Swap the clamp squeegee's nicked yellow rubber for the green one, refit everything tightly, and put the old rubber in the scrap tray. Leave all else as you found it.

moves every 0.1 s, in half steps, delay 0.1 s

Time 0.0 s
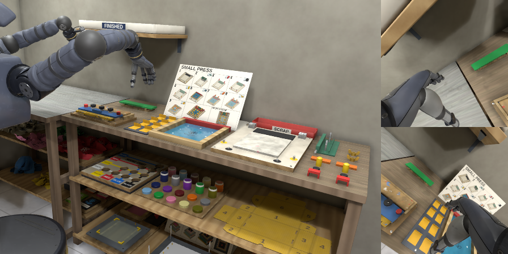C517 R446564603500600500541500591096t515488623i521606624m504606625r487607622l472604602e423518502 L356553685500600500459500409096t515512623i521394624m504394625r487393622l472396602e270534665

hold
B497500494
B489500479
B478501460
R500496490 L502494490 B470501446
R500496488 L502494488 B467502441
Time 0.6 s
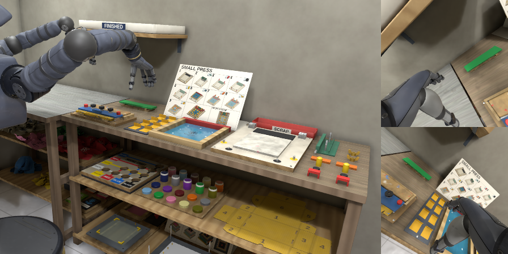C517 R447564581500600499550501586096t515488623i521606624m504606625r487607622l472604602e414518483 L366553672500600499450500414096t515512623i521394624m504394625r487393622l472396602e278534660

B470502445
B477501458
B487500480
R501502508 L498504510
R501502508
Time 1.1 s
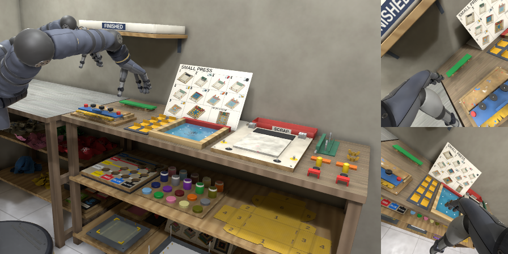C517 R445563553500600500561500579096t515488623i521606624m504606625r487607622l472604602e400519460 L376553654500600500439500421096t515512623i521394624m504394625r487393622l472396602e288534653

L499502504
hold
R498498498
hold
hold
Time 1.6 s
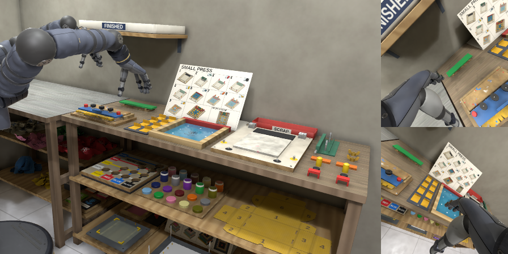C517 R445563554500600500561500580096t515488623i521606624m504606625r487607622l472604602e401518461 L376553654500600500439500420096t515512623i521394624m504394625r487393622l472396602e287534654

hold
hold
hold
R500500500
R502502498502502500500
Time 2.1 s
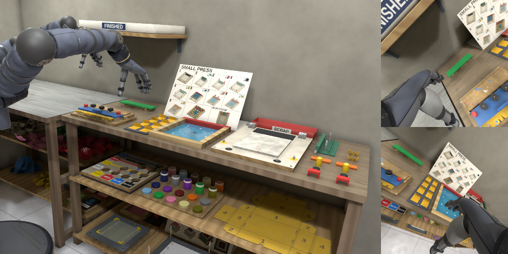C517 R445564554500600500561500580096t515488623i521606624m504606625r487607622l472604602e401518461 L376553654500600500439500420096t515512623i521394624m504394625r487393622l472396602e287534654

R505506495504504503500
R508512491505504505500e508526489
R512518488509506508500e511540484
R514524490510506510500e513546484
R513528494510508512500e517552487
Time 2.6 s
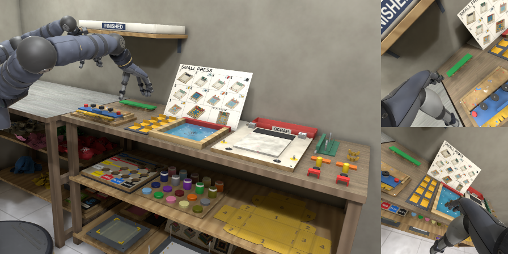C517 R448567552495600506564499577096t515488623i521606624m504606625r487607622l472604602e402526457 L376553654500600500439500420096t515512623i521394624m504394625r487393622l472396602e287534654

R513534498512508512500e520562489
R509542508514506515500e523568494
R505546519512502514500e530574503
R498548532511500516500e534574514
R491548547511498516500e538576525
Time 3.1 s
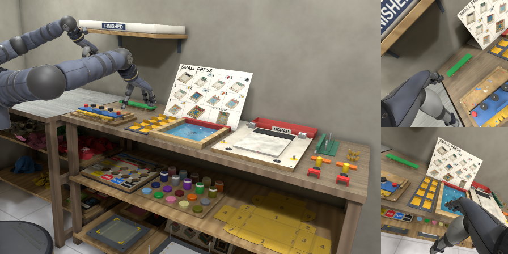C517 R449578556481597518567499574096t515488623i521606624m504606625r487607622l472604602e409544457 L376553654500600500439500420096t515512623i521394624m504394625r487393622l472396602e287534654

R485546562510494514500e544574537
R476540577508490512500
R468534588504488509500
R458526594501484506500e546544573 Le500500500
R453516599500482502500e544524581
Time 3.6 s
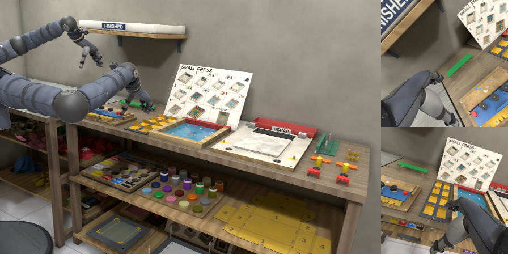C517 R442589577469593520560502580096t515488623i521606624m504606625r487607622l472604602e421561471 L376553654500600500439500420096t515512623i521394624m504394625r487393622l472396602e287534654

R449506602498482498500e541510589
R444502597495482493500e536498592
R443494589494482489500e529484587
R446488582495482485500e523472584
R450486572493484482500e516466580 Le500500500
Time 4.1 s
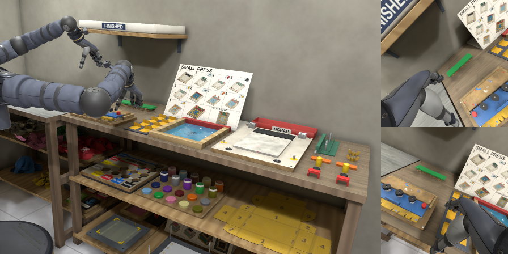C517 R428588602473596511545502589096t515488623i521606624m504606625r487607622l472604602e430559495 L376553654500600500439500420096t515512623i521394624m504394625r487393622l472396602e287534654

R456484563493486480500e509458573
R462482554493488480500e504456568
R470482543493490480500e500456557
R475484534493492480500e495454548
R480486529495494481500e495462540
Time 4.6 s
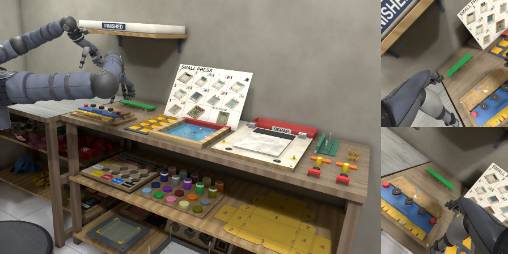C517 R419584615490599502536501593096t515488623i521606624m504606625r487607622l472604602e431547512 L376553654500600500439500420096t515512623i521394624m504394625r487393622l472396602e287534654

R486486522497496485500e494468531
R491490515498498489500e494472521
R495494507497498491500
R497496504
hold
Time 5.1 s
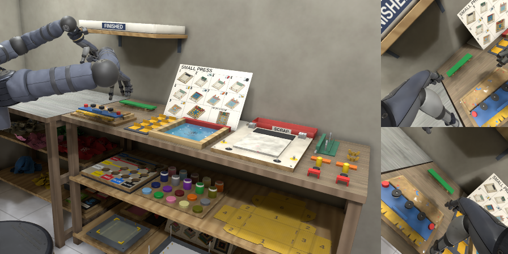C517 R417582619500600500534500594096t515488623i521606624m504606625r487607622l472604602e429541518 L376553654500600500439500420096t515512623i521394624m504394625r487393622l472396602e287534654

hold
hold
R491502504t500508501i500492501m500492500r500492500l500494503 L502526488500526500500t500492501i500508501m500508500r500508500l500506503
R482504509t500512501i500488501m500488500r500488500l500491505 L506552477500550500500t500489501i500512501m500512500r500512500l500509505
R477506514t500512501i500487501m500488500r500488500 L507568473500562500500t500488501i500513501m500512500r500512500
R477506514t500512500i500489500m500488500r500488500l501494503 L509568471500566500500t500488500i500511500m500512500r500512500l501506503
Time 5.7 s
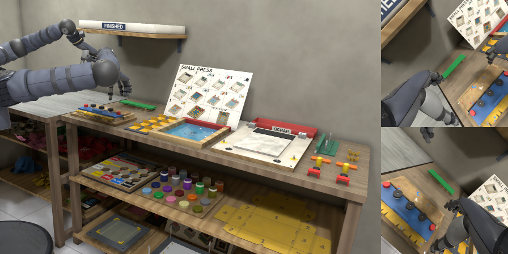C517 R415583620500600500534500594084t515497624i521595626m504597625r488597622l472598606e429541520 L377560651500600500423500437084t515503624i521405625m504403625r488403622l472402606e284542657

R477506512t500512500i500489500m500488500r500488500l501491503 L510570469500568500500t500488500i500511500m500512500r500512500l501509503
R477506512t500512500i500489500m500488500r500488500l501490502 L510570469498566500500t500488500i500511500m500512500r500512500l500510502
R477510512502502500500t500512500i500489500m500488500r500488500l500490501 L508572469498566500500t500488500i500511500m500512500r500512500l500511501e491550506
R477516512t500511500i500489500m500488500r500489500l500488500 L507572473500564500500t500489500i500511500m500512500r500511500l500512500
R482528511t500501500i500499500m500499500r500494500l500492500 L506572477500554498500t500499500i500501500m500501500r500506500l500508500
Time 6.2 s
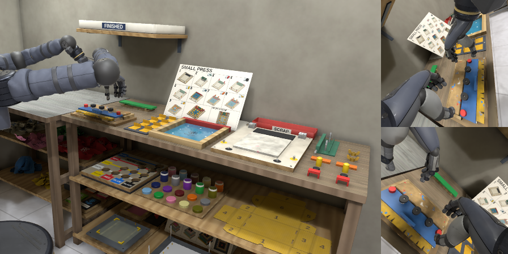C517 R409585623500600500534500594048t515515624i521578626m504579625r488579622l473583609e429541524 L379579643499600500400499493049t515485624i521422626m504421625r488421622l473417609e281557659

R486538508t500508499i500495499m500498499r500496500l500493500 L508568479500544498500t500493499i500505499m500502499r500504500l500506500
R489546506t500503500i500497500m500497500l500497500 L504562487500532500500t500497500i500503500m500503500
R491546504e501512508 L504552491500522500500
R496530501t500505500i500497500m500498500 L501530494500512500500t500496500i500503500m500501500
Rt499500500i500500499m500499500 L498510498t501486497i500507498m500503499
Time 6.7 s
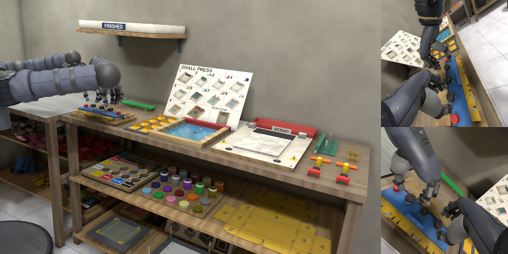C517 R406595625500600500534500594036t515521624i521572626m504573625r488573622l473575609e429545527 L381596639500600500403500525037t515479624i521428626m504427625r488427622l472425609e282567658

Rt500499500i500501500 Lt499500500i500499500m500501500
Ri500501500 Lt500504500m500500501
R500502500t500504500i500497500m500496500r500495500l500496500 L500500500t499501502i500501501m500503501r500504500l500504500
R500510500t500512500i500488500m500488500r500488500l500488500 L500508500t500492501i500511500m500511500r500512500l500512500
R500518500t500504500i500496500m500497500r500494500l500494500 L500518500t500496499i500503499m500502499r500507500l500507500
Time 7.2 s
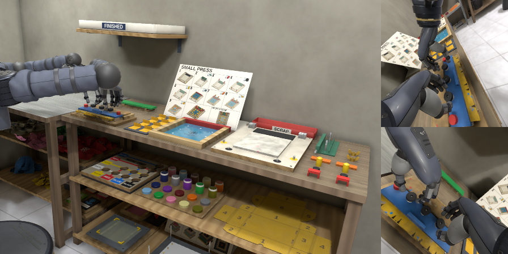C517 R405596625500600501534500594032t515524624i521570625m504570625r488570622l473573609e429545527 L380596639500600500403500526030t515475625i521430626m504430626r488429622l472427609e281567658

R500518500t501507498i500497499m500498499r500495500l500495500 L500518500t500497500i500503500m500503500r500502500l500502500
R500514500498496500500t501507498i500498499m500499499r500496500l500496500 L500516500500498502500t500497499i500502500m500501500r500506500l500506500
R500510500498486500500 L500510500500488500500t501492499i500506500m500504500l500506500
R500508500500472500500i500495500m500497500 L500506502500470500500t501491498i500506499m500505499
R500508498500448500500t500508498i500494499m500497500 L500504502500444502500t501491498
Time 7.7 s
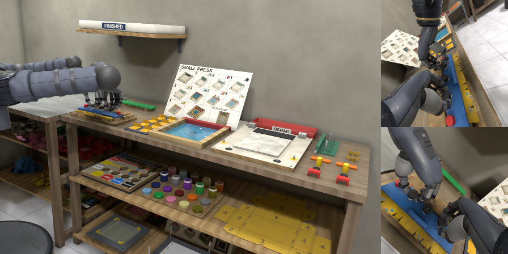C517 R406599625500600500528499596021t516530624i521566625m504566625r488561622l472563609e429547526 L381599639500600500402500520020t515470624i521436626m504433626r488440622l472438609e281568659

R500508498498428500500t500509498 L502504500500422502500t501490497i499506498m500506498
R502508498498420500500t500510498i499493498m500496499 L502504500500412500500t501490497i499507498
R502508498500418502500t500511497 L502504502500410500500t501489497
R502508498500416502500 L502504502500408500500t501488497i500508498m500507498e550484485
R502508498500420500500t500510497i500494498 L502504502500412500500t501491497i500506498m500505498
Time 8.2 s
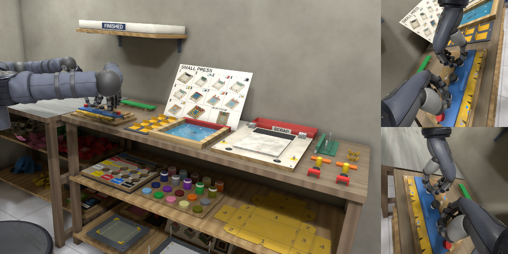C517 R406599625500600500464500593020t516530624i521566625m503565625r488560622l472562609e430553526 L381599639500600500413500451019t515469624i521436626m504434626r488441622l472439609e287565657

R502508500500444500500t500503500i500498500m500499500 L500504502500438500500t500497499i500502499m500502499
R500504500500468500500t500499500i500501500m500501500r500501500l500501500 L500500502500466502500t500501500i500499500m500499500r500499500l500499500
R500492500t500498500i500502500m500503500r500503500l500503500e498492510 L498488502t500502500i499498500m500498500r500497500l500497500e513500494
R502478498498500500500t499500500i500499500m500501500r500501500l500501500 L500476500502502502500t500503500i499497500m500497500r500496500l500496500e502482500
R517468487500524500500t500499500i500501500m500501500r500502500l500502500 L505474495500536500500t500504500i500496500m500496500r500495500l500495500e482482509
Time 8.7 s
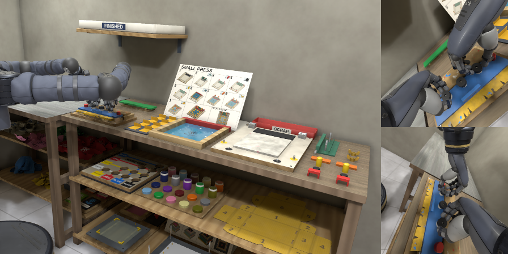C517 R406598625500600500433500575024t516529624i521568625m503567625r488562622l472564609e429554530 L381598639500600500438499422023t515471624i521433626m504432626r488440622l472437609e294563654

R534468470500548500500t499497500m500502500r500507500l500507500 L514480488500572500500t500507500i500494500m500496500r500489500l500489500e467496514
R550484450500558500500t499496500m501502500r500508500 L528492481500592500500r500490500l500490500e476506510
R556496437500558502500t499499500i500498500m501499500r500503500l500503500 L541500477500596500500
R560504430500556502500 L547504474498594498500r500497500
R557506431500554500500t500503500i500496500m500496500r500496500l500497500 L547504474498584498500
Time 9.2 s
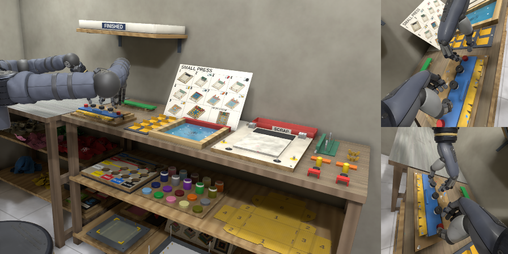C517 R417593613500600500472500596026t515526624i521567625m504568625r488568622l472570609e431551509 L388595635499600500402499480035t515478624i521428626m504428626r488428622l472425609e291564656

R552506436500550500500t500504500i500498500m500499500 L530502483498552498500
R544504447500542500500t501510498i500495499m500498500
R526502468500526500500t500502500i500498500 L500500500
Rt501508498i500494499m500497499 L500500502500500498500
Rt499496501i500502500m500499500
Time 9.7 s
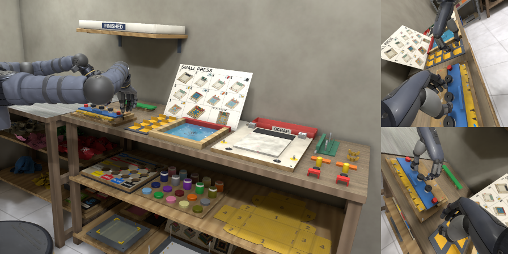C517 R428594600500600501507499600016t516533623i521562625m504565625r488565622l472567609e430552496 L393595632500600500401500511036t515478624i521427626m504427626r488427622l472425609e294565654

hold
Rm500501501 L498502500t500497501i500505500m500505500r500505500l500504500
L498512498t500489501i500512500m500512500r500512500l500512500
L498520500500500502500t500495499i500503499m501502499r500506500l500506500
L500520500t500498500i500503500m501503500r500503500
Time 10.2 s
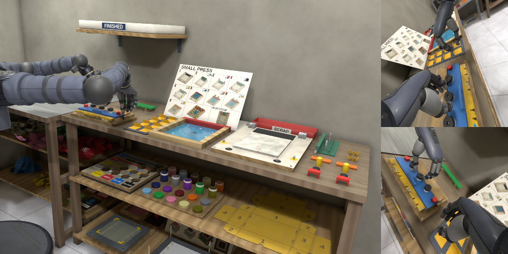C517 R428594600500600501507499600020t515530624i521564625m504564626r488565622l472567609e430551496 L393597632500600500401500511023t515472625i521435626m503435626r487435622l472433609e294567654

L500516500500498500500t500499500i500502500m500501500r500503500l501503500
L500512500500486500500t500492499i500506500m500504500r500506500l500507500
L498508500500470502500t501491498i500507499
L498504500500440502500t501490497i500507498m500505499r500504500
L500504500502412502500t502490497e525494488
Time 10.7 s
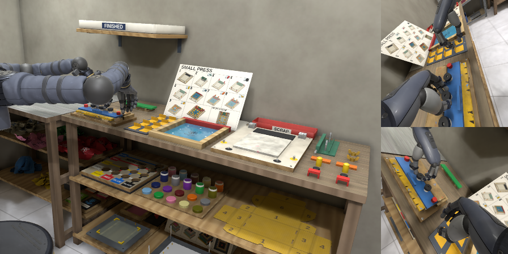C517 R428594600500600501507499600020t515530624i521564625m504564626r488565622l472567609e430551496 L393599632500600500400500496021t514470624i521435626m504434626r487441622l472439609e294567654

L500504500502394500500t502489497i499508497m500506498
L502504500500390500500t501491498i499507498
L500502500500416500500t500496499i500503499m500502499
L500502500502454500500t500501500i500499500m500499500r500499500l500499500
L498490500502482502500t500502500i500498500m500498500r500497500l500498500
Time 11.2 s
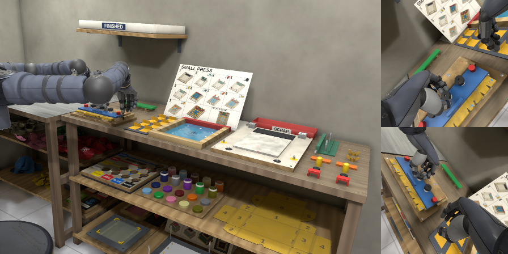C517 R428594600500600500507500600020t515530624i521564625m504564626r488565622l472567609e430551496 L394599632500600500435500424021t515470624i522435626m503434626r487442622l472440609e306565647

L496476501500494502500t500499500i500500501m501500500r500499500l500499500
R496500499500504500500 L477468504500498500500i500502500m500501500l500501500e486480512
R490498498502508498500 L452470506502496498500i500501500m500502500r500499500l500499500e465482524
R480498498506520499500 L421482508507492495500i499501499r500494500l500494500
R469498501511532498500 L401494510509490494500t500501500
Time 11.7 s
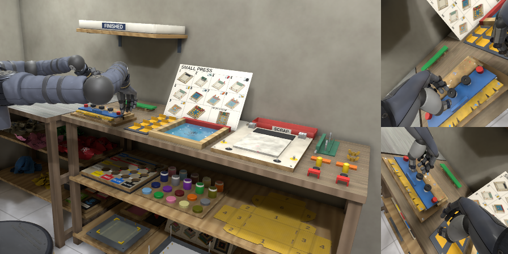C517 R427594600500600502511498599020t515530624i521564625m504564626r488565622l472567609e429551495 L387593633501600501440501420021t515470624i522435626m503434626r487440622l472438609e300562651

R464502499513538496500 L391502509509488494500
R462502499513538496500 L391506509509486494500m500501500e419488534
R464510499511536496500 L397516506509488494500e422466528
R470520499509532496500e504504511 L409526506509490496500l501500500e431468522
R482540497507522497500e502512511 L438542503506492499500i500501500e455496512
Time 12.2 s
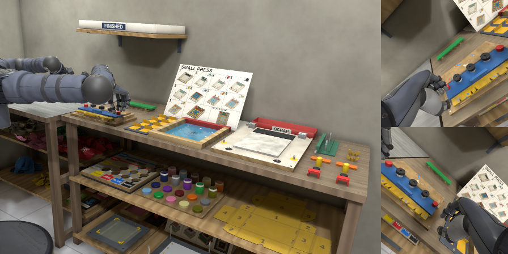C517 R418596600506599511542487590020t515530624i521564625m504564626r488565622l472567609e430552496 L360595635507599511449513415021t514471624i521435625m504436626r487435622l472433609e279559660

R496546497 L469550501e479518504
R501538496 L490538498e494518501
R501518496 L498518500
L500502500
hold
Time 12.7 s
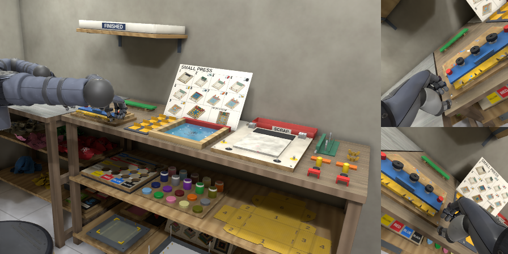C517 R417604599508599513548485586020t515530624i521564625m504564626r488565622l472567609e430554496 L354604635507599513451515414020t514471624i521436625m504436626r487435622l473433609e276562660

hold
R499512504 L504512499
R495528507 L508528499
R486526512 L517526495
R477514514 L525514488
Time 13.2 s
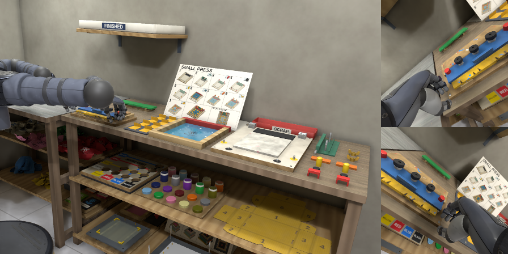C517 R416607600508599513548485586020t515530624i521564625m504564626r488565622l472567609e430555498 L355607635507599513451515414020t514471624i521436625m504436626r487435622l473433609e278564660

R477504512 L523504486
R484502509 L516502491i500498500
R487500504500500502500i501502501 L510500492
R486500499 L504500489i501498501
R478500486 L496500477i501498501
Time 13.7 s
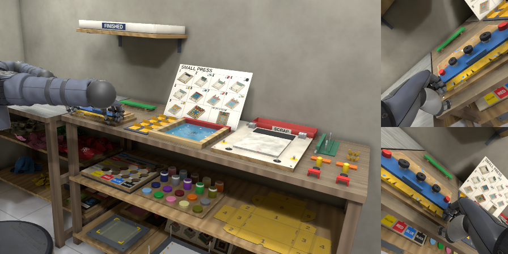C517 R413608602508599513550485585019t515530624i519564625m504564626r488565622l472567609e431556501 L358608633506599514452515413020t514471624i519436625m504436626r487435622l473433609e282565659

R470500472i502501501 L489498461i502499501e517486495
R466500463 L484498452i503501500e521470496
R466500461i502498500 L482498452i503503500e523464494
R472496473 L488494463e519466495
R478486486i503497499e497500493 L496486477498504500500i503504499e511466496
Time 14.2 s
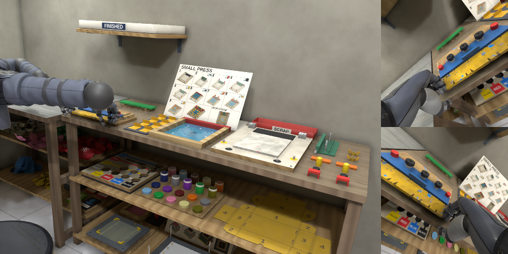C517 R408608594508599513550485585021t515529624i519566626m504564626r488565622l472567609e429556494 L353608625507599514453515413021t514471624i519434626m504436626r487435622l473433609e286559658

R486464497493496505500e501480504 L502462488491504503500e501446496
R491442506484496509500e503462519 L507440495484504507500e490422498
R503434529482496511500i503500500 L521432518482504509500i503500500e476414498
R515440553484496511500 L535440543482504507500e469440501
R528462578 L549460568487504504500
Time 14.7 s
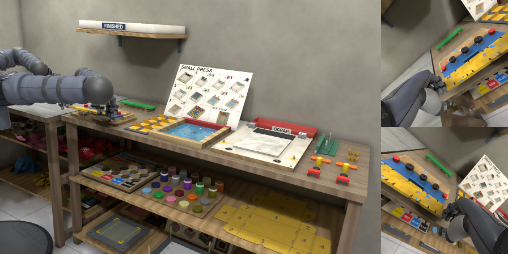C517 R409597595502600502551497586019t515529624i521563625m504564626r488565622l472567609e430549501 L354597626501600504452504412020t514471624i521437625m504436626r487435622l473433609e281543658

R538482594 L560482584i503499500
R543496601i503501500 L565494591
R542498603e497494583 L565496591
R542496605e493494584 L563496591i503499501
R542496605e488498589 L563496591
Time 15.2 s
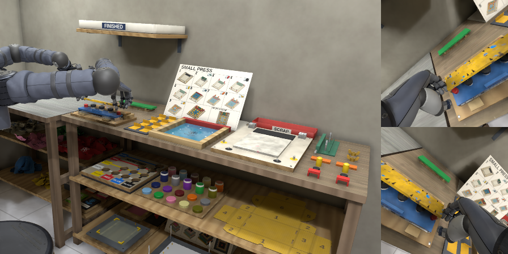C517 R423594618500600499551501586019t515529624i521563625m504564626r488565622l472567609e430547521 L367594650498600500452499412020t514471624i521437625m504436626r487435622l473433609e281545658

R540504603e484504591 L563502589i502499501
R539510599i503502501e480510588 L562510584i502498500
R533526587e479514573 L556526571503504496500
R523542573506496499500 L546540557503504494500
R511552553 L534552535503504494500
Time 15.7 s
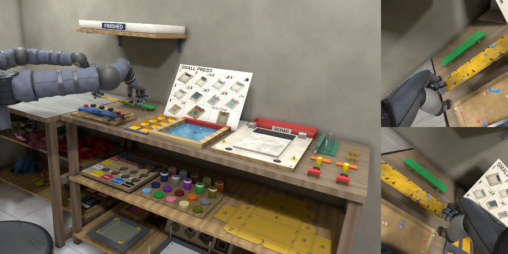C517 R436598641500600499551501586020t515529624i522564625m504564626r488565622l472567609e425550541 L380598674499600500452500412020t514471624i522436625m504436626r487435622l473433609e288550656

R502554535i502501500 L525554517
R492550519i501501500 L516550501
R488544512 L511544494i501499501
R486528508 L510528490
L510510490
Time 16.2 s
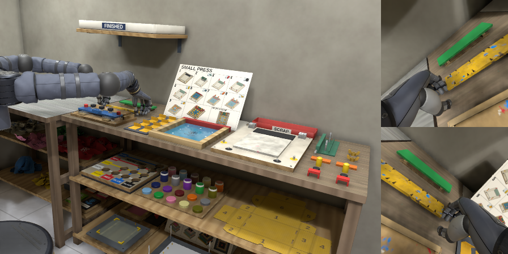C517 R439612647501600500551499586020t515529624i521564625m504564626r488565622l472567609e424557545 L383612679500600501452501412021t514471624i521435626m504436626r487435622l473433609e290557656

R487504506 Lt501500500
Li502500500
Rt501497501i502503501m500502500r500502500l500501500 L508502491t501502501i502498500m500498500r500498500l500498500
R502502498 L494502501
R522498490i501502501m500500499r500500499l501500500 L475498512i502500500m501500500r500500499l499500500
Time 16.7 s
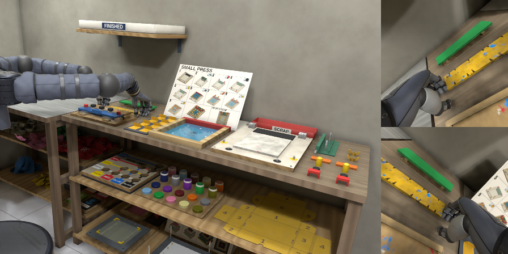C517 R439612647501600501551499586021t516530624i522566626m504566626r488566622l472568609e424557544 L383612679501600502451502413022t516470624i522434626m504434626r487433622l473431609e289557656

R531476499m500499500r500499500 L481476525t500502500l500501500
R529450520t499499500i499498499l500499500e490480521 L502448535t499500500i499502500r500502500l500502500
R528442548507498495500t499501500m500499500r500499500e480476543 L528442548507500497500m500501500
R535458567514500492500t499502499i499498499 L541460562514500492500t500499500
R541486579516500489500 L550486574518500491500t500499500
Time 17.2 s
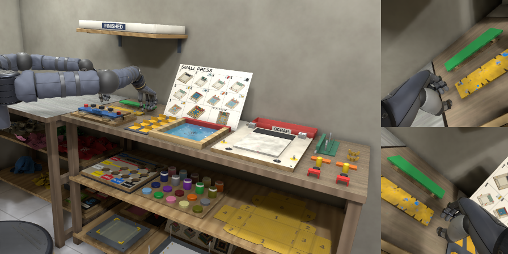C517 R447602655503600506549493587021t515528625i522565625m504565625r488565621l472567609e421554551 L385602690503600506451507413021t515472625i522435626m504436626r487435622l472433609e291554656

R540502584520500489500t500501500 L553502579520500489500e547510476
R532518571516500491500 L541518562516500491500e544518480
R526524549509500494500 L528526546511500494500e534518482
R514520525 L514520525e521514487
R504510509502502498500 L504510509502500498500
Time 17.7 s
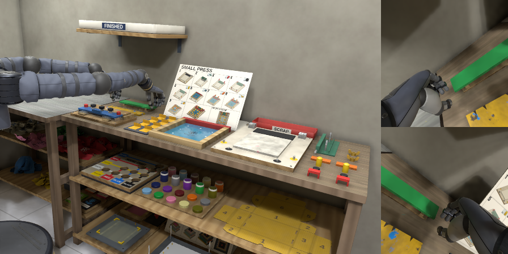C517 R455606671509598516548482586020t515529625i521565625m504564625r488565621l472567609e409560568 L395606705509598517451519415021t515471625i522435626m504436626r487435622l472433609e302558650

L502500500
R500498500502500498500
hold
hold
R500514498 L500514498
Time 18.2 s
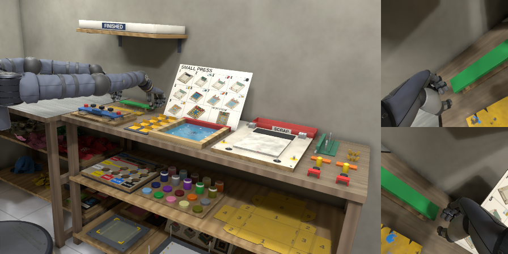C517 R455606671510598517548480585020t515529625i521565625m504564625r488565621l472567609e409561568 L395606705509598517451520415021t515471625i522435626m504436626r487435622l472433609e302558650

R496526497 L501524496
R491522503 L510522492
R484510507 L516510491
R482502509 L516502489
R485496505 L512496490
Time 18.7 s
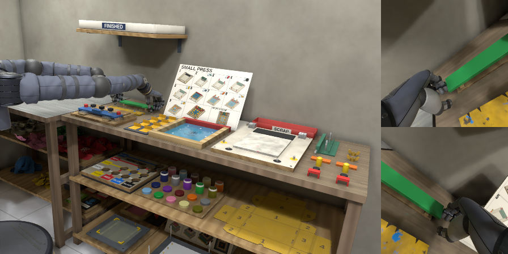C517 R453610672510598517549480585020t515529625i521565625m504564625r488565621l472567609e409563568 L397610704509598517452520415021t515471625i521435626m504436626r487435622l472433609e304561649

R485476503 L508476487
R481452494498498502500 L502450478498502500500i500500499
R467434470493498505500 L486436453491504503500
R454434443486498510500e545444441 L472436430485504505500e460454521
R446440427484496511500e545442433 L463440414482502509500i501500500
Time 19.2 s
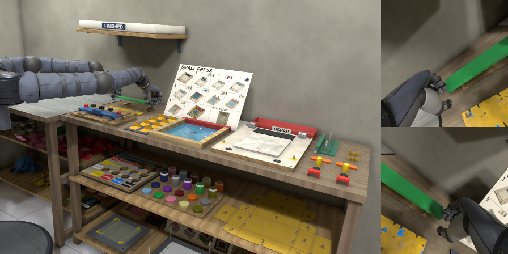C517 R449599664508599511550486585020t515529625i520564625m504564625r488565621l472567609e416555559 L394599696507599512452514414021t515471625i520436625m504436626r487435622l472433609e299554652

R443448423481496513500i502500501 L460446407480502511500
R441456420481496513500 L456456405480502511500
R439462420481494513500 L455462402480500509500
R439472420482492511500 L455472398482498509500i502501501e474474508
R441480420484492511500i502500500 L454480396482498509500e477476506
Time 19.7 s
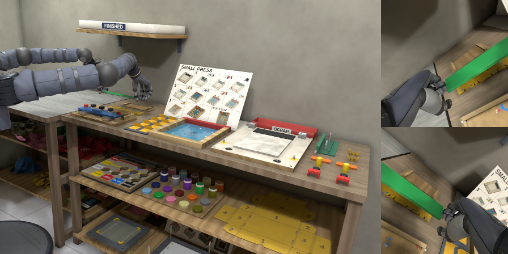C517 R436589642498600495549505587020t515529625i520564626m504564625r488565621l472567609e424546542 L380589673498600496454496411021t515471625i520435625m504436626r487435622l472433609e289546656

R441488420484492511500 L454488396482498509500i502501500e477484506
R441492420484490509500i502500499 L454492396482498507500i503501500e483492505
R441492422486490510500 L454494396482496507500i503501500e485492503
R441492422486490510500 L454494396482496507500i503501500e489492502
R439494420484490509500 L454492396485498505500e494494501
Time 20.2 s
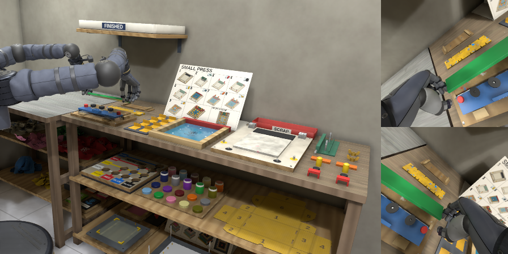C517 R424587619492598481544520588020t515529625i521564625m504564625r488565621l472567609e428543527 L366588647491598482460479411020t515471625i521436626m504436626r487435622l472433609e283543657

R439494422484488509500i503501500 L454494396485498505500i503500499e498496500
R443496424484488509500 L455496398482496507500e502496498
R445500431484488511500 L460500405480496507500
R454516449482490511500i502500501 L471514424479496506500i502499500
R465534469482490511500 L481530446479496504500
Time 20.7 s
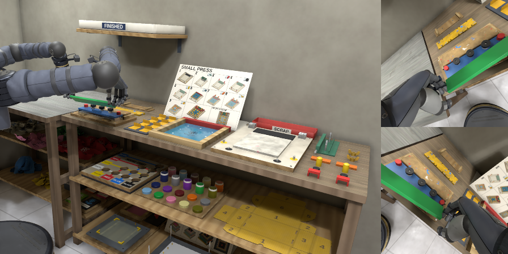C517 R413588599487593466536536586020t515529625i521564625m504564625r488565621l472567609e430543517 L353588623486593467467464413020t515471625i521437625m504436626r487435622l472433609e282544658

R478546488488492508500e501510506 L495542471486498501500i502498501
R486546501495492505500i503500500e501508506 L504544487
R487530504e501508506 L509526494
L509506494
hold
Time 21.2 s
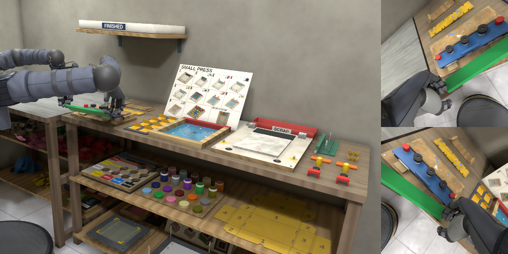C517 R411597597486591460533542584020t515529625i521564625m504564625r488565621l472567609e430545517 L352597619485591461470458414021t515471625i521435625m504436626r487435622l472433609e282549658

hold
R492510513 L512508502496502497500i503501500
R496520522499496504500 L517518509
R498518522502496502500 L518516511501502496500
R496508520506498501500 L517506509505502495500
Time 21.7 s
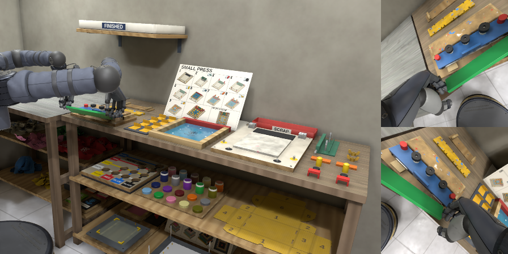C517 R413601600486590460533543584020t515529625i521564625m504564625r488565621l472567609e430547520 L353600622485591461470458414020t515471625i521436625m504436626r487435622l472433609e282551659

R494500513510498500500 L514502503507504493500
R490498508511496498500 L512502500509504494500
R489498504515496497500 L511506496512504492500
R487496502519496495500i502503501 L510508492518502489500
R485500495526496492500i502504501 L507508485525502486500
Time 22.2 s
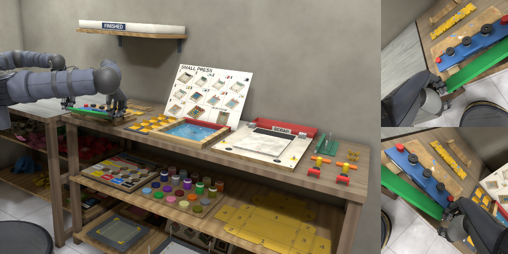C517 R413601601490595470535532588019t515529625i521562625m504564625r488565621l472567609e431548515 L353602623488595471468469410020t515471625i521438625m504436626r487435622l472433609e283551658

R485506493532498492500i502504501 L507508483529504485500i503498501
R485512493534498492500i502505501 L507506483531504485500i503497501e529478487
R487514496534496490500 L507504483531504485500e534464482
R487518496534496490500 L507504485531504487500e539454477
R486518497534496490500i502506501 L506506487531502487500i503496501e541454475
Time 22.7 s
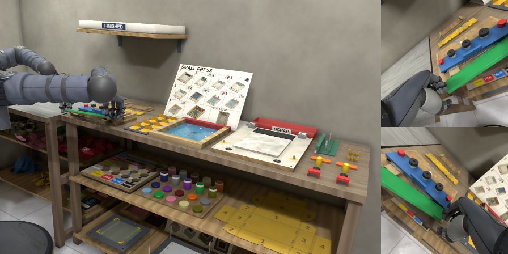C517 R413604599500600498537502593019t515529625i521562625m504564625r488565621l472567609e430553500 L353604621498600499466498406020t515471625i521437625m504436626r487435622l472433609e290544655

R486518499532496490500 L508508489531502485500e543460473
R486516501528496491500i503507502 L509512494529504487500i502497500e541470475
R487512506521500494500i503508502 L511512504522508490500i502498500
R486508508515502497500i503508502 L514508513514510492500
R484504509509502497500 L512502510507510495500i502499500
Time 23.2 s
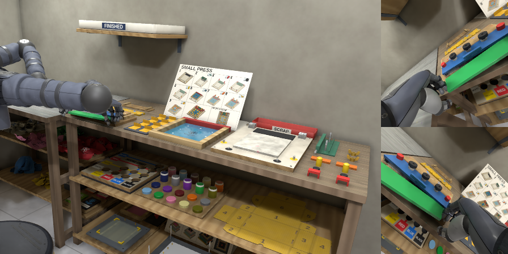C517 R413608599508598519538479590020t515529625i521564625m504564625r488565621l472567609e429558492 L354608622507598521465522409021t515471625i521435625m504436626r487435622l472433609e297538650

L510498502503506496500
R489500506502496500500
R489500506
Ri503508501
L511496498
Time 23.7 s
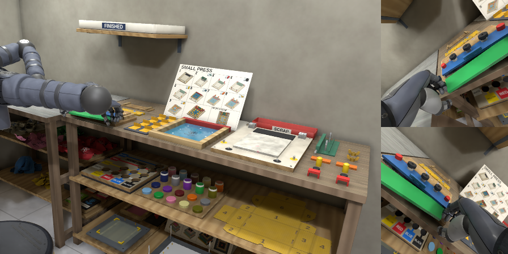C517 R413608599510597521539477589020t515529625i521564625m504564625r488565621l472567609e429559492 L354608623508597522464523410020t515471625i521436625m504436626r487435622l472433609e297538651

R493500505500498502500 L516498501498508498500
R495500503500502500500 L523500506498510498500i502497501
R493500507502506500500i502505501 L522500514500512498500
R488498510502508500500i502503501 L519500520500514498500
R484498509500508500500i502502501 L516498523500516498500
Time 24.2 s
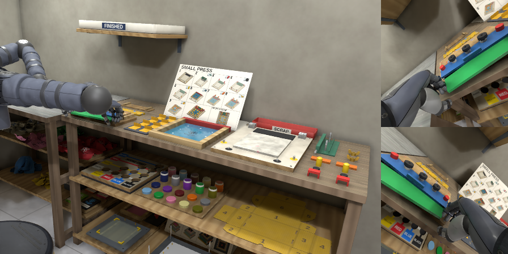C517 R413608599511597520544477587022t515529625i521568626m504564625r488565621l472567609e429559494 L356608627509597521459523412021t515471625i520435625m504436626r487435622l472433609e293538652

R484498509500508500500t500498500i502503500m500502500r500502500l500502500 L511498526500518498500t500502500i503497501m500498500r500498500l500498500
R500498500i502502500 L496498524
R514498490500498502500 L478496518498508500500
R514496480491490504500i501500500 L475496504491512506500i502497500e453484512
R500494476480482509500i499498499 L479494490482518511500i499500500
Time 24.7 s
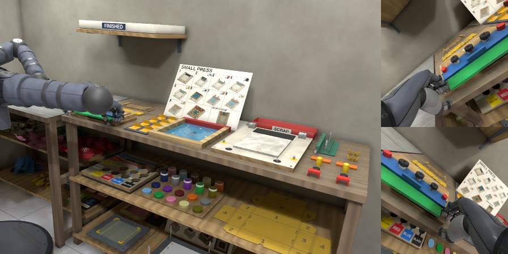C517 R415608598509598517546480586026t515527625i523570626m504566625r488567621l472569609e429559493 L353608632510598517449520416025t515473625i523432626m504434626r487433622l472431609e283537656

R492492476476478510500i498496499 L485492483479522514500i498502499
R487492481476476510500 L489492482479524514500
R477492494480474509500e502480513 L506494477483526513500
R466494510484474507500e507482528 L525496474486526510500
R459498525489476504500e507484548 L543498477490524508500
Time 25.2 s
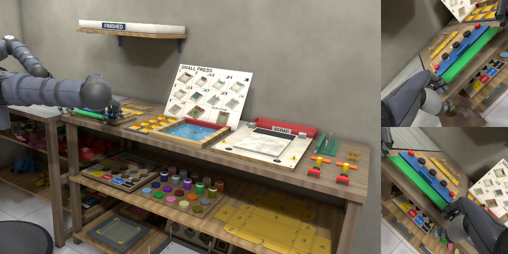C517 R409606594500600499526501596024t515527625i521566625m504566625r488567621l472569609e429554494 L353606625500600500431500428024t515473625i521434625m504434626r487433622l472431609e276535657

R461500534492478501500e508488554 L550500485495522505500
R482498533e506496544 L540498501498514502500
R505502529500496502500e502500531 L530502514m501492503
R517506528 L520506526m500493502
R518504526m500504502r500503501 L515504527m500491503
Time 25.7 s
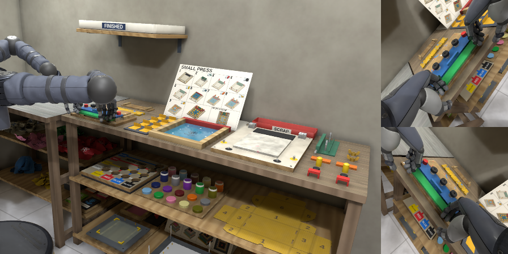C517 R405606601499600496516504599022t515527625i521566625m504563624r488564620l472569609e431553504 L361606626497600498424497435022t515473625i521434625m504439623r487435621l472431609e279536656

R515504519m500505502 L513504521m500490503r500498500
R509506508t500496500i500505500m499512503r499509502l500504500 Lt500503499i500496500m499485503r500493500l500497500
R503504496t500494500i500510501m499517503r499513502l500506500 L500504498t500506500i499491501m499479504r501490501l500494500e502494500
R498496487500498500500i500511501m499519503r499514502 L494498489i499489501m499477504r501488501
R501472494502490500500i500509501m499519503r499513502 L502472490500494498500i499491500m499478504r501490501
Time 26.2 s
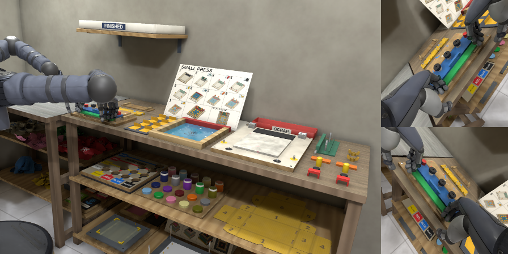C517 R405605601499600496516504599033t515522625i521573626m504567624r487572621l472574609e431552504 L361605626497600498424496435032t515477625i521428626m504432624r487428621l472426609e279535656

R507446505504478501500i500502500m499516502r500509501 L512448500503488496500i500497500m500481503r502493500
R517448519504454501500i500498500m500502500r500499500 L525448511502478498500i501501500m500494501r501499500
R521464530502432500500i500497500m501493499r501495499 L529466518502468498500i501503500m500508499r500504500
R525476539502420500500i500497500m501491499r500494499 L536480523502460498500m500512499r499505500e547482478
R525484541502414500500e503520564 L542486528500456498500m500509499e554484473
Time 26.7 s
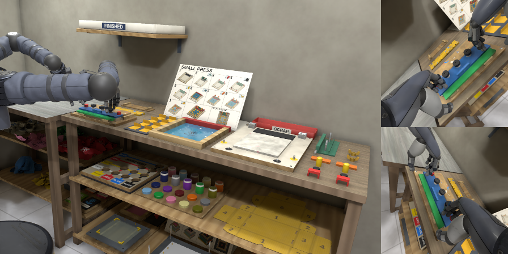C517 R409594607500600498470502595038t515521625i521573626m504575626r487575622l472575609e431551508 L368595629499600499441499419039t515479625i521427625m504423626r488426622l472426609e286529652

R521486540502410500500r500498500 L543488530500456500500
R517488540502402500500 L543490532502452500500
R515488541502396500500 L543494534502450500500
R511502539502396500500 L539506530502450498500
R506514534500404500500e457502624 L535518523502452498500
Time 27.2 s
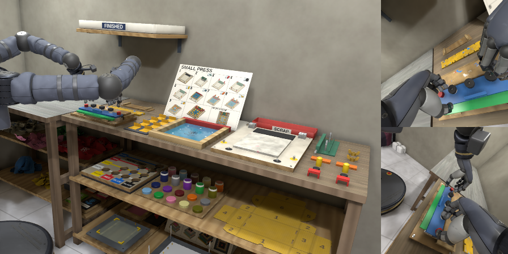C517 R414592618500600500407500536036t515521625i521572626m504573625r487573621l472575609e427556537 L379594638500600500482500402037t515479625i521427625m504427626r487427622l472426609e301530645

R500514520500438500500e468494586 L520514512502468500500
R501504506500474500500 L508506503
hold
L498500498
hold
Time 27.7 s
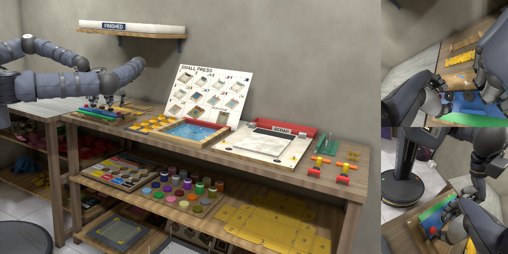C517 R414594620499600500400499508036t515521625i521572626m504573625r487573621l472575609e423555547 L382596639500600500496500400037t515479625i521427625m504427626r487427622l472426609e307531642

hold
R500500502
R502500502 L500498500
L500500502
L500500502
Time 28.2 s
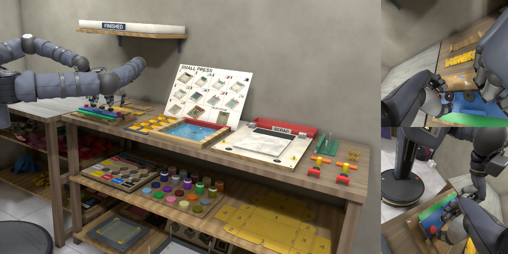C517 R414594621499600500400499508036t515521625i521572626m504573625r487573621l472575609e423555548 L382595639500600500495500400037t515479625i521427625m504427626r487427622l472426609e307531642

hold
hold
R489502506500468498500 L500510500t500492500i500508500m500508500r500508500l500507500
R477506514500436498500 L500520500t500495500i500505500m500504500r500506500l500506500
R467508523500424500500 L500522502498500500500t500491498i500504499m500503499r500506500l500506500
R468510521500432500500t500505500i500495500m500496500r500496500l500496500e448490572 L498516502498502500500t500497500i500503500m500504500r500503500l500503500
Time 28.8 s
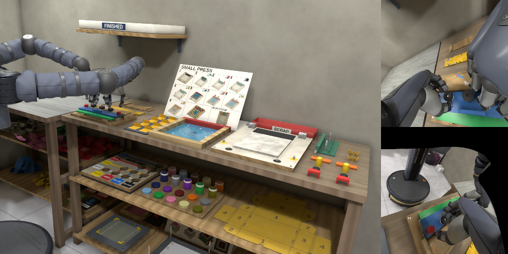C517 R411595623500600500402500479036t515521625i521572626m504573625r487573621l472575609e416555559 L382598639500600500495500400026t515474625i521433625m504432626r487433622l472431609e307533642

R477514512500454500500t500512500i500488500m500488500r500488500l500488500e463494544 L498506500500514500500t500496500i500504500m500505500r500505500l500505500
R491518504500476498500t501507499i500495499m500498500r500494500l500493500e482500521 L500502498500530500500t500502500m500505500r500505500
R498520500498490500500t500502500i500496500m500498500r500498500l501498500e492506511 L500500498500562500500t500496499m500501499r500505500l500504500
R500516500498500500500t500501499i500498499m500499499r500495500l501495500e498504500 L498500500500592498500t500485495i499507497m500503498
R500512502500514500500t500507498i500494499m500495499r500493500l500493500 L496500499500606498500t501476492i499512496m501506497r500501500
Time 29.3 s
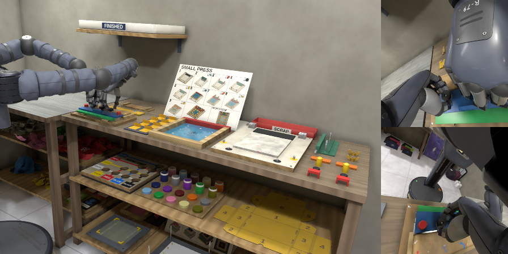C517 R407598625500600500413500451022t515529624i521565626m504567625r487565622l472567609e411554566 L382599639499600500463500407022t516472624i521435626m504435625r487439622l472437609e297533649

R500506500500530500500t501509498i500493498 L496500499500606500500t502473490i499514495m501508497e415516543
R500502500502554500500t501510498i500492499 L498500502500600500500t501475491i499515495
R500502500502576500500t501511497i499492498 L498500502498592500500i499516495e443512524
R498502500500584500500t501511497m500496499 L498498502498584500500m500509497
R498502500500582500500t502512497i499491498 L498498502498580498500
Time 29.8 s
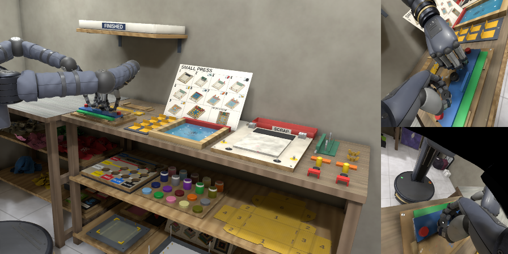C517 R407599625500600500400500493020t515530624i522564626m504565625r487558622l472560609e420557552 L381600639499600500404499472019t517468624i521434625m504435625r487440622l472438609e281537657

R500502500502578500500t502513496i499491497m500495498 L498500502498576498500
R500502500502576500500t503515496i499490497e532498425 L500500502500576500500e501536506
R500502500502576500500 L500500502500576500500
R500502500502576500500t503517495i499490497 L500500502500576500500
R500502502500580500500 L500500502500578500500t499477491
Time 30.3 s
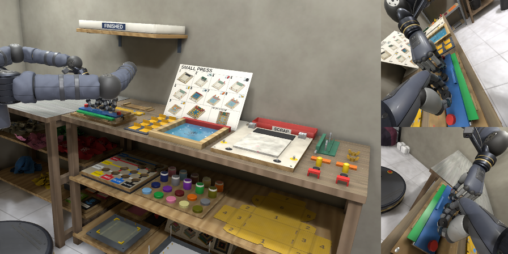C517 R406599625501600500419501559019t515530624i521563626m504565625r487558622l472560609e428556533 L381600640500600500408500540018t517468624i521434625m503435625r487440622l472438609e282549659

R500500502500584500500t503519494i499488496m500494498e512460445 L500500502500584500500e558534482
R500500502502586500500 L500500502500588500500
R500502500502584500500t503521493i499487496 L500500502500586498500
R500502502502582500500t504522493 L500500502500582498500
R500502502500582500500t505523492i499486496m501493498 L500500502502582500500t496477491
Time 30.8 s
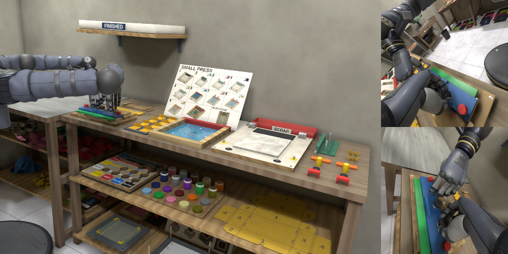C517 R406600625500600500481500598018t514530624i522563625m504565625r487558622l472560609e430547524 L381600640501600499461501592018t518468624i520434625m503436625r487440622l472438609e300556652

R500502502500586500500e499510518 L500500502502586500500e593486434
R502502502500590500500t507525491i499486495m500491497e498534534 L500500502502584500500
R504502503500598500500 L498498500502560502500
R502502502500606500500t508527489i498486494m500490496 L494498501504532503500t495482494i501514496m501504498
R502500502498610500500e470486588 Lt497494498i500505499m501500500
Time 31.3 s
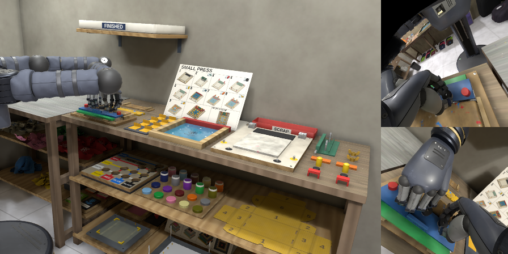C517 R406600626500600500559500581017t511531624i522561625m504566626r487558622l472560609e427549535 L382600640500600499523501597017t520468624i520433626m503439625r487440622l472438609e319554637

R504500501498606500500t511527489i498487495 L495496503502506500500t499501500i499499500m500498500r500499500l500499500
R506500499498574498500 L495484503t499502500i499497500m500497500r500497500l500497500
R505500497498538498500t511521493i499492497m500491497 L493470505502498500500t499500500i500499500m500499500r500499500l500499500
R505500495498516500500t505508498i499498499m500497499 L479468514504476501500t499501500i500499500m500500499r500498500l500498500
Rt501499500i500502500m500501500r500501500l500501500 L463474524502454502500t499507500i500495500m500494500r500490500l500490500
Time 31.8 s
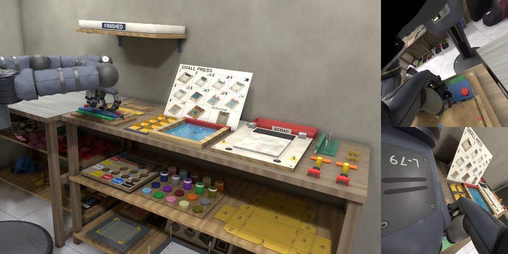C517 R405600627501600501595499531017t508531623i522558624m504567626r487558622l472560609e422548549 L380596641501600499525501597022t519470624i520431626m502435625r487438622l472436609e315552640

R503494496498506502500t501498500i500503500m500502500r500503500l500503500 L453478532500436500500t498509500i500494500m501493500r500489500e387492585
R503480496t502497500i500505500m500503500r500504500l500504500 L457482535500416500500t497510500m501492500r500489500l500489500
R501470496500484500500t502497500i500505500m500504500r500505500l500505500e504482487 L463484536500402500500i501498499m501495500
R499476496500440500500t504493501i499509501m500505500r500511500l500510500e521482449 L467488537500396500500t498506500i501497499m501495500r500495500l500494500
R497488495498402502500t505494501i499508501m500502500r500511500l500510500 L471492537500394500500t499505500i501496500m501495500r500495500l500495500
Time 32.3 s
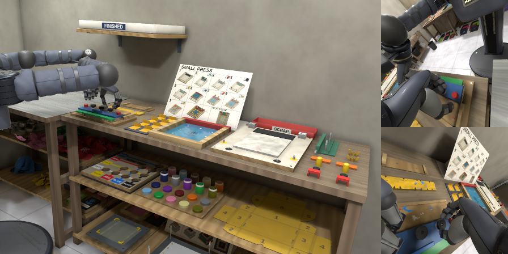C517 R406595626500600500593499538027t509526623i522564624m504571626r487563622l472565609e424546544 L370591650500600500455500589040t516481624i520425625m503426625r487425622l472423610e283550658

R499494496498386502500t505496501i499506501l500508500 L477492536498394498500t499505500i500495500m500495500r500495500l501496500
R496496497500388500500 L479492535498398498500t499506500i500495500m500495500r500495500l501495500
R494498501502394500500e515508438 L479492535498406500500i500496500m500496500r500496500e425458501
R489500504502400502500 L480492533500410500500
R489498506502404502500 L482492531500414500500t500503500i500497500m500496500r500497500l500497500
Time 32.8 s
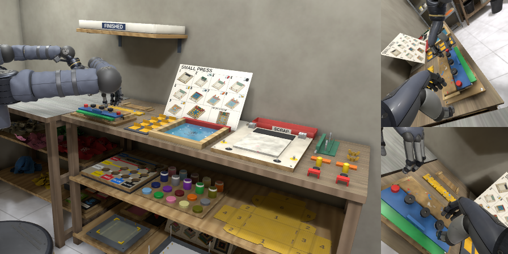C517 R405594626501600499521501598036t514521624i521572625m504573626r487573622l472574610e430549526 L363589659500600500402500518055t515488624i521418625m504418625r487418622l473415610e260541661

R486500508502408502500 L482494529498416500500i500497500
R486500510502408500500 L482494531498414500500t500505500i500495500m500495500r500495500l500496499
R481500513500404500500t501501500e489542551 L481494535500412500500e504456489
R479502513500398500500 L484492532500418500500e516460489
R477504514500392500500 L492496519500448500500
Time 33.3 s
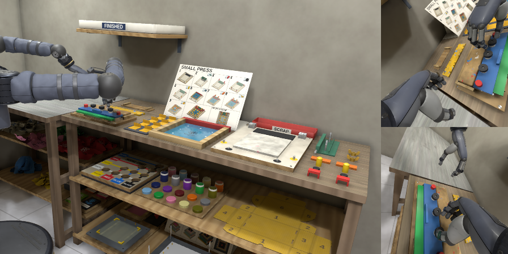C517 R400594628500600499439501579036t515521624i521572625m504573626r487573622l472574610e428558536 L358587668500600500418500443066t515493624i521413625m504413625r487412622l473411609e258530658

R477504514500388500500 L499500506
R479504514500386500500e443494614 Le504502501
R483504513500384500500e430480615
R488502510500384498500e416474613 L498500500
R493502507500396498500e418476595
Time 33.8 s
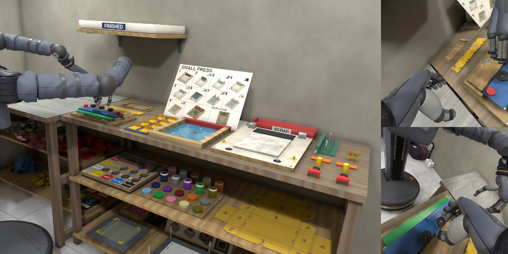C517 R395595632499600500401499487035t515522624i521572625m504573626r487573622l472574610e412556565 L358587670500600500427500432066t515494624i521413625m504412625r487412622l473410609e259530658

R497500504500438498500e449480558
R500498500498478498500
hold
hold
hold
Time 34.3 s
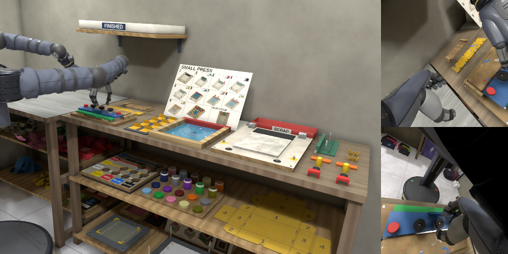C517 R395595632500600500413499451035t515522624i521572625m504573626r487573622l472574610e405554572 L358587669500600500427500432066t515494624i521413625m504412625r487412622l473410609e259529658

hold
hold
hold
L498500498
hold
hold
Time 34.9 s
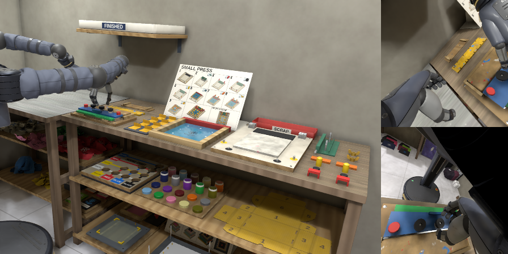C517 R395595632500600499413500451035t515522624i521572625m504573626r487573622l472574610e405554572 L358587669500600500427500432066t515494624i521413625m504412625r487412622l473410609e259529658

hold
Li500499500
Lt500505501i501494501m500497501r500508499l500502501
Lt500512501i502488501m501490501r501532487l502518501
Lt500516499i502487500m502485500r502543467l506545487
Lt501513498i502489498m502485499r503537454l507549461
Lr501516459l504529454
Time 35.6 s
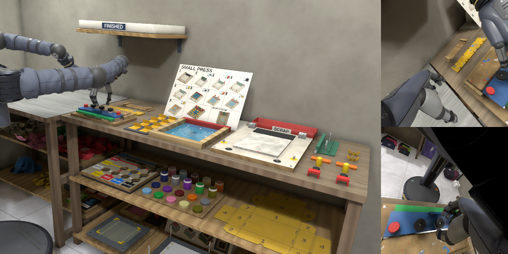C517 R395595632500600499413500451035t515522624i521572625m504573626r487573622l472574610e405554572 L358587669500600500427500432093t515508624i523399626m505400626r488451599l477445604e259529658

Lt500503499r501504477l500506466
Ll500499487
Rt500501500i500499500m500498500r500499500 Le500510498
R498506500t500510500i500490500m500490500r500491500l500491500 Lr500500499l501500498
R498516500502500500500t500504499i500498499m500498499r500493500l500493500 Ll500499498
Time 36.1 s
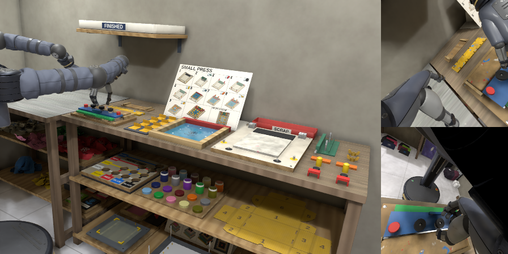C517 R395596632500600500413500451034t515522624i521571626m504571626r487572622l472574610e405555572 L358587669500600500427500432096t515512623i524397625m506394625r490460567l479462562e259531658

R498518500t501514497i499493498m500496498r500493500l501493500e507500493 Le498498500
R498518498t500504500i500495500m500494500r500495500l501495500e505494495
R500510498500508500500t500496501i500502501m500496501
R500508500500522500500m500499501r500497500
R500508498500550500500t501511497i500496499m500500499
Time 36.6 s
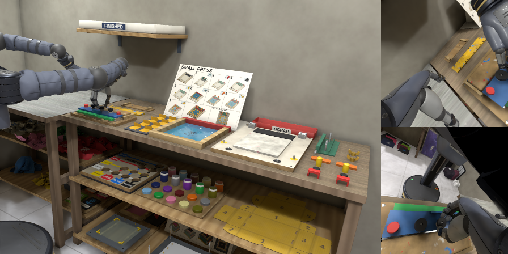C517 R394599632500600500411501455023t515527625i521566626m504564626r487562622l473564610e407555569 L357587669500600500427500432096t515512623i524396625m506394625r490460566l479461560e259530658

R500502498500582500500t502521494i499489497m500496498 L502500500
R501500496500602502500t502522493i499488496m500494497r500499500l500499500
R496498497502608502500t503522493i499488496m500492497
R496498497502610500500t504524492i500486496m500491497e557496399
R496498499502610500500t504525491
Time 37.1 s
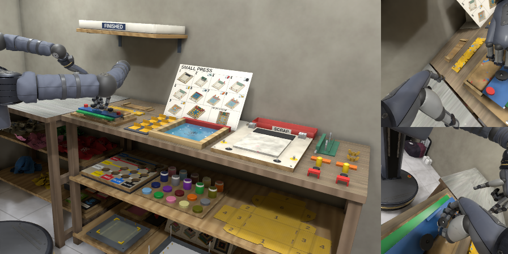C517 R394600632501600500406501533020t514530624i521565625m504565625r487561622l473562610e423558547 L358587669500600500427500432096t515512623i524396625m506394625r490460566l479461560e259530658

R496498499502602502500t504526490i499485495m500490496r500499500l500499500
R494498499502592502500
R496498501502586500500
R496498501502582500500e504456476
R496496501502582500500
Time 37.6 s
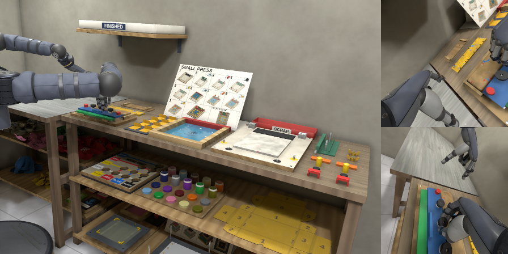C517 R394600632500600500465500594019t513531624i521564625m503565625r487560622l473561610e428550534 L358587669500600500427500432096t515512623i524396625m506394625r490460566l479461560e259530658

R495498503500582500500e492452509
R495498503500586500500t507526490
R497496504500590498500
R497498504500598498500e473476560
R497498506500606500500
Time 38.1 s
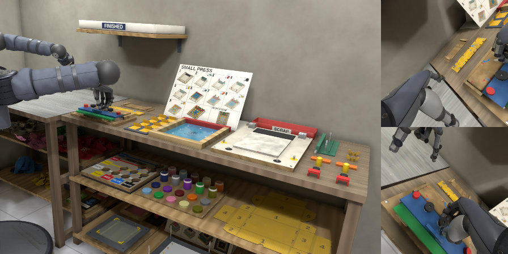C517 R393600632499600500541500591019t512531624i521564625m503565625r487560622l473561610e424542542 L358587669500600500427500432096t515512623i524396625m506394625r490460566l479461560e259530658

R499496506500610500500e451482589
R501496504498606498500t510525491m501488496
R500496502498576498500t512525491
R500496500498540498500t511521493i499489497m501490497
R500496498500516498500t505508498i499496499m501496498
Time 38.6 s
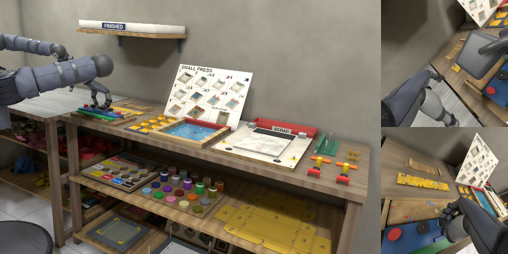C517 R393600633500600500595500532018t508532623i522563625m503566626r487560622l473561610e414540559 L357587670500600500427500432096t515512623i524396625m506394625r490460566l479461560e259530658

R500494498t500499500i500501500m500500499r500501500l500501500
R500484498t501498500i499503500m500501499r500502500l500502500
R501468496t501500500i499500500m500499500r500501500l500501500
R508450491500490500500t501500500i499500500m499500500r500502500l500502500e506470479
R517442483498478500500t502495500i500504500m500503500r500509500l500509500
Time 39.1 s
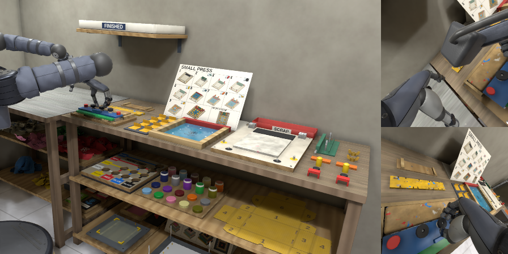C517 R393595633500600501596499529021t508530623i522565625m503567626r487561622l473563610e414537557 L358587669500600500427500432096t515512623i524396625m506394625r490460566l479461560e259530658

R538450460498472500500t504486501i500514500m500512500r500515500l500515500
R556468437500470500500t505479501i500521500m501519500r500520500l499522500
R567480423500470500500t504481501r500515500l500518499
R568484419500470502500r500512500e545508374
R567486421500470502500r500507500l501504499e533510372
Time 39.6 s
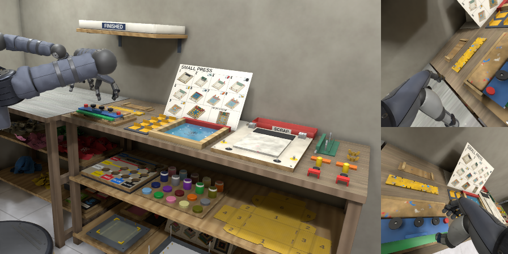C517 R406585619500600500585500553061t514509625i521585625m504586626r487583622l472587609e426535531 L358587669500600500427500432096t515512623i524396625m506394625r490460566l479461560e259530658

R567486421500470500500
R567486421500470500500
R567486421500472500500t501500500
R564486426500474500500
R555488435498476500500
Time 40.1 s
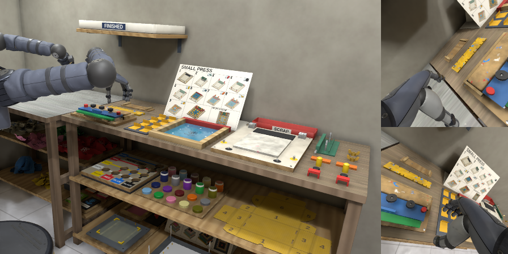C517 R424582598500600501568500574066t515506625i521587625m504587626r487588622l473590609e429543498 L358587669500600500427500432096t515512623i524396625m506394625r490460566l479461560e259530658

R534492459498484500500
R513498486
hold
hold
hold
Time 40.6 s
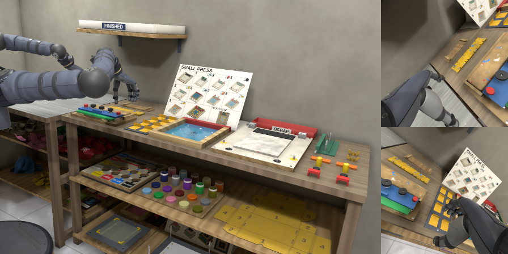C517 R430580591500600500560500580066t515506625i521587625m504587626r487588622l473590609e428545492 L358587669500600500427500432096t515512623i524396625m506394625r490460566l479461560e259530658

hold
B500500499
B500500490
B500500480
B500500477
B500500486
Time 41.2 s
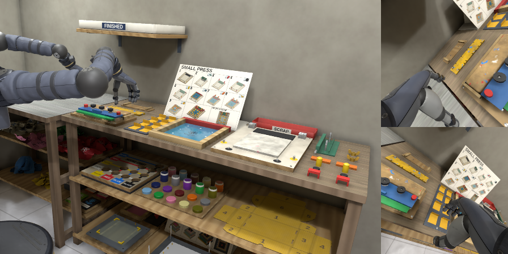C517 R432580586500600500563500577066t515506625i521587625m504587626r487588622l473590609e426545486 L362587667500600500425500434096t515512623i524396625m506394625r490460566l479461560e264530659

hold
hold
hold
hold
hold
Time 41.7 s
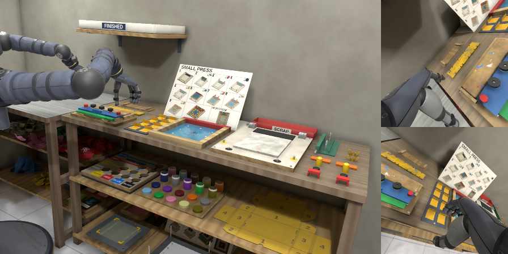C517 R433580584500600500565500576066t515506625i521587625m504587626r487588622l473590609e426545485 L365587666500600500424500436096t515512623i524396625m506394625r490460566l479461560e265530659

hold
hold
hold
L538506503500492500500t500489501i500505500m500506500
L577512504500484500500t500483501i500512500m500513500
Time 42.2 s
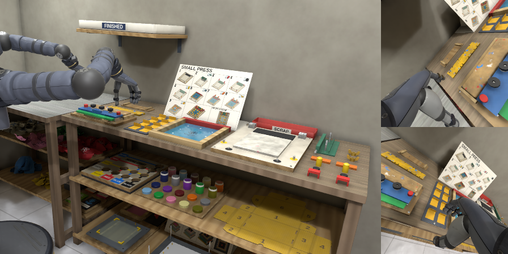C517 R433580584500600500565500576066t515506625i521587625m504587626r487588622l473590609e426545485 L365587666500600500424500435096t515512623i524396625m506394625r490460566l479461560e268530659

L601518504500480500500t500485501i500510500m500513500
L609520506500480500500t500494500m500512500
L609520506502478500500t500496500i500501499m500505500e623512461
L609518506502478500500i500504500m500505500e623518451
L610518508502478498500t500498500e621528441
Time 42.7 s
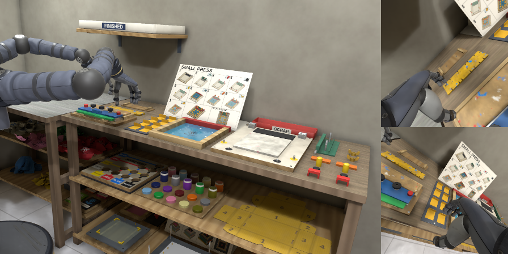C517 R433580584500600500565500576066t515506625i521587625m504587626r487588622l473590609e426545485 L392592668500600499437499422071t515495624i523409625m506410625r490460566l479461560e299534651

L604522507500478498500t500492500m500504500r500500499l500500499
L584534507500482498500t500500501m501500500r500499500
L559546509502488498500t500501500i500501500
L532554512m500499500e544556471
L512552510l501500500e518550493
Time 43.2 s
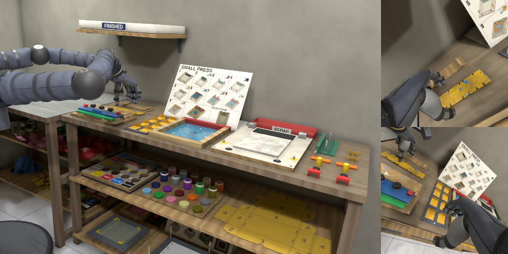C517 R433581583500600500565500576066t515506625i521587625m504587626r487588622l473590609e426545485 L414601669500600500450500413065t515493625i523412626m507413625r490459566l478461559e322547637

L503534509e506532501
Le502514502
L500498500500500500500r500501500
hold
L498500500
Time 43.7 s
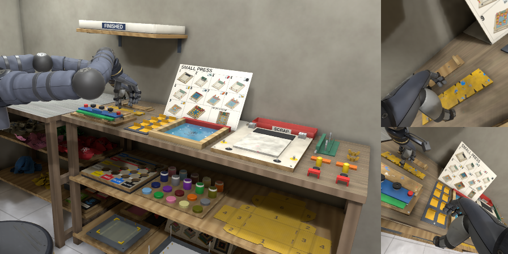C517 R433580583500600500565500576066t515506625i521587625m504587626r487588622l473590609e426545485 L415606671500600500450500413066t515493624i523413626m506413625r490460566l479461559e323551637

hold
hold
hold
hold
L502500500
hold
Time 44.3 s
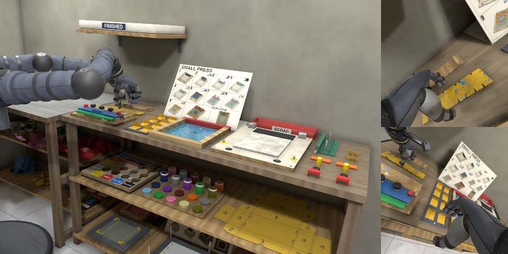C517 R433581583500600500565500576066t515506625i521587625m504587626r487588622l473590609e426545485 L415606671500600500450500413066t515493624i523413626m506413625r490460566l479461559e323551637

hold
hold
L500514500t500497500i500503500m500503500
L500530500t500495500i500501500m500502500e498526502
L500532498t500497500i500502500m500503500e500532502
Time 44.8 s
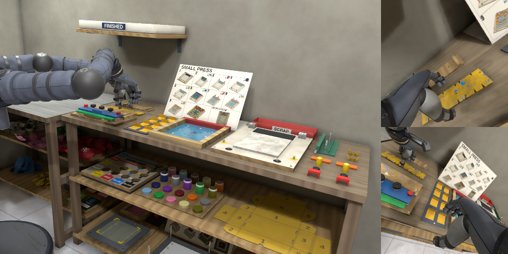C517 R433580583500600500565500576066t515506625i521587625m504587626r487588622l473590609e426545485 L415608671500600500450500413063t515492624i523414626m506414625r490460566l479461559e323554637

L500524500t500490500i500509500m500510500e498524502
L500512500t500496500i500511500m500511500e500514502
Lt500496500i500510500m500505500e498510502
L498508500500500500500t500497500
Lt500494499i500501499m500503499r500500499e500510500
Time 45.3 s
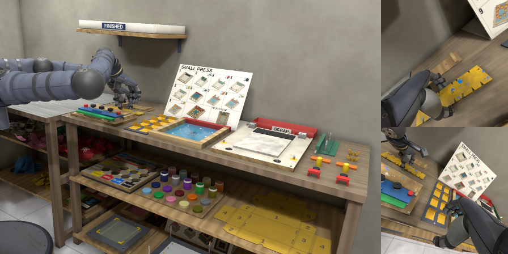C517 R433580583500600500565500576066t515506625i521587625m504587626r487588622l473590609e426545485 L416612671501600500450500413048t515486624i524423626m506423625r490460566l479461559e323557637

Re500500500 Lt501487498i500504499m500507499r500500497l500499498e500514500
Lt501481497i499508499m500509498
Lr500500497l501500497
L500504500t501481497i499509499m500510498r500500497l501500498
L500494500t501481497i499510499r500500497l501500498
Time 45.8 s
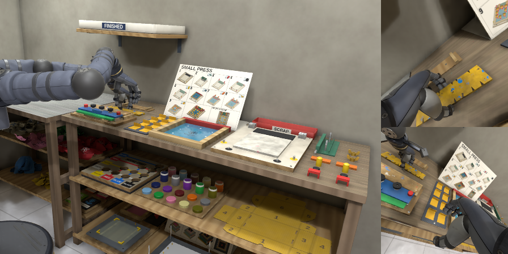C517 R433580583500600500565500576066t515506625i521587625m504587626r487588622l473590609e426545485 L415612670501600500450500413045t515484624i524423625m506424625r490460563l479461556e322559637

L498480500r500500497l500500498
L497458493
L492440486r500500497l500500498
L489434482
L489434484
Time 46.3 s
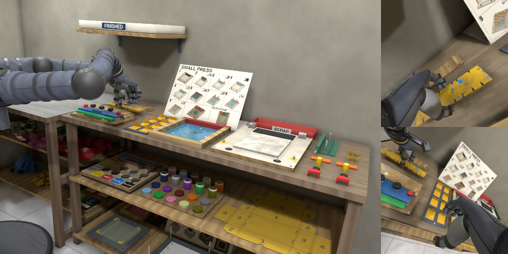C517 R433580583500600500565500576066t515506625i521587625m504587626r487588622l473590609e426545485 L414603669501600500450500413045t515484624i523424626m506424625r490460559l479461553e320553639

L491438482r500499498l500499499
L491444484
L494464491
Lt501480496r499498499l500499499
hold
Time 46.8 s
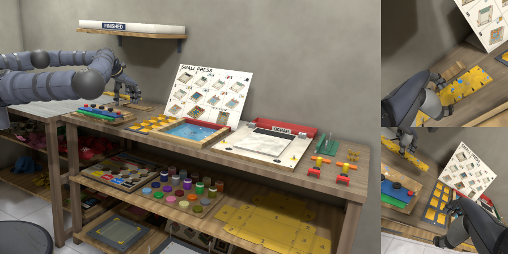C517 R433580583500600500565500576066t515506625i521587625m504587626r487588622l473590609e426545485 L412590665501600500450500413045t515484624i523424626m506424625r490460557l479460552e318547640

hold
hold
hold
B500500498
B500500492
B500500483
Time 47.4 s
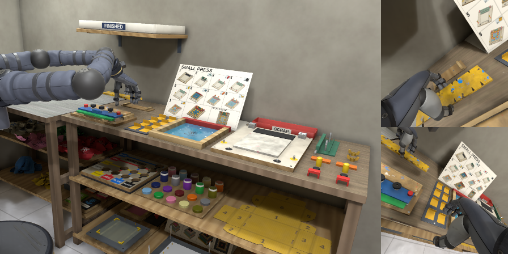C517 R433581583500600500565500576066t515506625i521587625m504587626r487588622l473590609e425545484 L413590665500600500450500414045t515484624i523424626m506424625r490458556l478459551e319547640

B500500474
R501500496 L501498496 B500500466
L501498496 B500500458
B500500450
L500498498 B500500444
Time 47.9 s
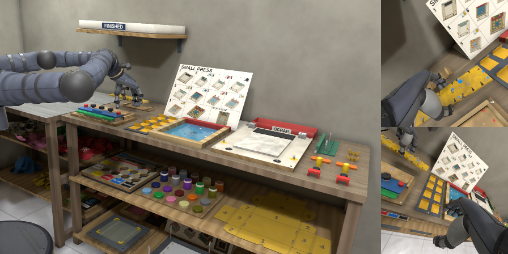C517 R438581566500600500573500568066t515506625i521587625m504587626r487588622l473590609e418545466 L428590649500600500440500420045t515484624i523424626m506424625r490458556l478459551e334547636

R500500498 B500500438
L500498498 B500500432
R498498498 L500498498 B500500427
R498498498 B500500423
B500500420
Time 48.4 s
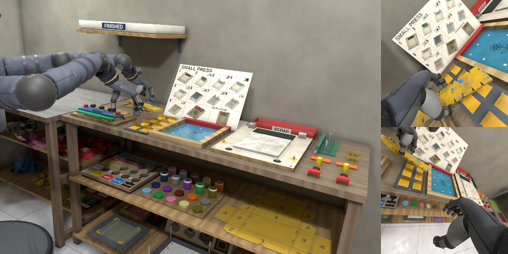C517 R442581529500600500588500548066t515506625i521587625m504587626r487588622l473590609e397545437 L453590613500600500422500437045t515484624i523424626m506424625r490458556l478459551e359547622

B500500417
B500500416
B500500416
B499500416
R498500500 L500498500 B499500418
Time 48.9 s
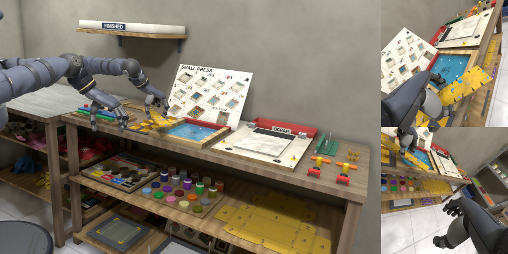C517 R435581484500600500598500519066t515506625i521587625m504587626r487588622l473590609e363545410 L470590560500600500407500464045t515484624i523424626m506424625r490458556l478459551e383547597

B500500420
B500500423
B500500427
B500500433
R500498502 L498498502 B500500439
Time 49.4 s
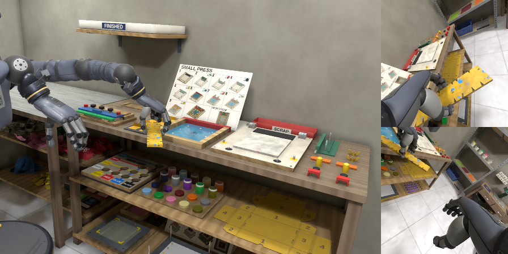C517 R415581446500600500600500490066t515506625i521587625m504587626r487588622l473590609e327545395 L471590509500600500400500492045t515484624i523424626m506424625r490458556l478459551e398548569

B500500445
L499498504 B500500452
L501498504 B500500460
B500500468
R502498502 B500500476
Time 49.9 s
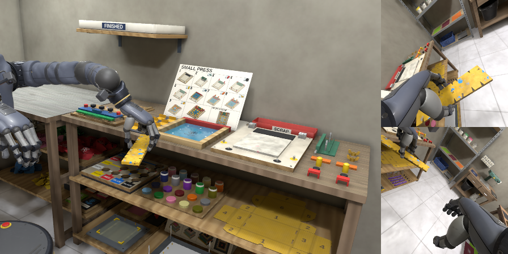C517 R398581425500600500596500472066t515506625i521587625m504587626r487588622l473590609e303545391 L464590477500600500401500510045t515484624i523424626m506424625r490458556l478459551e403547552

B500500485
R501500504 L501500504 B500500493
R501500504 B503500499
B509500501
B518500501
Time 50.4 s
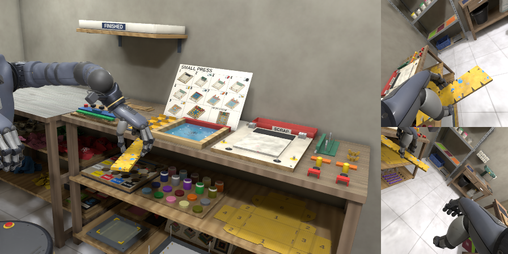C517 R394580422500600500595500469066t515506625i521587625m504587626r487588622l473590609e301545391 L462590471500600500401500514045t515484624i523424626m506424625r490458556l478459551e405548548

B526500501
B533500501
B539500501
B546500500
B552500500
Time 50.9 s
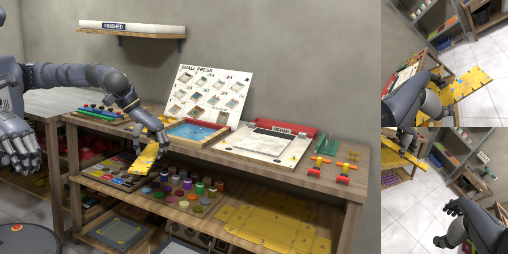C517 R410580416500600500595500469066t515506625i521587625m504587626r487588622l473590609e319545385 L478590466500600500401500514045t515484624i523424626m506424625r490458556l478459551e423548543

B557500500
B561500501
B565500500
Lt502481497i500509498m499511497r500499499 B569500500
B571500500
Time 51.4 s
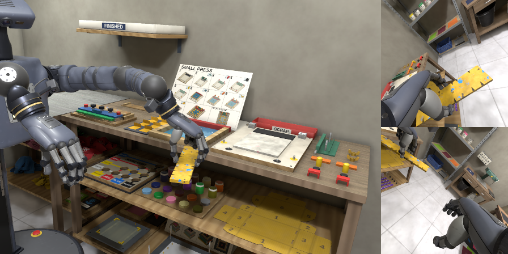C517 R441580406500600500595500469066t515506625i521587625m504587626r487588622l473590609e350545375 L509590456500600500401500514045t515484624i523424626m506424625r490458556l478459551e454548532

B572500500
B573500500
B573500500
B572500500
B570500500
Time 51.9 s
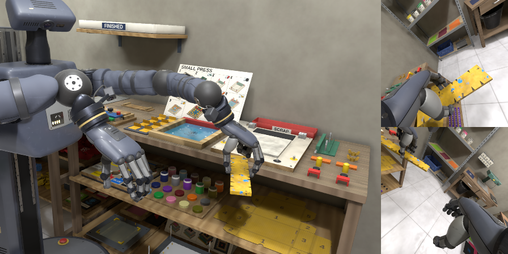C517 R478581394500600500595500469066t515506625i521587625m504587626r487588622l473590609e387545362 L546590444500600500401500514045t516484624i524424625m506424625r490457556l478459551e491548520

B568500500
B564500500
B560500500
B555500500
B550500500
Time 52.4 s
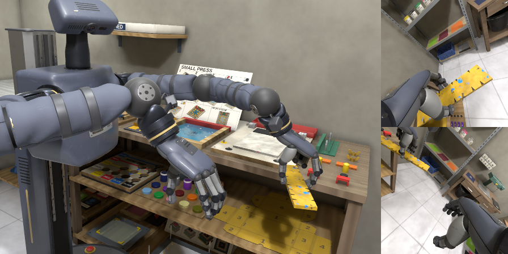C517 R511581383500600500595500469066t515506625i521587625m504587626r487588622l473590609e419545352 L579590433500600500401500514045t516484624i524424625m506424625r490457556l478459551e523548510

B543500500
B537500500
B530500500
B523500500
B515500500
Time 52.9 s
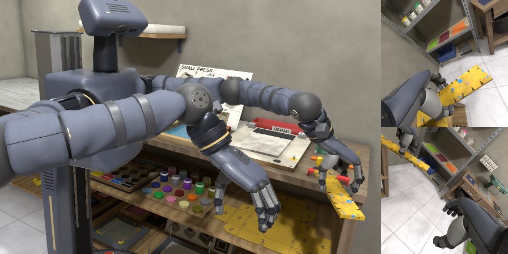C517 R530581377500600500595500469066t515506625i521587625m504587626r487588622l473590609e437545346 L598591426500600500401500514045t516484624i524424625m506424625r490457556l478459551e541548504

B507500500
hold
hold
hold
hold
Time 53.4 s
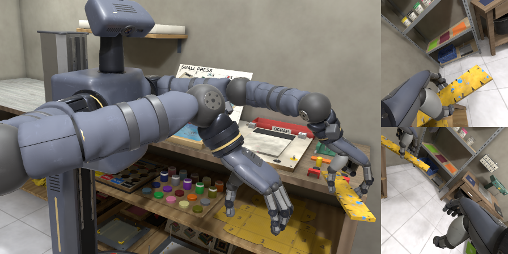C517 R532580376500600500595500469066t515506625i521587625m504587626r487588622l473590609e439545346 L600590426500600500401500514045t516484624i524424625m506424625r490457556l478459551e542548504

L511498543500490500500
L518496589500478498500t500480496i499508499m500510497l500499500
L527496621499472496500
L529496629500470498500e519492597
L531496632500468498500e514490592
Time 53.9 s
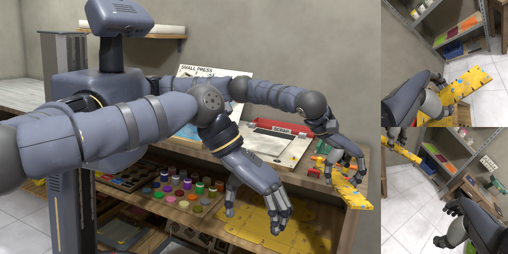C517 R532581376500600500595500469066t515506625i521587625m504587626r487588622l473590609e439545346 L605590445502600499400502498045t515484624i524424625m506424625r490457556l478458551e547547522

L529496629500468498500e506490592
L529498631500468498500
L529496631502468498500
L529494629502468498500
L529496629502468498500e489498571
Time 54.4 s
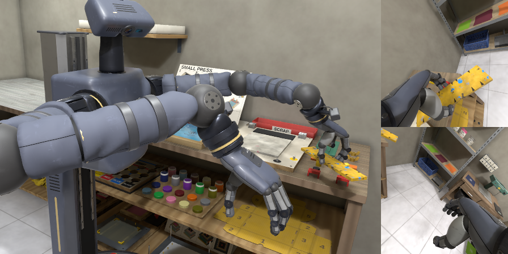C517 R533581376500600500595500469066t515506625i521587625m504587626r487588622l473590609e439545346 L613589479505600501405505469045t515484624i524424625m506424625r490457556l478458551e547546544

L531496632503468496500e488496565
L531496632503468496500e484500564
L527498629502470498500e486504556
L525498629502470498500e484502552
L522498626502472498500e483502550
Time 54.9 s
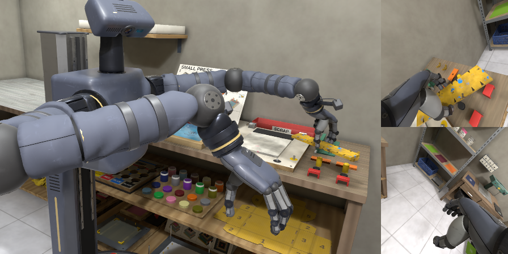C517 R533580376500600500595500469066t515506625i521587625m504587626r487588622l473590609e439545346 L621589514506600504418507443045t515484624i524424625m506424625r490457556l478458551e543547561

L518500625502474498500e481504549
L514502623502476498500e479504547
L510504622502478498500e480506545
L505504619502480498500e478504545
L499506616500484498500
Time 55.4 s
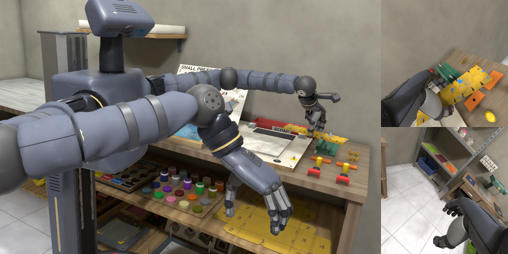C517 R533581376500600500595500469066t515506625i521587625m504587626r487588622l473590609e439545346 L625589548506600507433509426045t515484624i524424625m506424625r490457556l478458551e538548574

L496506613500486498500
L492508612502486500500
L489510608502488500500
L485512605500490500500
L481512604500492500500e466506543
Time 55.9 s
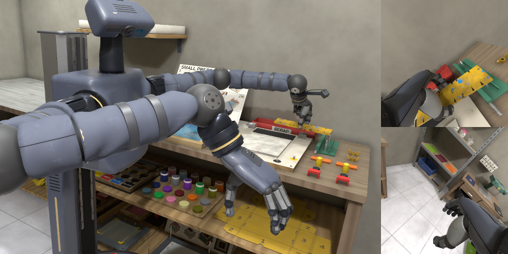C517 R533581376500600500595500469066t515506625i521587625m504587626r487588622l473590609e439545346 L623592578505600508443510419045t515484624i524424625m506424625r490457556l478458551e530551586

L481512604500492498500e464502540
L481510604500492498500
L481512602500492500500
L483510592500492500500
L486508577502494500500
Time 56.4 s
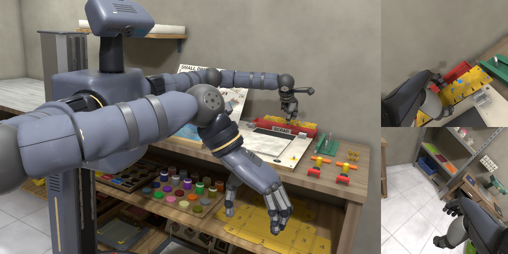C517 R532581376500600500595500469066t515506625i521587625m504587626r487588622l473590609e439545346 L618596605505600508449510415045t515484624i524424625m506424625r490457556l478458551e522553594

L492504545
hold
hold
hold
L506504511507498495500
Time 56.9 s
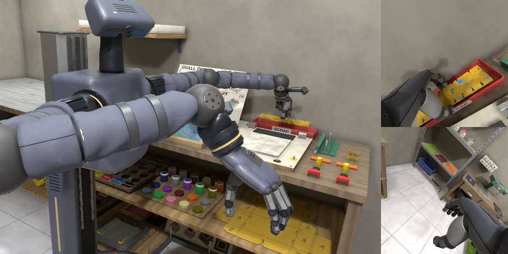C517 R533581376500600500595500469066t515506625i521587625m504587626r487588622l473590609e439545346 L617596613505599509451510414045t515484624i524424625m506424625r490457556l478458551e521553596

L512512523514498490500
L509522520514500492500
L504526509
L500516502502500498500
L500504500
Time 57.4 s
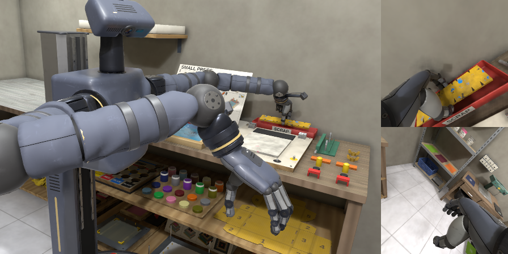C517 R533581376500600500595500469066t515506625i521587625m504587626r487588622l473590609e439545346 L619601617509598517452519415045t515484624i524424625m506424625r490457556l478458551e521555596

hold
hold
Lt501485498i499506499m500508498
Lt500495500i500502500m500503500
Lt500501500i500499500m500499500
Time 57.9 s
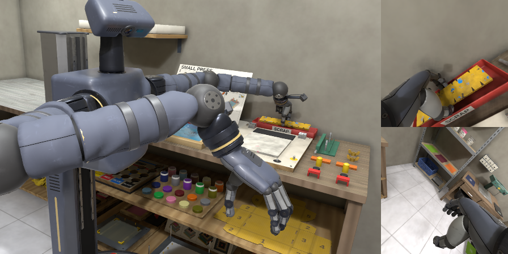C517 R533581376500600500595500469066t515506625i521587625m504587626r487588622l473590609e439545346 L619602617510598517452520415046t515485624i524424625m506424625r490457556l478458551e521555596

L498494498t500502500i500498500m500498500
L497478493t500503500i500496500m500497500
L492464488t500501500i500498500r500501501l500501501
L481458468496500501500t500504500i500494500m500494500r500501502l501502504
L469462448491500504500t500503500i500496500r500501505l500501503
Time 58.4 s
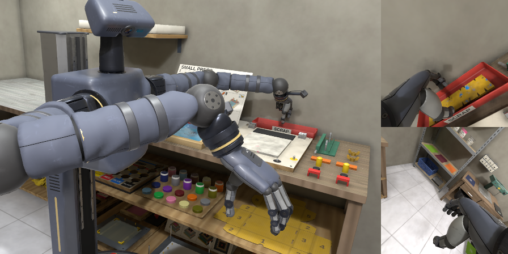C517 R532581376500600500595500469066t515506625i521587625m504587626r487588622l473590609e439545346 L617595614509598516452519414053t515488624i524420625m506420626r490458557l478459552e520554597

L460470430489500506500t500506500i500493500m500492500r500501504l501502505e486486512
L455478421488500508500t500503500i500497500m500497500r500501507l500500503e486486510
L454480416486500510500t500507500i500493500m500493500r500501505l500500503
L454482418486500510500t500504500i500496500m500497500r500501504l500500502
L457484425486500508500t500508500i500493500m500493500r500500502
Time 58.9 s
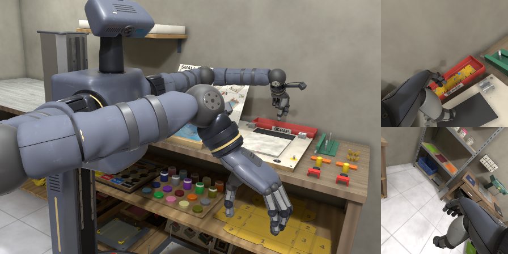C517 R532581376500600500595500469066t515506625i521587625m504587626r487588622l473590609e439545346 L606589593503600506451507413070t515496625i524411626m506411625r490460565l478460558e516551599

L461486434488500508500t500505500i500495500m500495500
L477492459l501500501
L493498484
L500502500498500502500
Ll500501501
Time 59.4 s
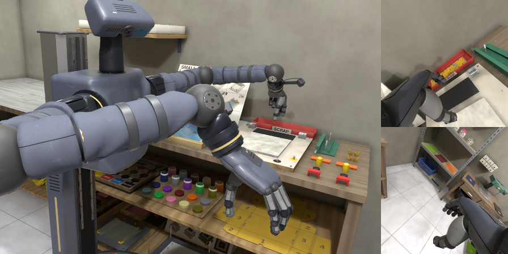C517 R533581376500600500595500469066t515506625i521587625m504587626r487588622l473590609e439545346 L600587584500600500451500413080t515501625i524406626m506406625r490460566l479460559e516551599

L500500500
hold
hold
hold
hold
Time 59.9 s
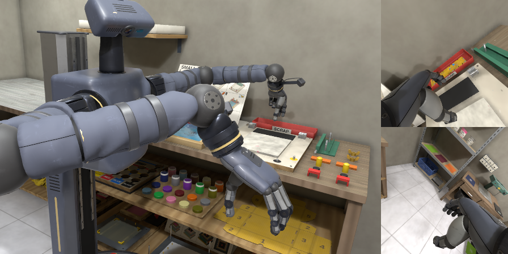C517 R532581376500600500595500469066t515506625i521587625m504587626r487588622l473590609e439545346 L600587584500600500451500413080t515501625i524406626m506406625r490460566l478461560e516551599

hold
hold
hold
hold
hold
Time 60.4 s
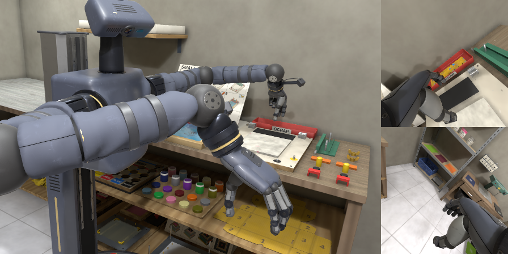C517 R532581376500600500595500469066t515506625i521587625m504587626r487588622l473590609e439545346 L600587584500600500451500413080t515501625i524406626m506406625r490460566l478461560e516551599

done
